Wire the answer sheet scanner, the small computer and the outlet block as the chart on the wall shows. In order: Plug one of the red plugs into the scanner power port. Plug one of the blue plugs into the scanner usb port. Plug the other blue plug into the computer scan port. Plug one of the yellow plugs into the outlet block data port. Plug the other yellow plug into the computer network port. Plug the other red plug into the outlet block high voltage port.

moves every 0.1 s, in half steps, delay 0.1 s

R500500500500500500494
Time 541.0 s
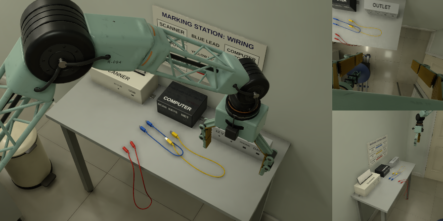C550 R544766424500600500584500446176e448620393

R491506507500496500500
R477516516500492500484
R461528528500486500500
R445538538500480500484
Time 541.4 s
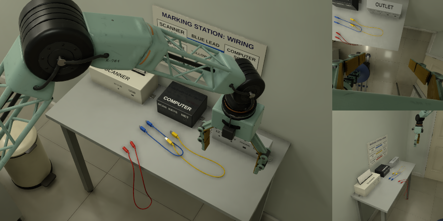C550 R539769428500600500587500451159e446619395

R432544547500476500500
R425548552500474500482
R425550552500472500500
R425550552500472502482
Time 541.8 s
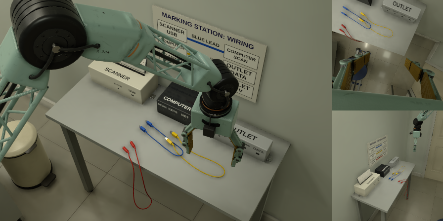C550 R526778437501600499594499467132e443618401

R425550554502472502500
R425550554502472502482
R423550552502472502500
R423550552502472502482
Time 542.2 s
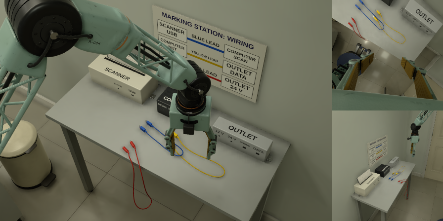C550 R507791450501600499600499490105e438618412

R425550552502474502500
R425552554502474502482
R423552554500472502500
R423552552500472502483
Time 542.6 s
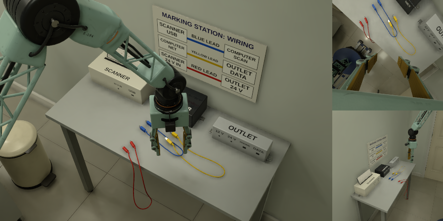C550 R491802461501600499599499511078e434621423

R425550552502472502500
R425550552502472504482
R423550554502472504500
R423552554502474502482
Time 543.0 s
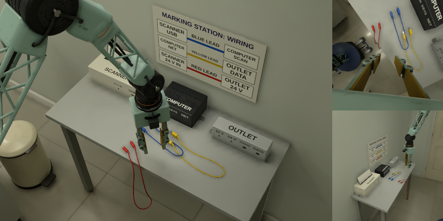C550 R474813472501600499595500532051e431625435

R425552552502474502500
R425554552502472502481
R430558549502472502500
R434560545502474502500
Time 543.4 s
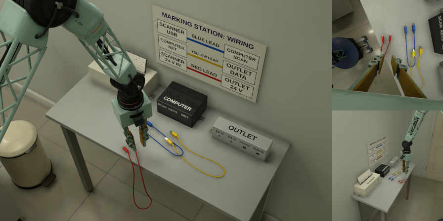C550 R458825483501600499586500551024e426632449

R447560537502476502500
R459554528504480504500
R470542521504486504500
R481532512502490502500
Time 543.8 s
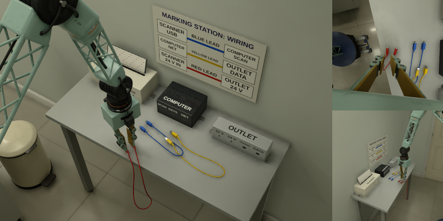C550 R449837490500600499578500563024e425640460

R489518507502494500500
hold
R500500500
R500500500
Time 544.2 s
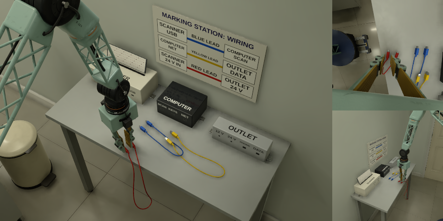C550 R447839491501600500576500565024e424642462

hold
hold
R500502500
R500510500500500502500
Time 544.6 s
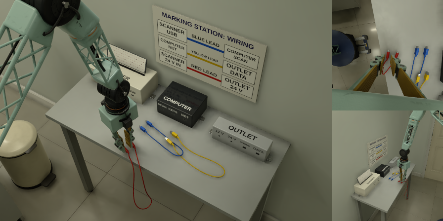C550 R447839491500600500576500565024e425642462

R502520500
R502524500
R500522500
R500520500
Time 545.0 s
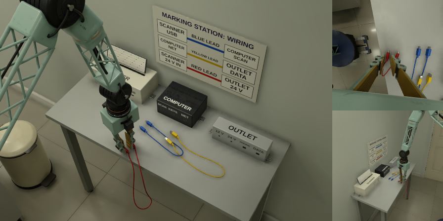C550 R447844491499600500576501565024e427646464

R500518500
R500510500
hold
hold
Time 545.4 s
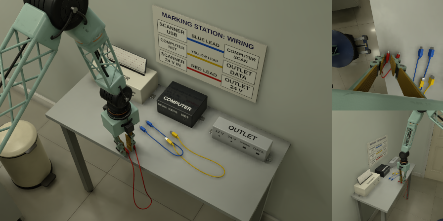C550 R447846491499600500576500565024e428648465

R500500500500500500476
hold
hold
hold
hold
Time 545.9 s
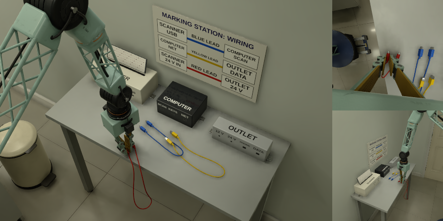C550 R447846491499600500576500565011e428648465

hold
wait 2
R498480504
R497462508500502500500
R490454523498514500500
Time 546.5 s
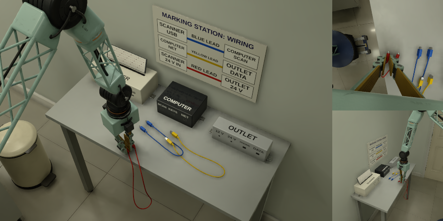C550 R447842492500600500576500565011e426645463

R486460538498524500500
R479466552498532500500
R476474561500534500500
R473488569500536502500
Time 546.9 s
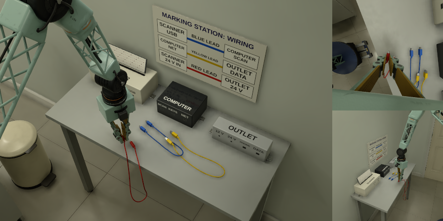C550 R443835502500600499589500546011e418641465

R469492575502536502500
R467496578502536500500
R467500574502536500500
R469502571502536500500
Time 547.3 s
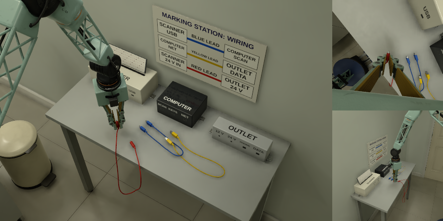C550 R437833516500600498597501524011e412643471

R469500573504536502500
R469500575504536502500
R469502575504536500500
R471506575502536500500
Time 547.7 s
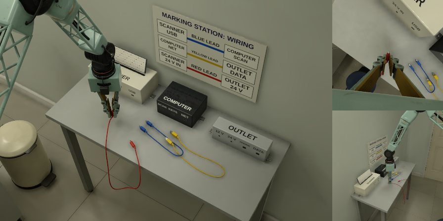C550 R430834532499600499600501496011e405647478

R473506573502536500500
R477510573504536500500
R481514574504534500500
R493512569504532500500
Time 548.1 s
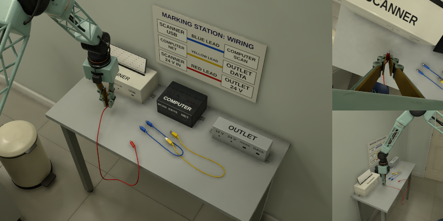C550 R425835548500600499595500469011e400653485

R504512558504530500500
R513508547504526500500
R518506536504520500500
R517504526504512500500
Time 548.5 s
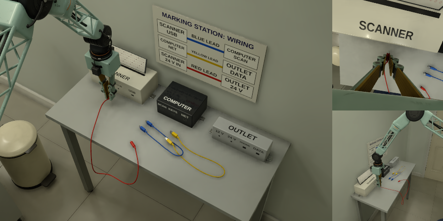C550 R427838560500600499586500448011e399662492

R514500519
R507500511
R502500504500500500500
R500500500
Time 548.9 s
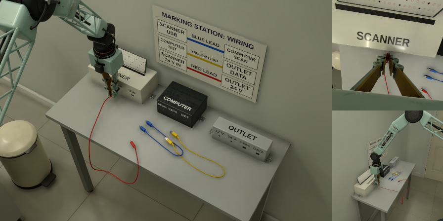C550 R428838563500600500585500447011e400663492

hold
hold
hold
hold
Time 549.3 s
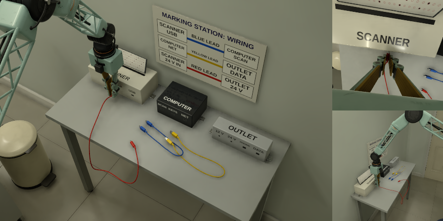C550 R428838563500600500585500447011e400663492

hold
R502500504
R505500510502502498500
R505500512
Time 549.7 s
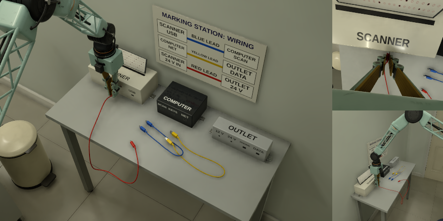C550 R429838564500600500584500446011e400664492

R505500510
R505500510
R505500510
R507500511
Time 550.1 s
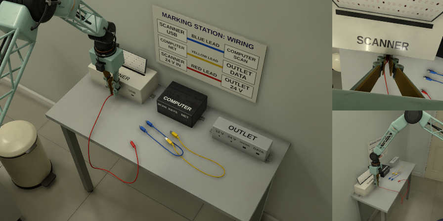C550 R430838565500600500584500446011e400665493

R507500511
R509500513
R510500515
hold
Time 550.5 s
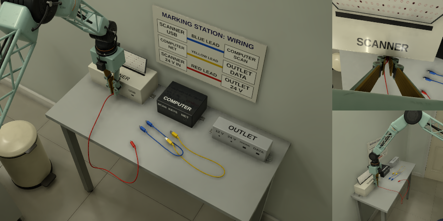C550 R431838567500600500584500446011e401666493

R505500510
hold
hold
R502500504
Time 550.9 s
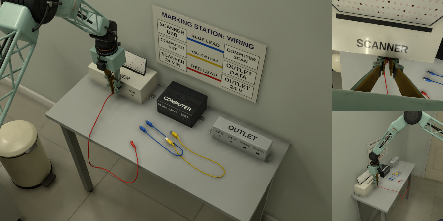C550 R431838567500600500584500446011e401666493

R500500500
R500500498
hold
hold
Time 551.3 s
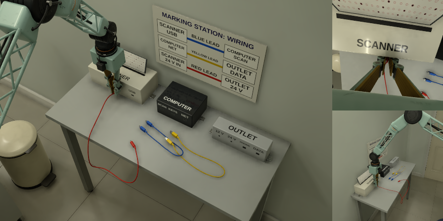C550 R431838567500600501584500446011e400665493

R500500500500500500510
hold
hold
hold
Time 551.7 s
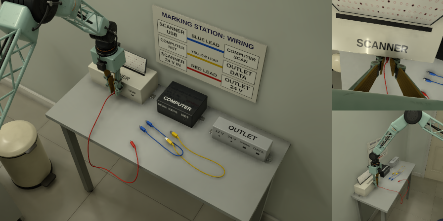C550 R431838567500600501584500446021e401665493

hold
hold
R495482492500500498500
R494466482498498496500
R501462470495488492500
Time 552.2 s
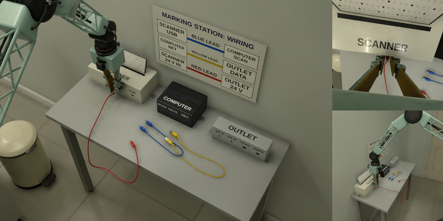C550 R430834565502600501584499446021e399662491

R512474463493478493500
R520482458493472493500
R528488455495468492500
R530494455495466490500
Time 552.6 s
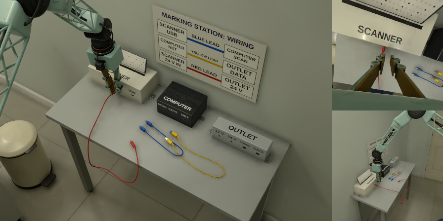C550 R434830556508600499593493464021e399655487

R531496451495466488500
R533498448495466486500
R537498446495466488500
R535498446497466490500
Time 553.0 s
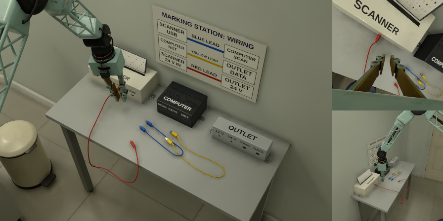C550 R441829545516599500598484490021e400650483

R533500448499466494500
R533498450502466496500
R535498452502466498500
R528500461504472502500
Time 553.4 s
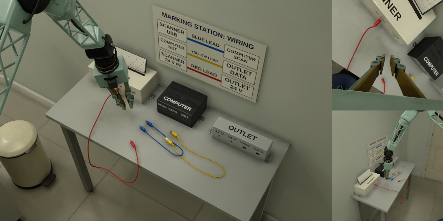C550 R448829536518598505597481512021e404646478

R521500470508478503500
R518500474511480505500
R516500474510482503500
R518502474508482499500
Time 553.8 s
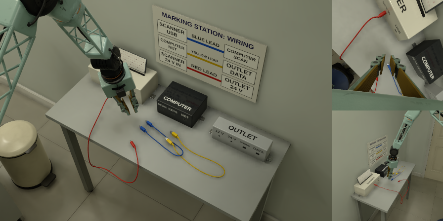C550 R453829529515598516594481529021e412641469

R514504475508482495500
R516506476507482493500
R514506479507482493500
R508506483507486493500
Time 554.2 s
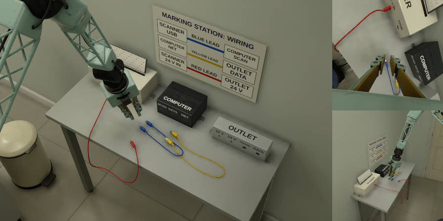C550 R456830524516596523588475541021e417640466

R507506487505490491500
R509506489503492490500
R507508487501492490500
R508510483503488486500
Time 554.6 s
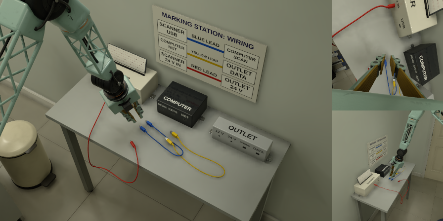C550 R457831521520594528583469546021e418641465

R512514479506486483496
R512522477504482478500
R514530475502478476500
R514530477500480478500
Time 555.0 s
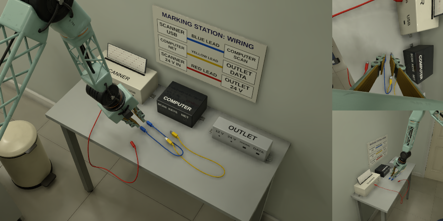C550 R460836516529590534570456556017e421645467

R512526481498486482500
R507520487499490488500
R503514494499492492500
R502506496
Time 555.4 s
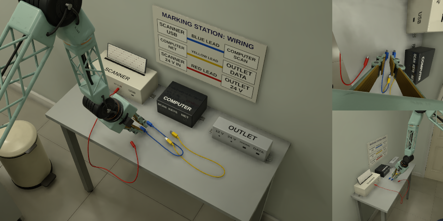C550 R462840513534587536560450562017e424650469

hold
hold
hold
R500502500
R502510498
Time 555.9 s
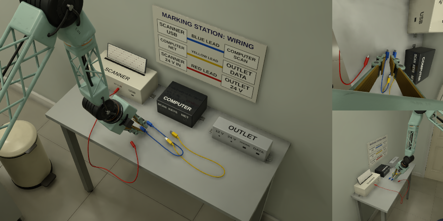C550 R462840513534587536560450563017e424650470

R502518498
R502520500
R500514500
R500508500
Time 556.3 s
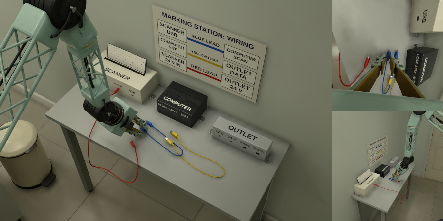C550 R462844513534587536560450563017e425653471

R500506502
R504504504
R507504505
R507504507
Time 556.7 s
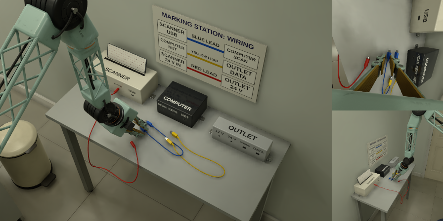C550 R463844514535586536560450562017e426654472

R507506509498500500500
R509508509494500505500
R509508509489500511500
R507506507484498520500
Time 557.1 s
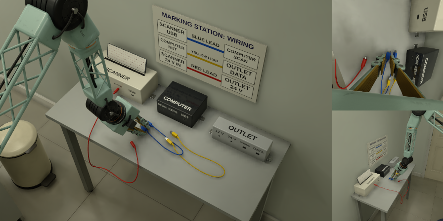C550 R464845515534587535560451563018e426654472

R509504511480498526500
R511504509480498524500
R509504507484498520500
R507504505483500516500
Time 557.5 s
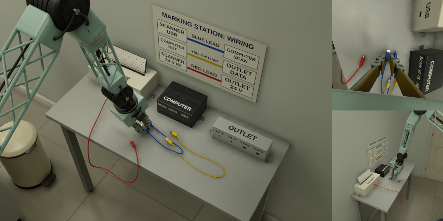C550 R466846517517596521566473570017e429653468

R507504505483500514500
R503504508485500512500
R502504504485500512500
R502504504485500512500
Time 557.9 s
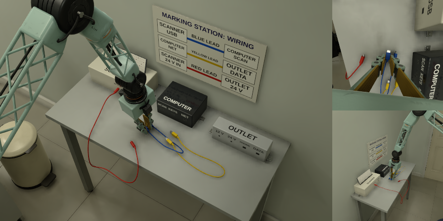C550 R467846518506599509569490572017e430656470

R502504504485500512500
R500506502491500507496
R500508502
hold
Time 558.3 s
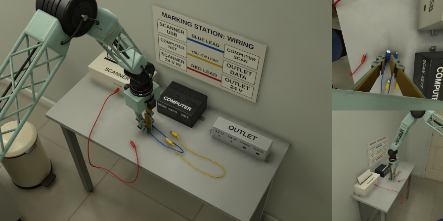C550 R467846518500600500569501572017e431659471

hold
R500508500498500502490
hold
hold
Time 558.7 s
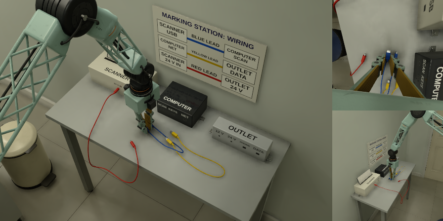C550 R467846518500600500569500572016e431659471

R500508500500500500500
hold
hold
R496488504
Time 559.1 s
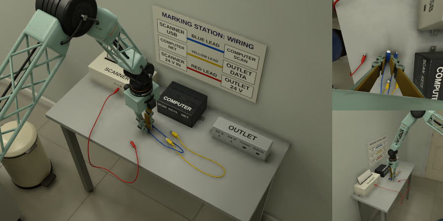C550 R467846518500600500569500572015e431659471

R493468507500502500500
R485460512500514500500
R482468518500528500500
R476478524498536502500
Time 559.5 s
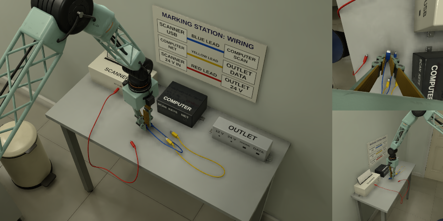C550 R465840520500600501574499567015e427654470

R471480527498538502500
R469482529500538500500
R469482529502538500500
R469486529502538502500
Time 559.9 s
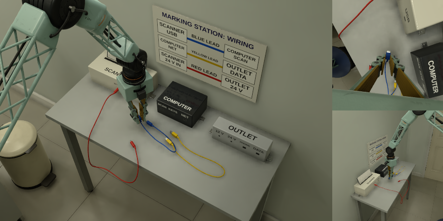C550 R460836525500600500588500547015e423652472

R467490529502538502500
R467496529500538502500
R467500529500538500500
R467506529502538500500
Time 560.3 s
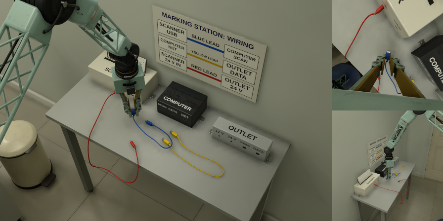C550 R452834532500600500599500515015e416652476

R465508532502538502500
R465508532502538502500
R467510533502538500500
R473510535502538500500
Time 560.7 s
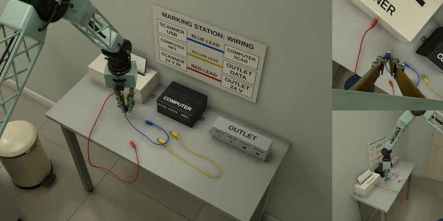C550 R444835539500600501599500486015e411654480

R481510534502538500500
R495508531502536502500
R505506530502534502500
R513504527502528500500
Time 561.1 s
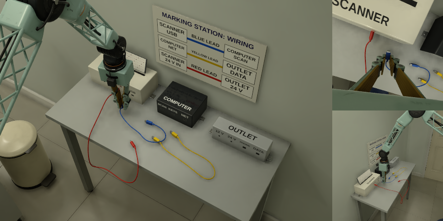C550 R441837546500600501591500459015e410657484

R514504523502522500500
R512502519502514500500
R512500517
R507500511
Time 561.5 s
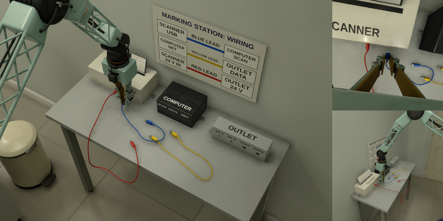C550 R444838551500600501584501446015e411660485

R502500504502500498500
hold
hold
hold
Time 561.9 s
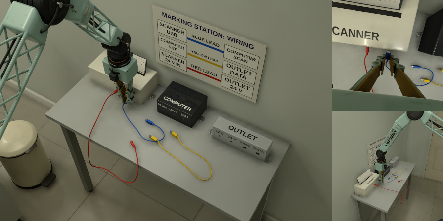C550 R445838552501600502584500447015e411660485

R500500500498502500500
R500500500
hold
hold
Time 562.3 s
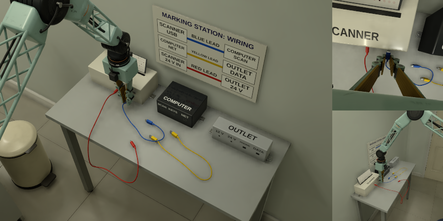C550 R445838552501600502584500446015e411660485

R502500504
R505500508
R507500511500500502500
R507498511
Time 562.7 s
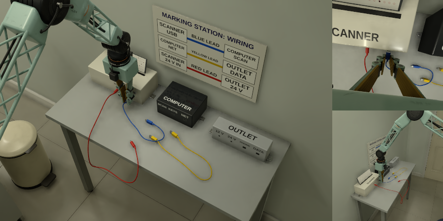C550 R445838553501600501584500446015e411661486

R505500510
R505502508
R507500509
R507502511
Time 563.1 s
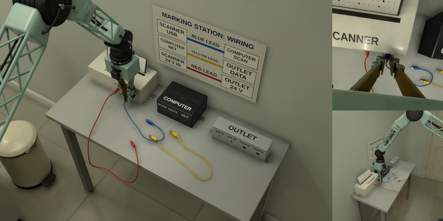C550 R446838554500600501584501446015e412662486

R507502513
R510502515
hold
hold
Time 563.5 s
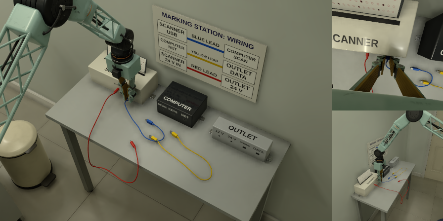C550 R447838555500600501584501446015e412663487

hold
R502502504
R500502500
R500502498
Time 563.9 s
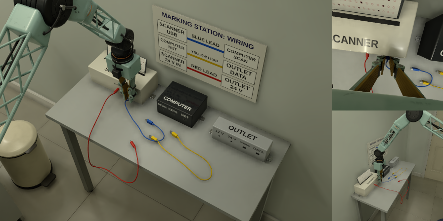C550 R447838555500600501584501446015e412663486

hold
R500500500
hold
hold
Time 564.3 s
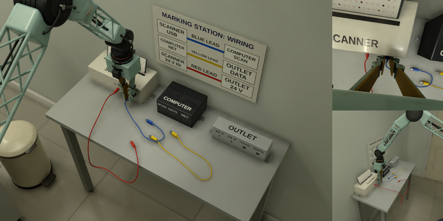C550 R447838555500600502584501446015e412663486

R500502500500500500510
hold
hold
hold
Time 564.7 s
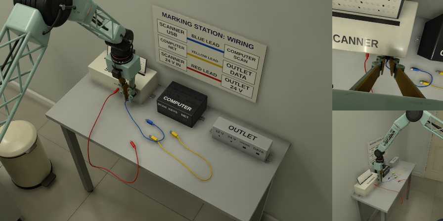C550 R447838555500600501584501446020e412663486

R500500498
hold
hold
hold
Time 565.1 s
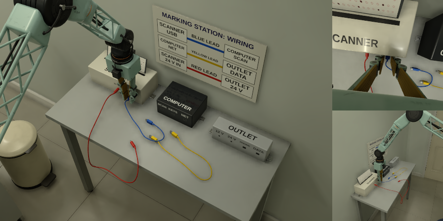C550 R447838555500600501584501446026e412663486

R495482492500500496500
R494466484497498494500
R498462478495488492500
R508476475493478493500
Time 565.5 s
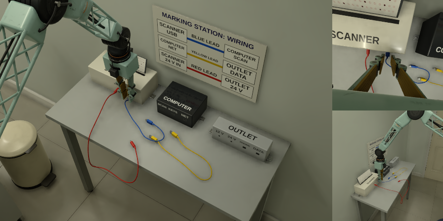C550 R446833553503600501585498447026e410659485

R516486474493472491500
R522488474495468490500
R522494474495466490500
R522496474495464492500
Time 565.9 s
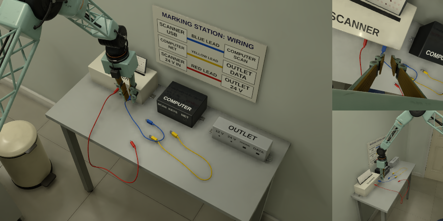C550 R450830547509600499594491467026e408654482

R520496474495464490500
R522496474497466488500
R521498472499466488500
R525498469499466492500
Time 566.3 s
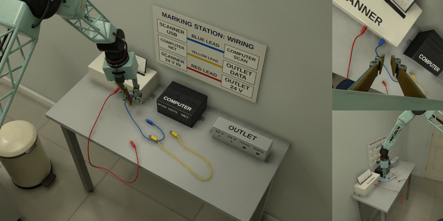C550 R455829541517599501598483497026e409650479

R525498469499466494500
R525498469501466494500
R523500472504464496500
R522502476506466497500
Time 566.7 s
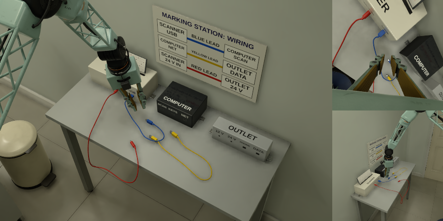C550 R460829534520598508595479522026e412646474

R518504482508472499500
R513506485508478499500
R511506487508480499500
R509506489508482501500
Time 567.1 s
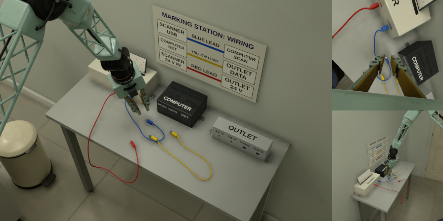C550 R463830531519597517589476539026e417645469

R509504489508482499500
R509506487506482495500
R509508489505482493500
R507510489507482493500
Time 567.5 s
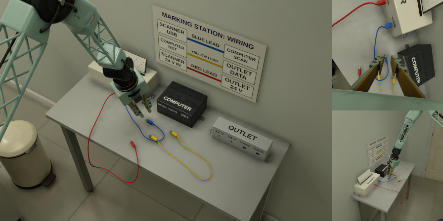C550 R465831529518596523583473548026e420644467

R505510491507486493500
R505508491505490493500
R503506494503490492500
R505508491503488490500
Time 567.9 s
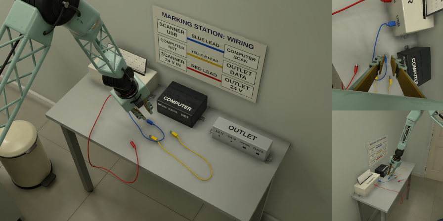C550 R467833527521593530576466556026e423645466

R505512491505486489491
R509518489505482485500
R509524485504478481500
R509524487502480480500
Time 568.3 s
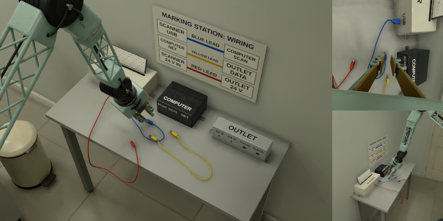C550 R468837525526590536563456564017e426648467

R509520487502484482500
R505514491501486488500
R505510493501488494500
R504506498
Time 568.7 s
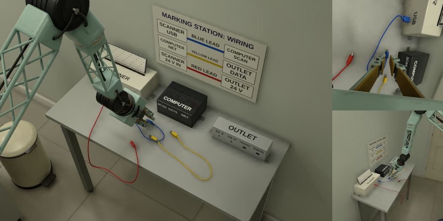C550 R470840523530587540551450570017e428652468

hold
hold
R500508500500498500500
R500516500
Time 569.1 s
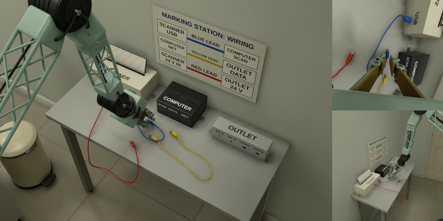C550 R470841522529587540550450571017e429653468

R500518500
R498514500
R500510500
R500508500
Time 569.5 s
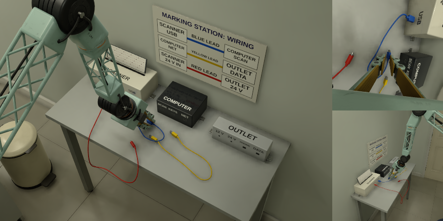C550 R470844523529587541550450571017e430655469

R502504504
R505502508
R507504509
R507506509498500502500
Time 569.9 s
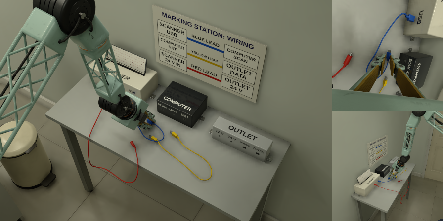C550 R471844523529586541550450571017e431656469

R507506509494500505500
R507506509489500509500
R507506511479500514500
R509504509471500515500
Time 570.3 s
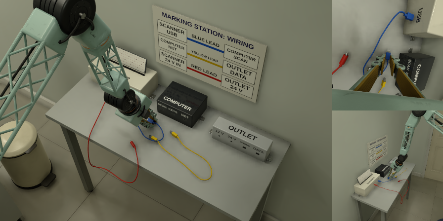C550 R472845526523591533553459574017e430655469

R507504509475500515500
R503502510479500516500
R505502506483500514500
R507504505483500514500
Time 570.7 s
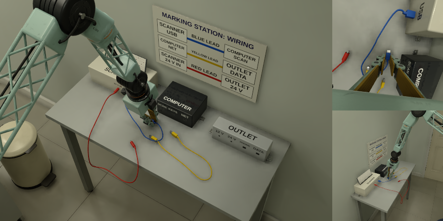C550 R473846528512598517556479580017e431658471

R504502504483500512500
R504502504483500512500
R502502504485500512500
R502502504485500512500
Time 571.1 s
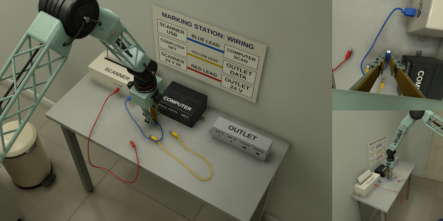C550 R474846528503600504558495582017e432663473

hold
hold
hold
R500502500500500500496
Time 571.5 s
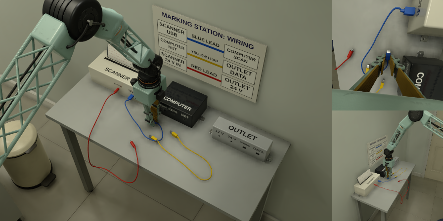C550 R474846528500600500558500582017e433665474

hold
hold
hold
R502500500500500500490
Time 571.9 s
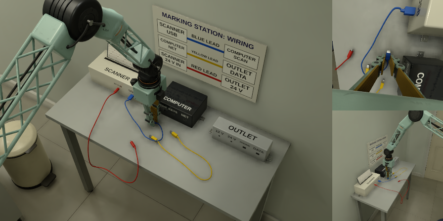C550 R474847528500600500558500582016e433665474

hold
hold
hold
R500480500
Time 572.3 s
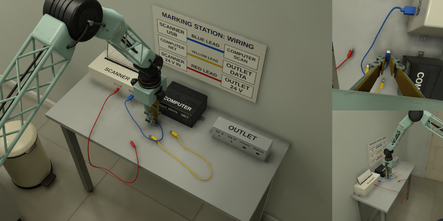C550 R474847528500600500558500582015e433665474

R500458500
R500440500500504500500
R502444498498512500500
R504464498498522500500
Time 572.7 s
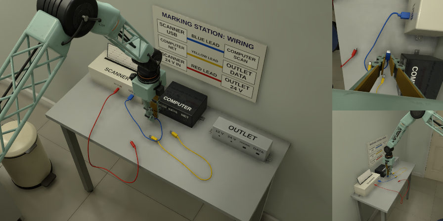C550 R474836528500600500561499579015e431658471

R504490500498532502500
R502504500500536502500
R502502500500538500500
R502500500500536498500
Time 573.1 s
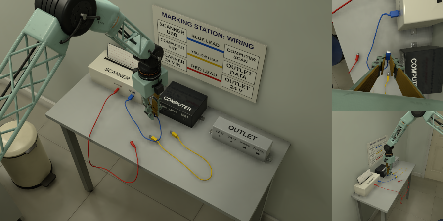C550 R475835528500600500579500561015e431657470

R502504500500536500500
R502506498500536500500
R504506498500536500500
R504506498500538500500
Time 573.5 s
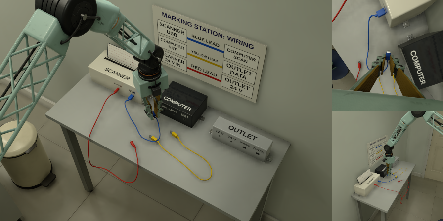C550 R476836528500600500593500537015e431658470

R504506500500538500500
R502506500502536500500
R502506500500536500500
R502506500500536500500
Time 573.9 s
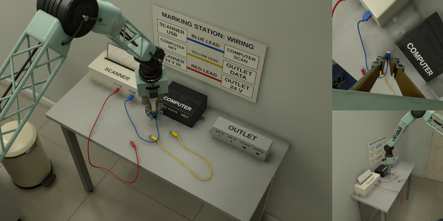C550 R476837528500600500599500513015e432658470

R504504502500536500500
R504504500500536500500
R502502500500538500500
R500502502500538500500
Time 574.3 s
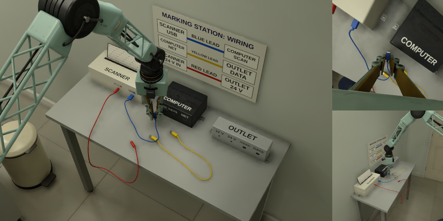C550 R477838528500600500599500485015e433659471

R502500504500536500500
R502500504500534500500
R502500504500532500500
R502500504502526498500
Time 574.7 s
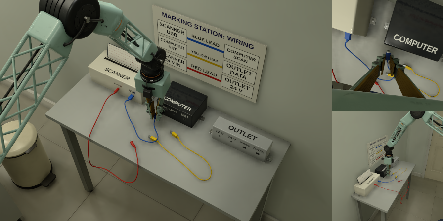C550 R477838529500600500590500456015e433660471

R503500506502520498500
R505500508500514500500
R507500511
hold
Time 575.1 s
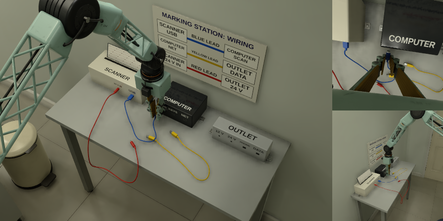C550 R478838530500600500585500447015e433661472

R502498504
hold
R500500500502502500500
hold
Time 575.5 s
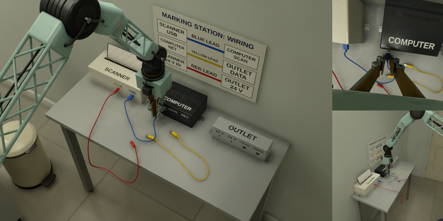C550 R479838531500600501584500447015e433661471

R500500500500500500500
hold
R500500502
R502500504
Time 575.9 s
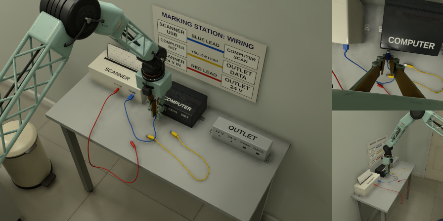C550 R479838531500600501584500447015e433661472

R505500508498502500500
R507500509
R507500509
R507500509
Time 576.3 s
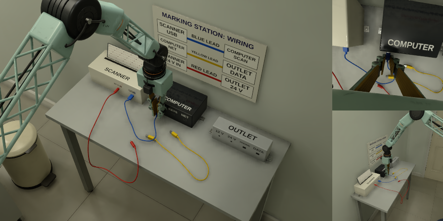C550 R480838532500600499584500446015e433663473

R507500509
R505500510
R507500511
R509500513
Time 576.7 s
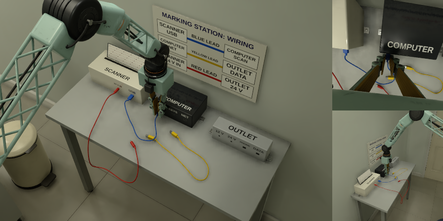C550 R480838533500600499584500446015e434664473

R510500515
hold
hold
hold
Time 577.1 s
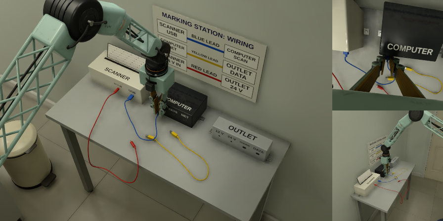C550 R481838534499600498584500446015e434665474

R504500504
R502500500
R500500500
hold
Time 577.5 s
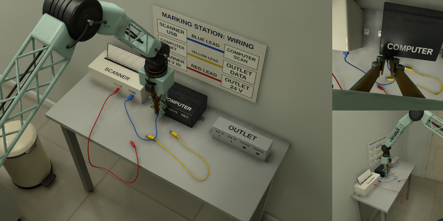C550 R481838534500600500584500446015e434664473

hold
R500500500500500500510
hold
hold
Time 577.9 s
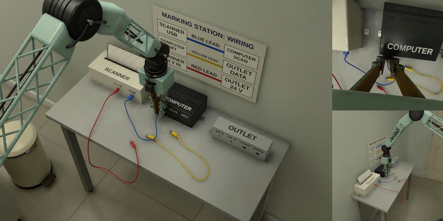C550 R481838534500600500584500446021e433664473

hold
hold
hold
R497482492
R496466482500498500500
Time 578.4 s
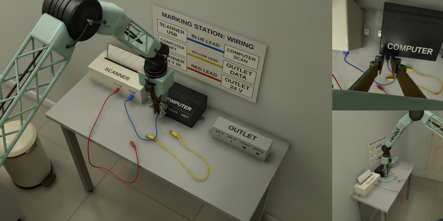C550 R481838534500600500584500446026e433664473

R500464476497488494500
R504478476493478491500
R508488475493470491500
R515492472493466491500
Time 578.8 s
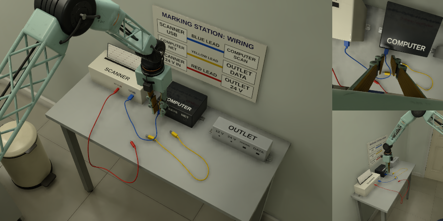C550 R481831528506600498591494459026e430656470

R519496472495466488500
R517498472495466488500
R517496472497464488500
R517498472499464490500
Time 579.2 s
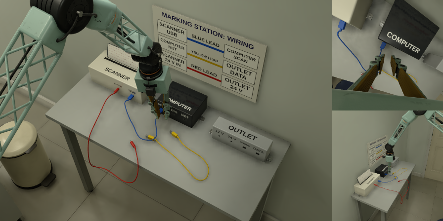C550 R486830522514599499598486484026e430652467

R515498472499466490500
R517500472501466492500
R516502474503464494500
R518504474505466493500
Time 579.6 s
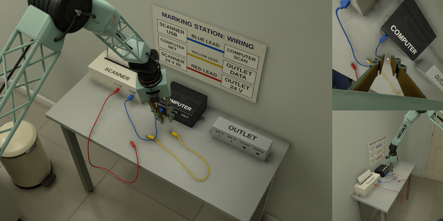C550 R489830517519598504598481507026e430649464

R514504481506472495500
R509504485506478497500
R509506489506482497500
R507506489506482497500
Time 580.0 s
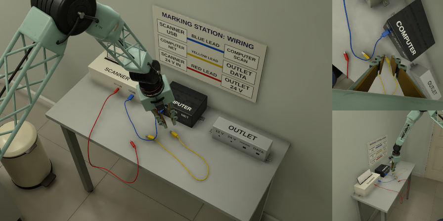C550 R491831513521597513593476527026e434647458

R507506489506482495500
R507506487506482495500
R507508487506482495500
R509508489507482493500
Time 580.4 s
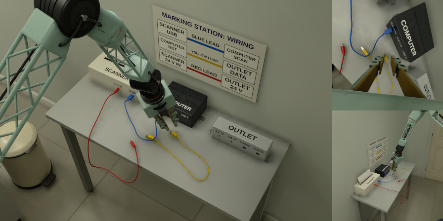C550 R493833511522596520588472539026e437647455

R503510490507482491500
R503510490505482491500
R505510489505484491500
R505510491505484489491
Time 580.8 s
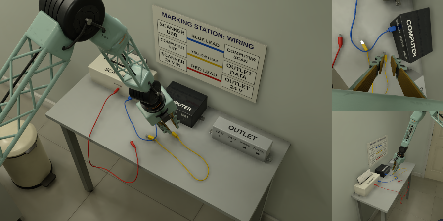C550 R494835509525593527580465548026e440647453

R503516490504478483500
R507520487504476480500
R509520485504478481500
R505516487503482486500
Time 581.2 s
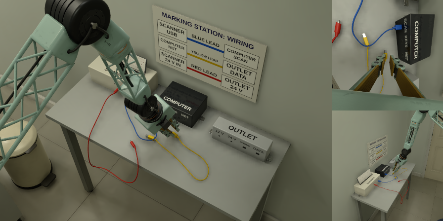C550 R496838506531589533568455558017e443650453

R503512494501486490500
R502508496499492492500
R502504498500496496500
hold
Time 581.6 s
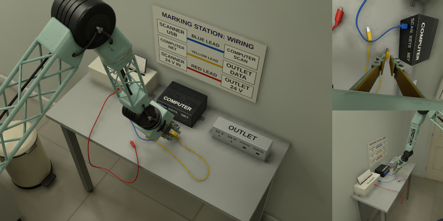C550 R496840505534587537559450564017e445653453

hold
hold
R498510500
R498518500
R498520500
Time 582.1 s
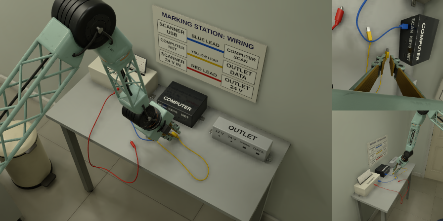C550 R496842505534587537559450564017e446654454

R500514498
R500510500
R502506502
R502502504
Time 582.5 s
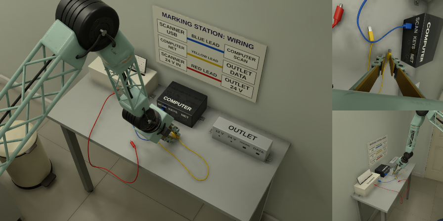C550 R496844505534587537558450564017e447656455

R507502507
R507504509
R507506509
R507506507496500504500
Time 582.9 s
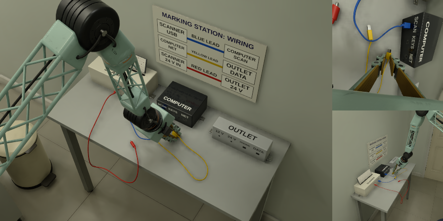C550 R497844506534587537558450564017e447657455

R507508509493500507500
R509508509483500512500
R509506509476502516500
R509504509476502518500
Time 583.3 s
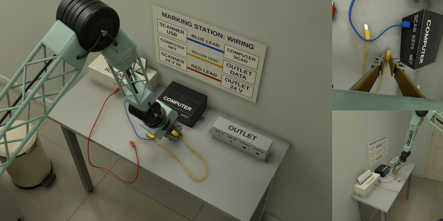C550 R499845508529590531561457567017e447657456

R505504508480500518500
R505504506483500516500
R507504505485500516500
R506504503485500516500
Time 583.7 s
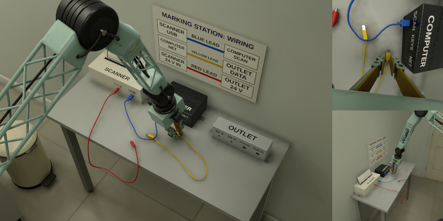C550 R500846510515598514566479572017e447660458

R506504503485500516500
R504504504483500516500
R502504502485500516500
R502504502491500509500
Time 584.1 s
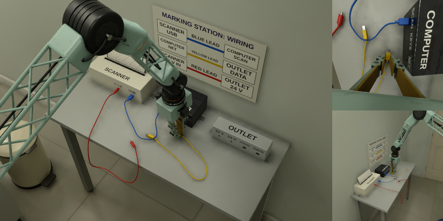C550 R501846510504600504567494574017e449665460

hold
hold
R500500500502500500497
R500500500500500500500
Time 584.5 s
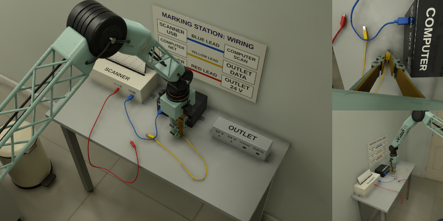C550 R501847511500600500568500574017e450668461

hold
hold
hold
hold
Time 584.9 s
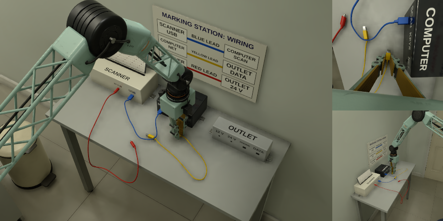C550 R501847511500600500568500574016e450668461

R500500500500500500492
R500500500500500500492
R500500500500500500492
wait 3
R504482498
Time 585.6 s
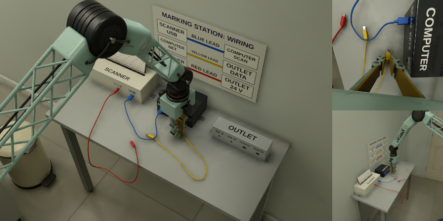C550 R501847511500600500568500574015e450668461

R507462493500502500500
R523450484500514500500
R539456472500526500500
R554466460500534502500
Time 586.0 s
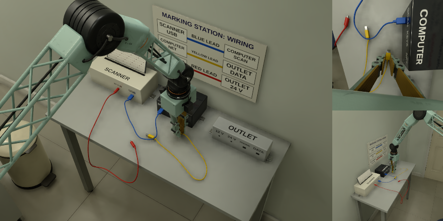C550 R503840509501600500571499571015e449663458

R564478454500536502500
R573490449498538500500
R575498444498538500500
R575504446500538498500
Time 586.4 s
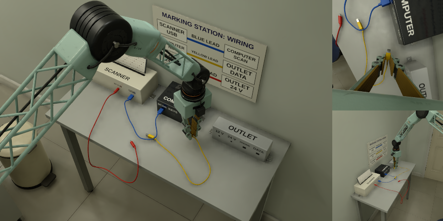C550 R519835498499600500589501546015e459663447

R573504445500536498500
R573504447498536496500
R573504447498538496500
R571504447498538498500
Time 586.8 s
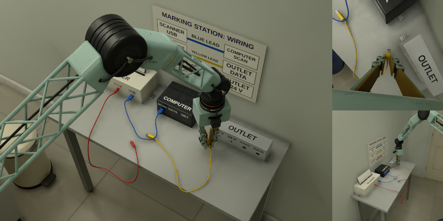C550 R535835486499600500598501520015e467668439

R573506447500538498500
R571504447500538498500
R573504445500536496500
R571504447500536496500
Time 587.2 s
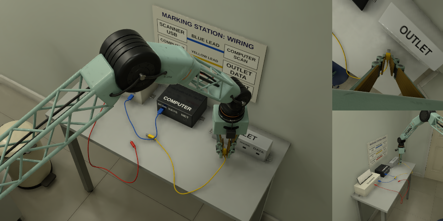C550 R548836476498600500600502494015e474672433

R573506447500538496500
R573504447498538498500
R571504447498536498500
R569504449500534496500
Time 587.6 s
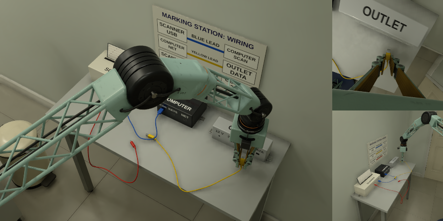C550 R564837465498600500594502467015e482679425

R564504454500532496500
R562504458500520496500
R561504462500508498500
R560504460
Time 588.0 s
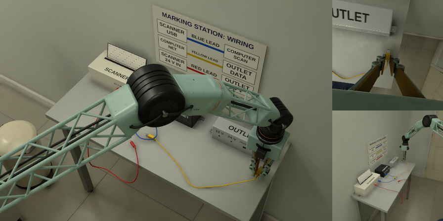C550 R580838453499600500585501447015e490690416

R561506462
R557504462
R555502466500500496500
R544504474
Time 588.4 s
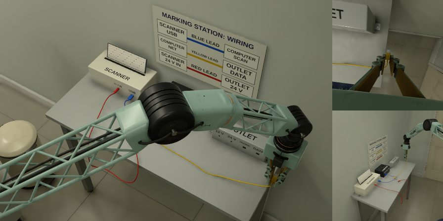C550 R591838446498600500584502446015e494698412

R530502481
R515502488
hold
R500500502
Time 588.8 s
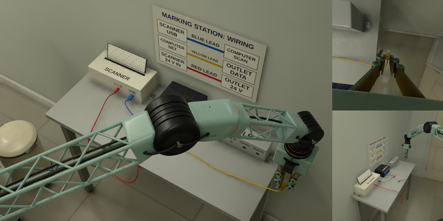C550 R598839441499600500584501446015e497703409

hold
hold
hold
R509498489
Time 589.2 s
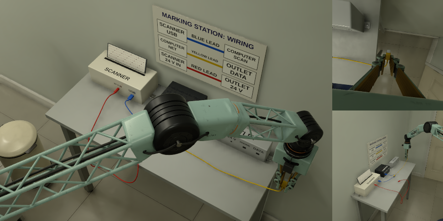C550 R598839442500600500584500446015e497703409

R518498476
R523498470
R525498471
R522498474
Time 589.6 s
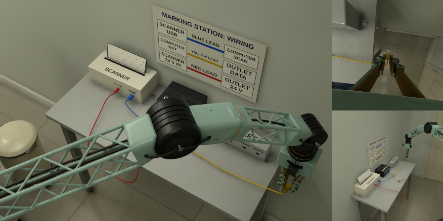C550 R601838437499600500584501446015e499707406

R516500478
R509500489
hold
R500500500
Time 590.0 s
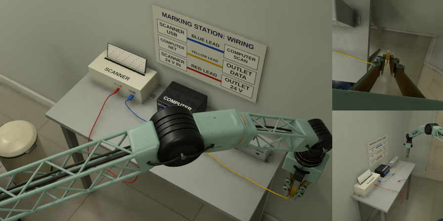C550 R604838433499600500584501446015e500709404

hold
hold
hold
hold
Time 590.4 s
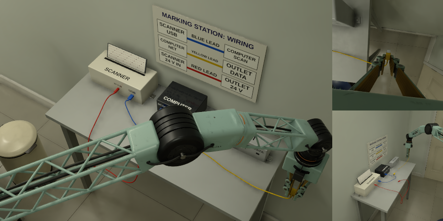C550 R604838433500600500584500446015e499708404

hold
R487500511
R470498525
R452496541
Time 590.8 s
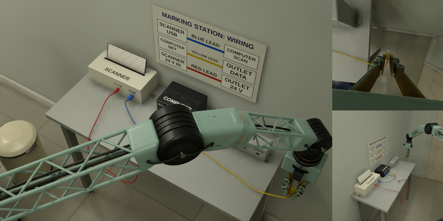C550 R601838436500600500584500446015e498705405

R436496548
R425496558
R420496562
R420496562
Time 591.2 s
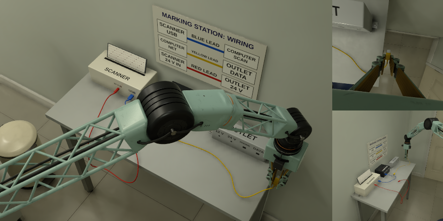C550 R586838448501600500584499446015e491690413

R422496562
R432496561
R446500560
R475502553
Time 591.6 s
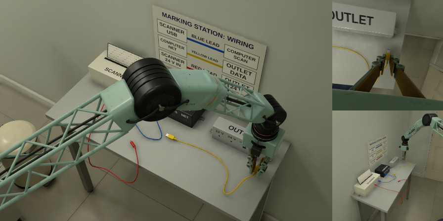C550 R571837461501600499584499446015e484682422

R505504546
R517506532
R514504523
R507502511
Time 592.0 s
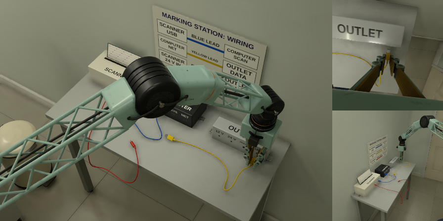C550 R573838468499600499584500446015e485688427

hold
hold
hold
hold
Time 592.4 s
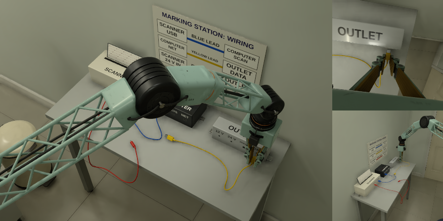C550 R573838469500600500584500446015e485688427

R502500500
hold
hold
hold
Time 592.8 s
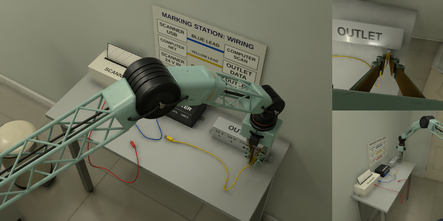C550 R573838469500600500584500446015e485688427

hold
R500500504
R503500508
R505500510
R507500509
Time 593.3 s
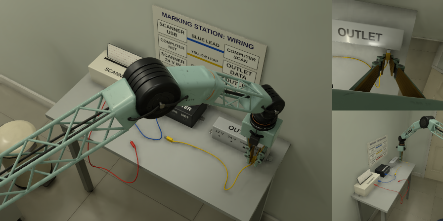C550 R574838470500600500584500446015e485689427

R507502509
R507502511
R507500513
R507500513
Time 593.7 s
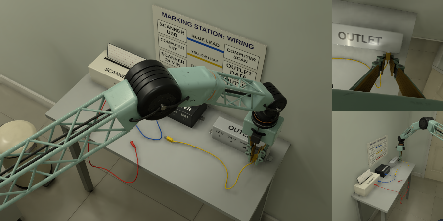C550 R575838472499600499584501446015e485692428

R509500513
R510500515
hold
hold
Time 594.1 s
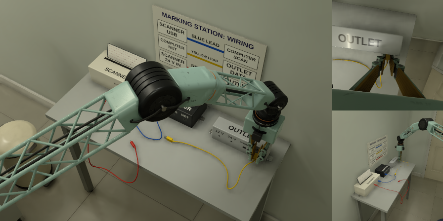C550 R576838473499600499584500446015e486694429

R505500508
R505500508502500498500
hold
hold
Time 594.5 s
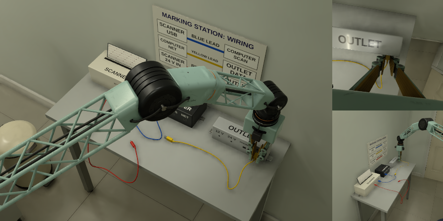C550 R576838473499600499584500446015e486694429

R502500504
R500500500
hold
hold
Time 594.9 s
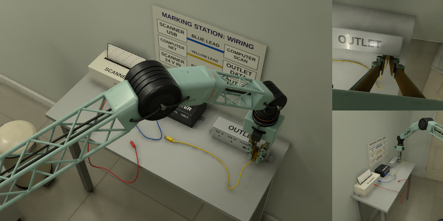C550 R576838473500600500584500446015e485692429

hold
R500500502500500500510
hold
hold
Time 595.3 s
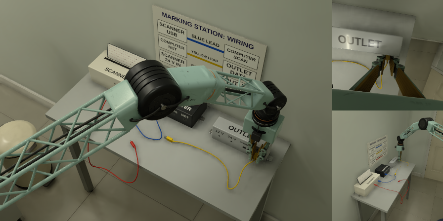C550 R576838473500600499584500446015e485693429

hold
hold
hold
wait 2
R493482493
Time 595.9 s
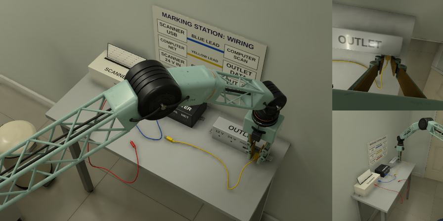C550 R576838474500600499584500446026e485693429

R485466489500498500500
R467458495498488496500
R454470505495478494500
R441480514495470492500
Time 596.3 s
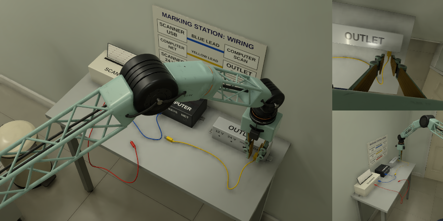C550 R571832472502600499587498451026e480680429

R437486518495466490500
R432492523493464489500
R426494527495464490500
R426498525495464490500
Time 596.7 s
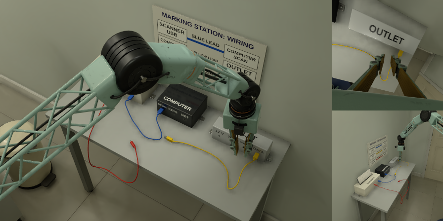C550 R557829477511599498596488475026e470666434

R428498523497464490500
R428498525499466490500
R430498523499466490500
R430500523499464492500
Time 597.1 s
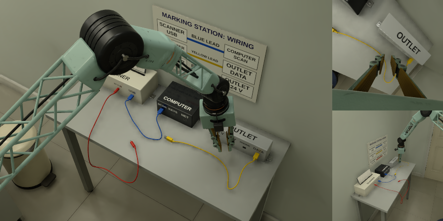C550 R544829481520598500598480498026e462658438

R430500523503464494500
R430500521506464495500
R430498521506464495500
R432500523506464495500
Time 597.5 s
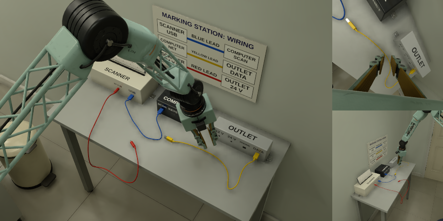C550 R527829487526596510592472527026e452648440

R432502523507464493500
R430502523507464493500
R426506521507464491500
R426516521507464491500
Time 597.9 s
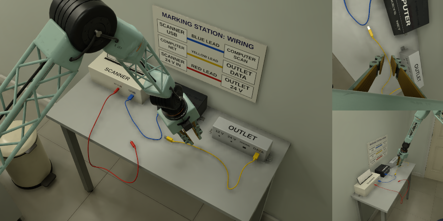C550 R513828492528594522579465550026e447643441

R426526519509466489491
R434532521509466489500
R445534517507468489500
R459536516507474493500
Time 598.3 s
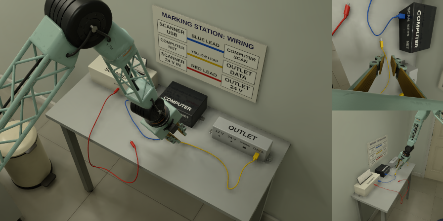C550 R498833496530589533561455566017e446646445

R469536511506478495500
R479528508506482497500
R484518506504488500500
R494510501502494502500
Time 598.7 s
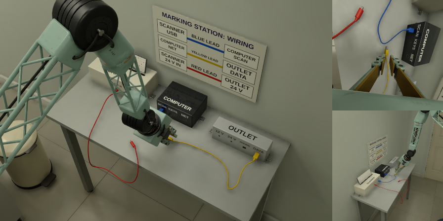C550 R492839499529587540549451572017e448650448

hold
hold
R500500500
hold
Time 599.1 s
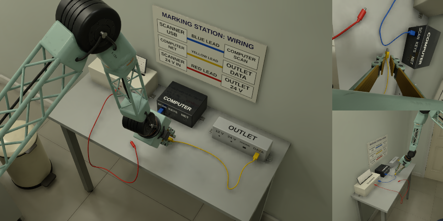C550 R492840499527587542547450573017e449651447

hold
R500510500
R500520498
R502520500
R500514500
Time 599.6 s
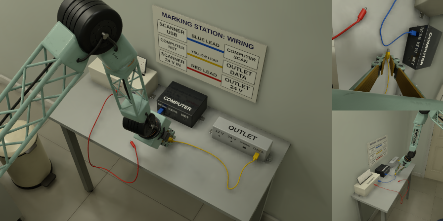C550 R492843499527587542547450573017e451654448

R500510500
R500508500
R502504504
R505504508
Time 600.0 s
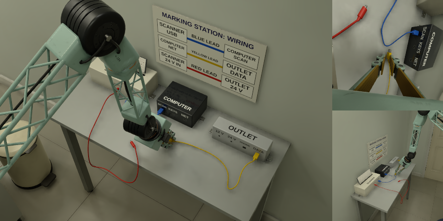C550 R492844499527587542547450573017e451655449

R507504511500502500500
R507506511
R507506511496500500500
R507508509490500503500
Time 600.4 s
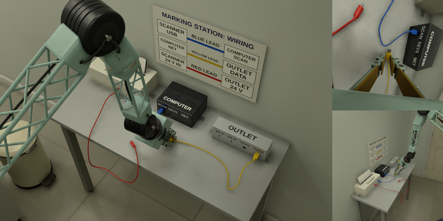C550 R493845501528587542548450572017e451656450

R507508511479504506500
R507508513469506509500
R503510514475504509500
R501510510486500505500
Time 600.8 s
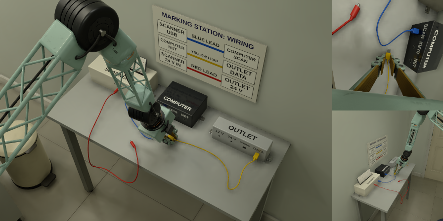C550 R494844503523594526552465578017e446654454

R501512506494500503500
R504512504496500502500
R508512499496500502500
R510512499496500502500
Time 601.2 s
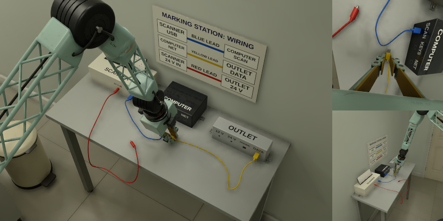C550 R494844503521595521553471580018e445654455

R508512499496500502500
R504512504497500506500
R505514508491498511500
R507514507485498516500
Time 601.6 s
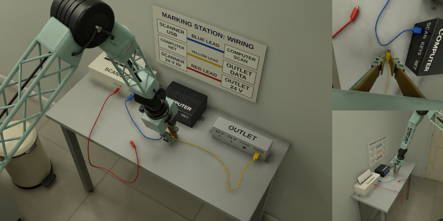C550 R495844504518597517554476581018e445655456

R507516505483500514500
R506518503485500512500
R504520504487500511500
R504520502489500511496
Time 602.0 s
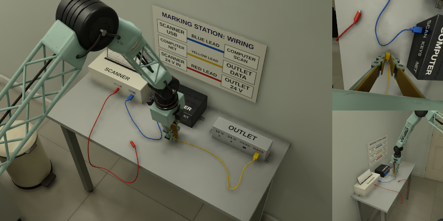C550 R495844505505600506555492583017e447659457

R502518500492500505500
hold
hold
R500518498502500498490
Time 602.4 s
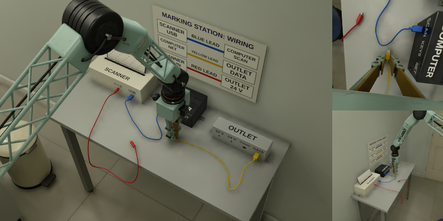C550 R496844506500600500555500584017e448662459

hold
hold
R502522500500500498493
R500522500502500498494
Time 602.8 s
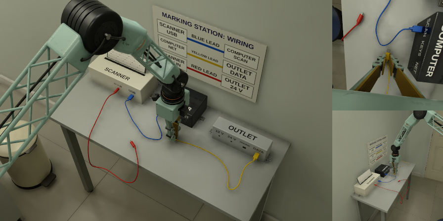C550 R496844505499600500555501584012e449663459

R500522500502500498494
hold
hold
hold
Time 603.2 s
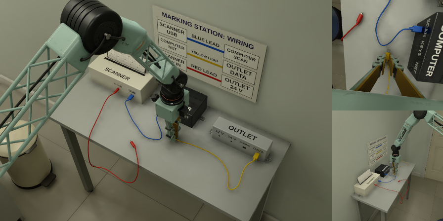C550 R496844505499600500555500584012e449663459

R500522500500500498500
hold
hold
R498510498
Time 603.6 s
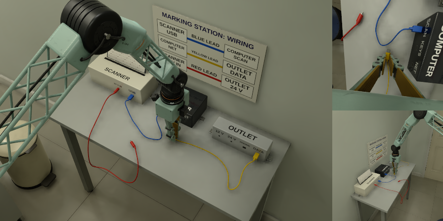C550 R496844505499600500555500584012e448662459

R498502498500500498515
R498502498
hold
hold
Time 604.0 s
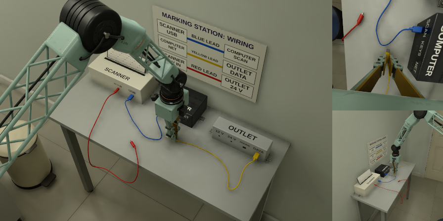C550 R496844505500600500555500584015e448662459

R500500502
hold
hold
hold
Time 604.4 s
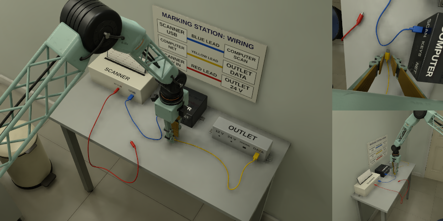C550 R496844505500600500555500584028e448662459

R500490500
R500482500
R500480500
R500484500
hold
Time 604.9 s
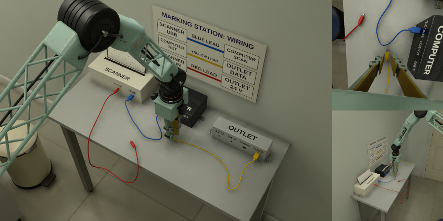C550 R496840505500600500555500584028e447659458

hold
R500502500
hold
R500498500500500500497
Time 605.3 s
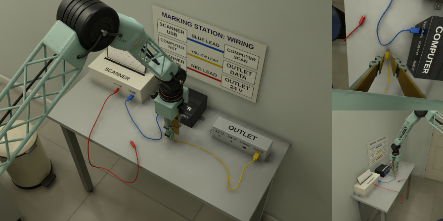C550 R496840505500600500555500584027e447659457

R497494494508500495500
R493490491513498491500
R495498490511498493500
R500514496
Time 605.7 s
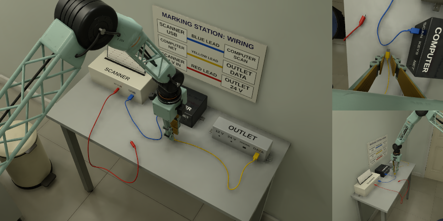C550 R495838504504600506554493584025e445654455

R502524498
R500518500
R500512502
R500510500
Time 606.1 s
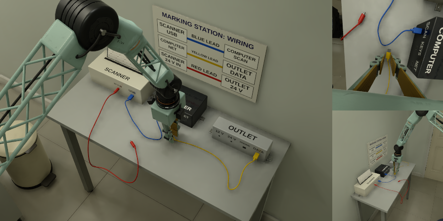C550 R495842504504600507554492584025e447657456

R498506500
hold
hold
R500500500500500500490
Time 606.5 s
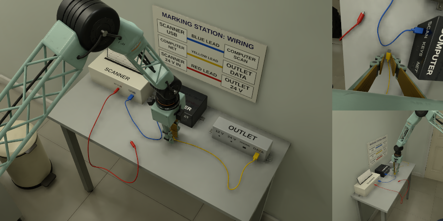C550 R495843504504600507554492584025e447658456

hold
R500502500
hold
R500502500502500498500
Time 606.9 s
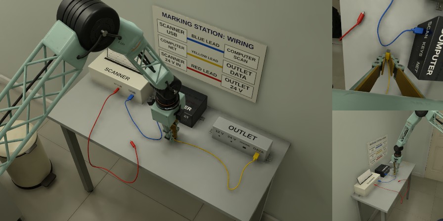C550 R495844504504600507554492584015e447658456

R500504502509500493500
R502508504517500488500
R502512502516502482500
R500516504510502481500
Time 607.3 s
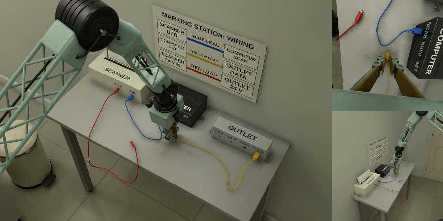C550 R495844504510598515553482583014e446656455

R501516506498500496500
R505518508484500518500
R509518507476500526500
R509520505476500522500
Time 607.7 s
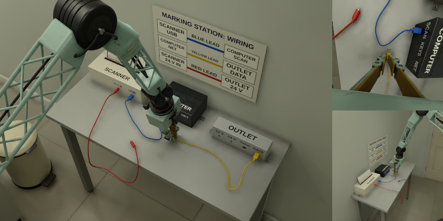C550 R495844505507599510554488583013e448659457

R504522504483500510500
R500522502492500499492
R498522498499500494492
R500522498504500498492
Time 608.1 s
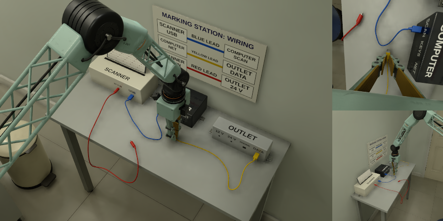C550 R496844506499600498555502584011e448663460

hold
hold
R500522498498500498495
hold
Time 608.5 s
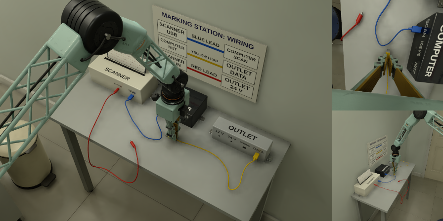C550 R496844506499600501554500584006e449663459

hold
hold
hold
hold
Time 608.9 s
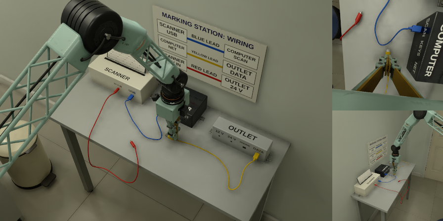C550 R496844506501600501555499584000e448663459

R496510498
R496500498500500498522
R496498498
hold
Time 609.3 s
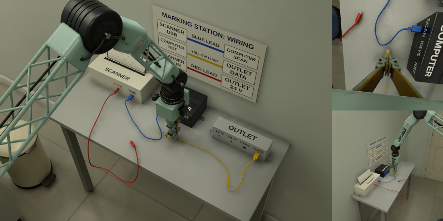C550 R496844506500600500554500584000e448662459

hold
hold
hold
hold
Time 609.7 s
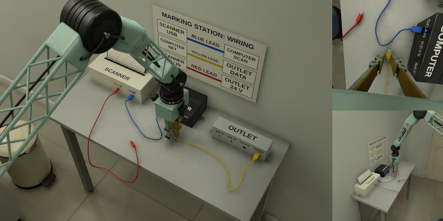C550 R496844506500600500554500584028e448662459

hold
hold
R500490500
R500482500
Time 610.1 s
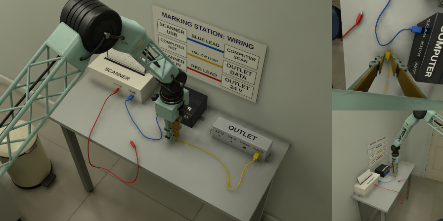C550 R496844506500600500554500584028e448662459

R500478500
R502484500
R500490500
hold
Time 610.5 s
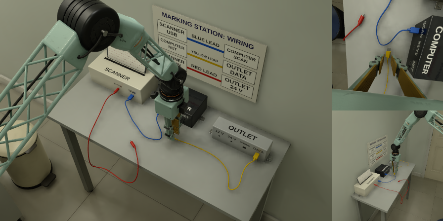C550 R496840506500600500554500584028e446659458

hold
hold
R498500500508500495497
R494498499517500490500
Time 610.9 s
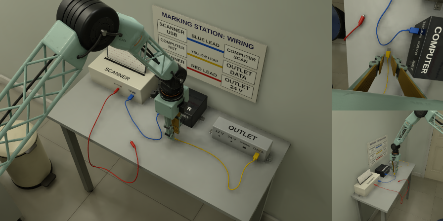C550 R496840506501600502554498584028e446658457

R491494495521502488500
R494494497521502488500
R498506496
R500518498504500498500
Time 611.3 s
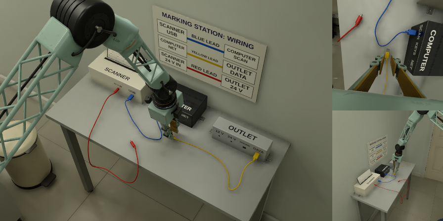C550 R494839505509599514554483582025e445653454

R500522500
R500518500
R502514500
R500512500
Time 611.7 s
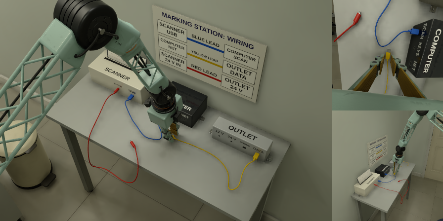C550 R495843505509599514554483582025e446655455

hold
R500500500500500500489
R500500502
R500502502
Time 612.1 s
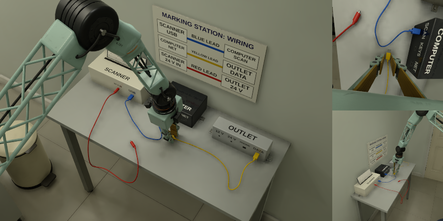C550 R495844505509599514554483582020e447656455

R502506502
R503508506
R505512508492500505500
R505514508485500510500
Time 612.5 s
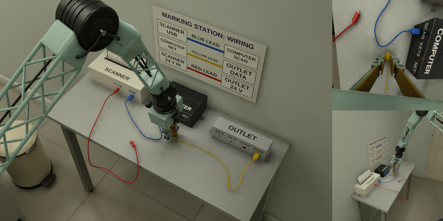C550 R495844506507599512554486583017e447658456

R505516508479500512500
R503516506481500510500
R502510502488500505500
R502510500498502500492
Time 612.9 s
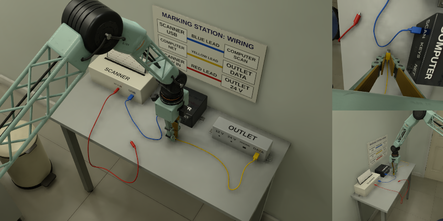C550 R496846507498600499555502584016e448665460

R500510498502502498492
R500508500502500498492
hold
hold
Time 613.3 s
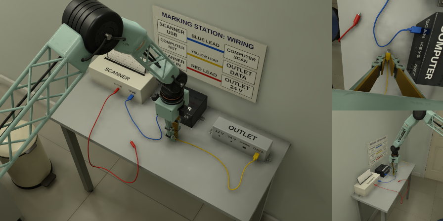C550 R496846507499600500555501583016e448664460

hold
hold
hold
R502490500
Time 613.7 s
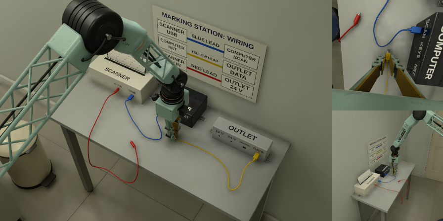C550 R496846507499600500555501583016e448664460

R504472502500502498500
R504468504500512500500
R504482504498524500500
R504494504498532500500
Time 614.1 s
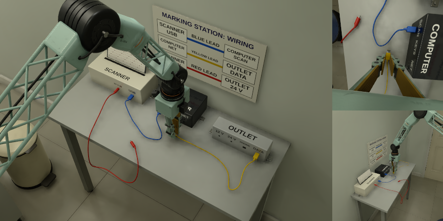C550 R497841508500600500563501578016e447661459

R502494504500536500500
R502494504500536500500
R504496504500536500500
R504496504500536500500
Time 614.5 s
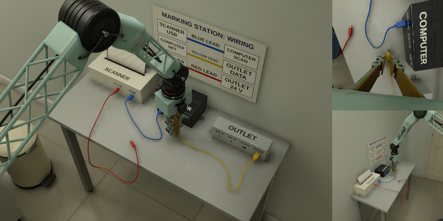C550 R497840508499600500579501561016e447661459

R504496504500536500500
R504496504500536500500
R504496504500536500500
R507496505500536500500
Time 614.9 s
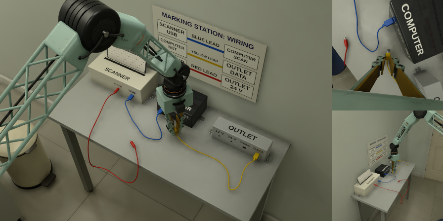C550 R498839509499600500593501537016e447661459

R507496505500536500500
R507496505500536500500
R507496505500536498500
R505496506500536498500
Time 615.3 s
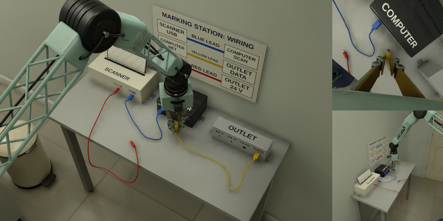C550 R500838510499600500600501507016e447661459

R503498506500536500500
R502498504500536500500
R504498504500536500500
R504498504500536500500
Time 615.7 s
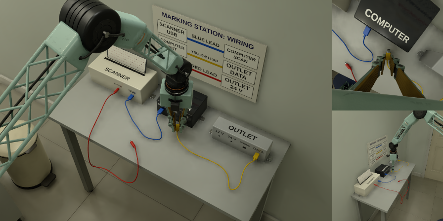C550 R501837511500600500598500479016e447662459

R502500504500534500500
R502500504500532500500
R503500506500530500500
R505500506500526500500
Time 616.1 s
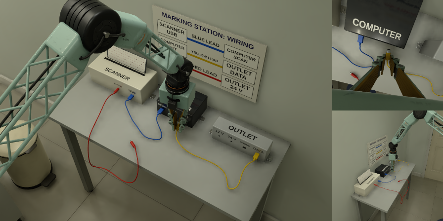C550 R501837512499600500590500456016e447662459

R503500506500520500500
R505500508500512500500
R507502509500506500500
R505502508
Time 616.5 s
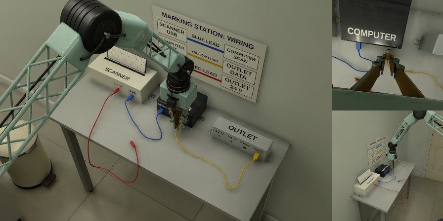C550 R502837514499600499584500447016e448663460

hold
hold
hold
R502498504500502498500
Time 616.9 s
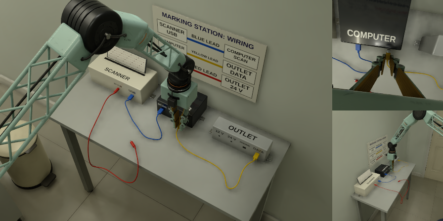C550 R502837514499600500584500446016e448664460

R505498508502504498500
R505498510
R507500509
R507500509
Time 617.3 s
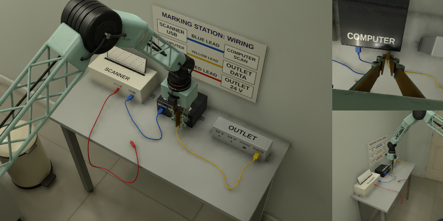C550 R504837516500600500583500445016e448664461

R507500509
R507500511
R509500513
R509500513
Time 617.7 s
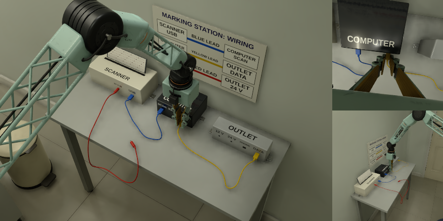C550 R504837518500600500583500445016e448665461

R512500515
R510500515
hold
hold
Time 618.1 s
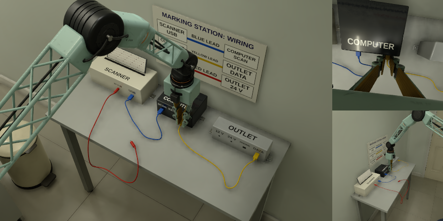C550 R505837519499600499584500445016e448667462

R502500504
R502500500
R500500500
R500500500
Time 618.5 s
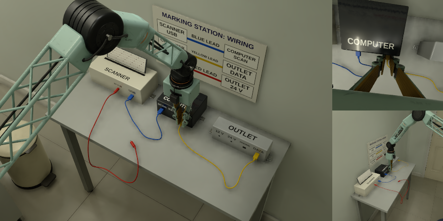C550 R505837519500600500584500445016e448666462

hold
hold
R500500500500500500510
hold
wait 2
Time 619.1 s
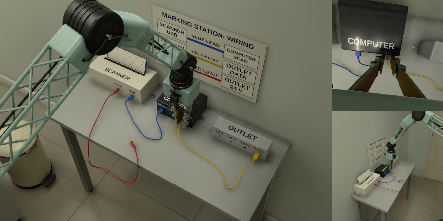C550 R505837519500600500584500445026e448666462

hold
hold
R493482493
R484464483500498500500
R470460479500486500500
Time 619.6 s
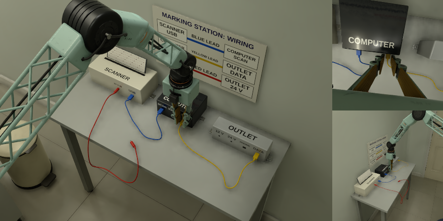C550 R504833517501600501584500445026e447662460

R457474476498474500500
R447486477498468500500
R444490477498464502500
R439496476498462502500
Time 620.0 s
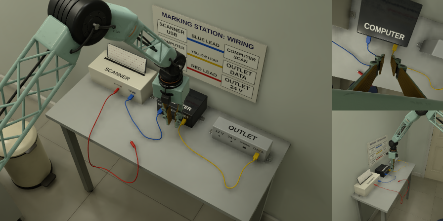C550 R495829513501600501593499462026e442655458

R433500474498460502500
R429498475498462502500
R431500475498462502500
R435500474498462502500
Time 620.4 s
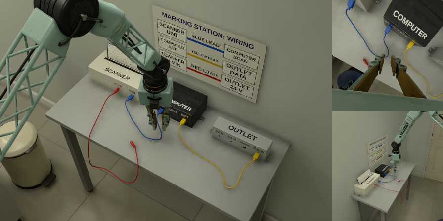C550 R480829507501600501600499491026e436647458

R435502474496462502497
R437508476496462502500
R440514478498462502500
R447522477498462504500
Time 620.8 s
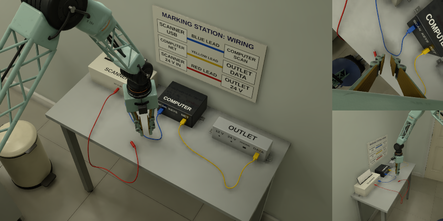C550 R465831501501600501597498523023e428642458

R452528481498464502500
R462530486498470502500
R469526489498476502500
R481522492498482502500
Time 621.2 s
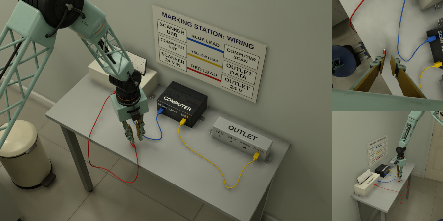C550 R456837498501600500589499545023e427644461

R485516493500488502500
R494508497500494502500
R498502500
hold
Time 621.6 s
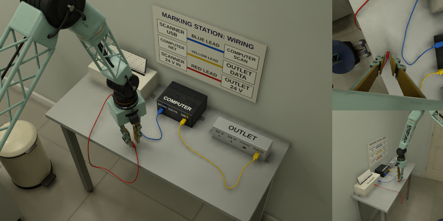C550 R455839497500600500586500551023e427645462

R500500500500500500500
hold
hold
R500510500
R498522500
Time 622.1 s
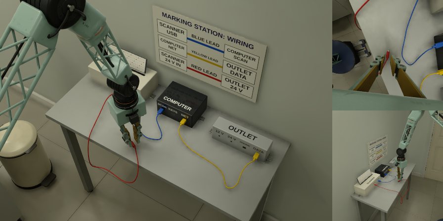C550 R455839497500600500586500551023e427645463

R498526500
R500524500
R500520500
R500518500
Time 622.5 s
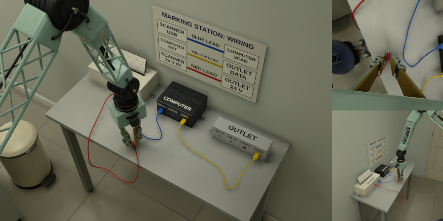C550 R454844497500600500586500551023e429650465

R500510500
hold
hold
R500500500500500500477
hold
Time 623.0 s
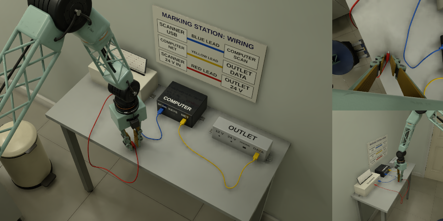C550 R454846497500600500586500551023e429651466

hold
hold
hold
hold
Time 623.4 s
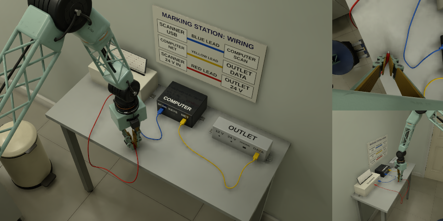C550 R454846497500600500586500551011e430651466

hold
hold
R502482500
R506460497500502500500
R525440493500510500500
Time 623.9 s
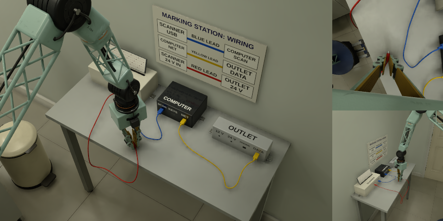C550 R455842497500600500586500550010e428647464

R549436489500520500500
R571444483498530502500
R586456479498534502500
R598478476498532500500
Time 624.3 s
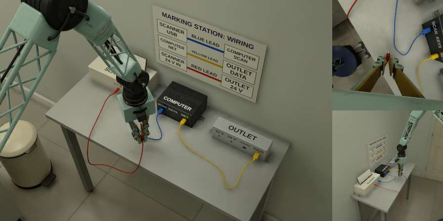C550 R469830494499600500595501532010e432641454

R604492476500530498500
R604500476500530496500
R602500474500532496500
R602502474500532496500
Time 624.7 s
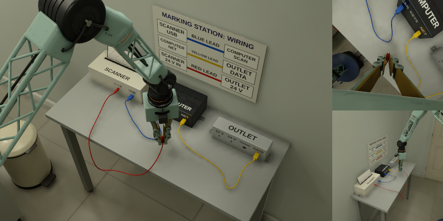C550 R490829489498600500600502510010e444645446

R604502474500530496500
R604502474500530496500
R604502474500532496500
R604504474500532496500
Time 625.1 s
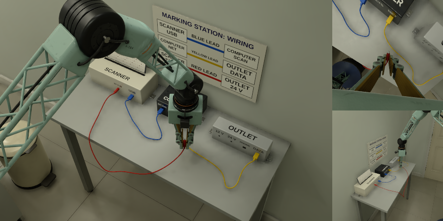C550 R513829483498600500599502486010e455652440

R602508476500530496500
R601516480500530496500
R599528486499532494500
R592536495499530494500
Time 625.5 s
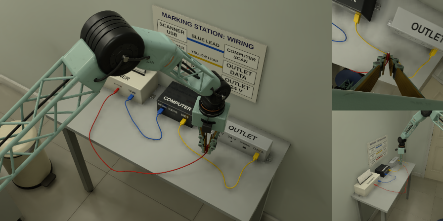C550 R534832479498600499593502463010e467663436

R579534508501526494500
R556526523502522496500
R538514534502518496500
R523506534499510494500
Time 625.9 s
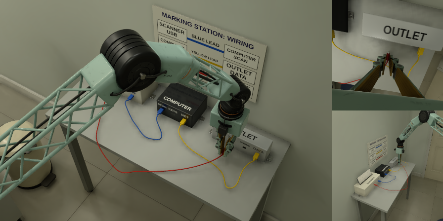C550 R547837481498600500586502449010e473673436

R515502525500504496500
R507502513
hold
hold
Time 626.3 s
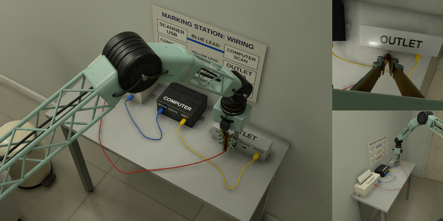C550 R550838486499600499584500446010e473677439

hold
R500500504502500500500
R503500508
R505500510
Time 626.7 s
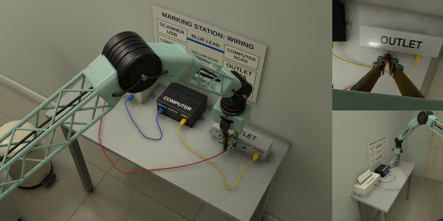C550 R550838487500600500584500446010e473677439

R507500511
R507500511500500498500
R505500510
R507498511
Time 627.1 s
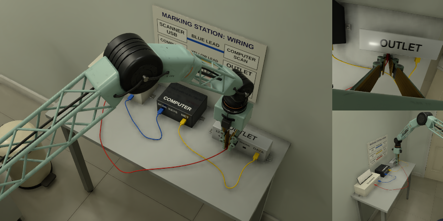C550 R551838488500600499584500446010e473679440

R507500513
R509500513
R510500515
hold
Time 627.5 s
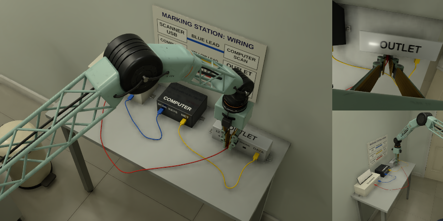C550 R552838490500600499584500446010e474680441

hold
hold
R502500504
R500500500
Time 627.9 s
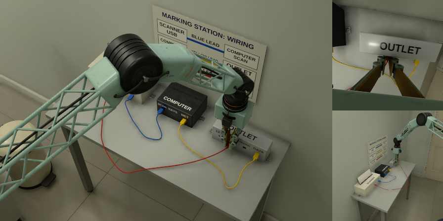C550 R552838490500600499584500446010e473680441

R498500500
R498500500502500500500
hold
hold
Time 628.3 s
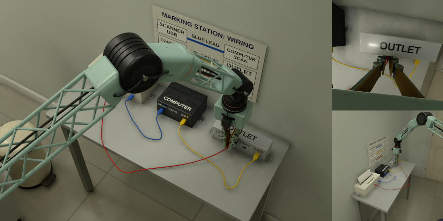C550 R552838490501600501584500446010e473679440

R498498500500500500510
hold
hold
hold
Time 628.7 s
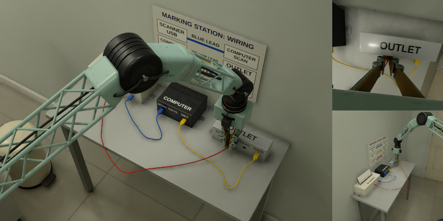C550 R552838490501600501584500446021e473679440

hold
hold
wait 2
R497484494
R490466485500500500513
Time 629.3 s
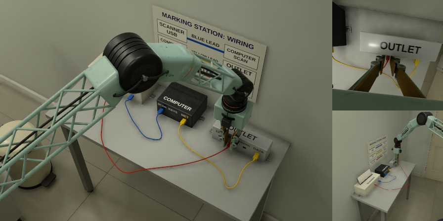C550 R551837489501600501584500446021e473678440

R481448470
R472442457498500502531
R467436447498500502500
R464438443498500502518
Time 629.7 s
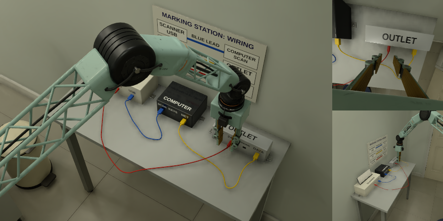C550 R547826482501600501584499446052e470668436

R467448447
R474458458498500504509
R481470470
R486480479
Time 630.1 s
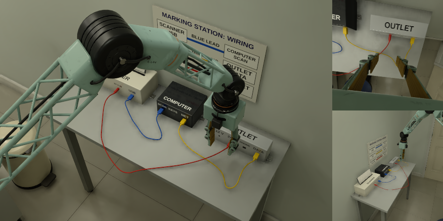C550 R541816472501600502584500446070e464653428

R493490489
hold
hold
hold
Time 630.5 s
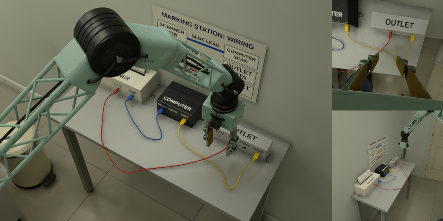C550 R539814470500600501584500446070e463650426

hold
hold
hold
hold
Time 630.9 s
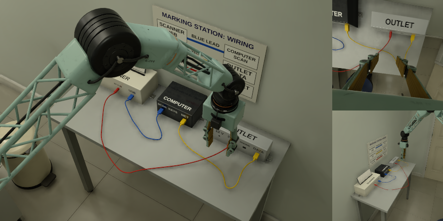C550 R539814470500600500584500446070e463650426

hold
hold
hold
hold
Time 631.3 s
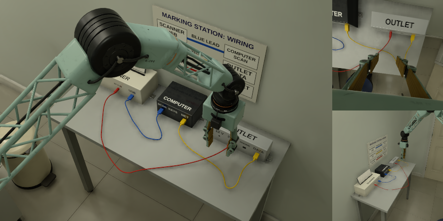C550 R539814470500600500584500446070e463650426

done
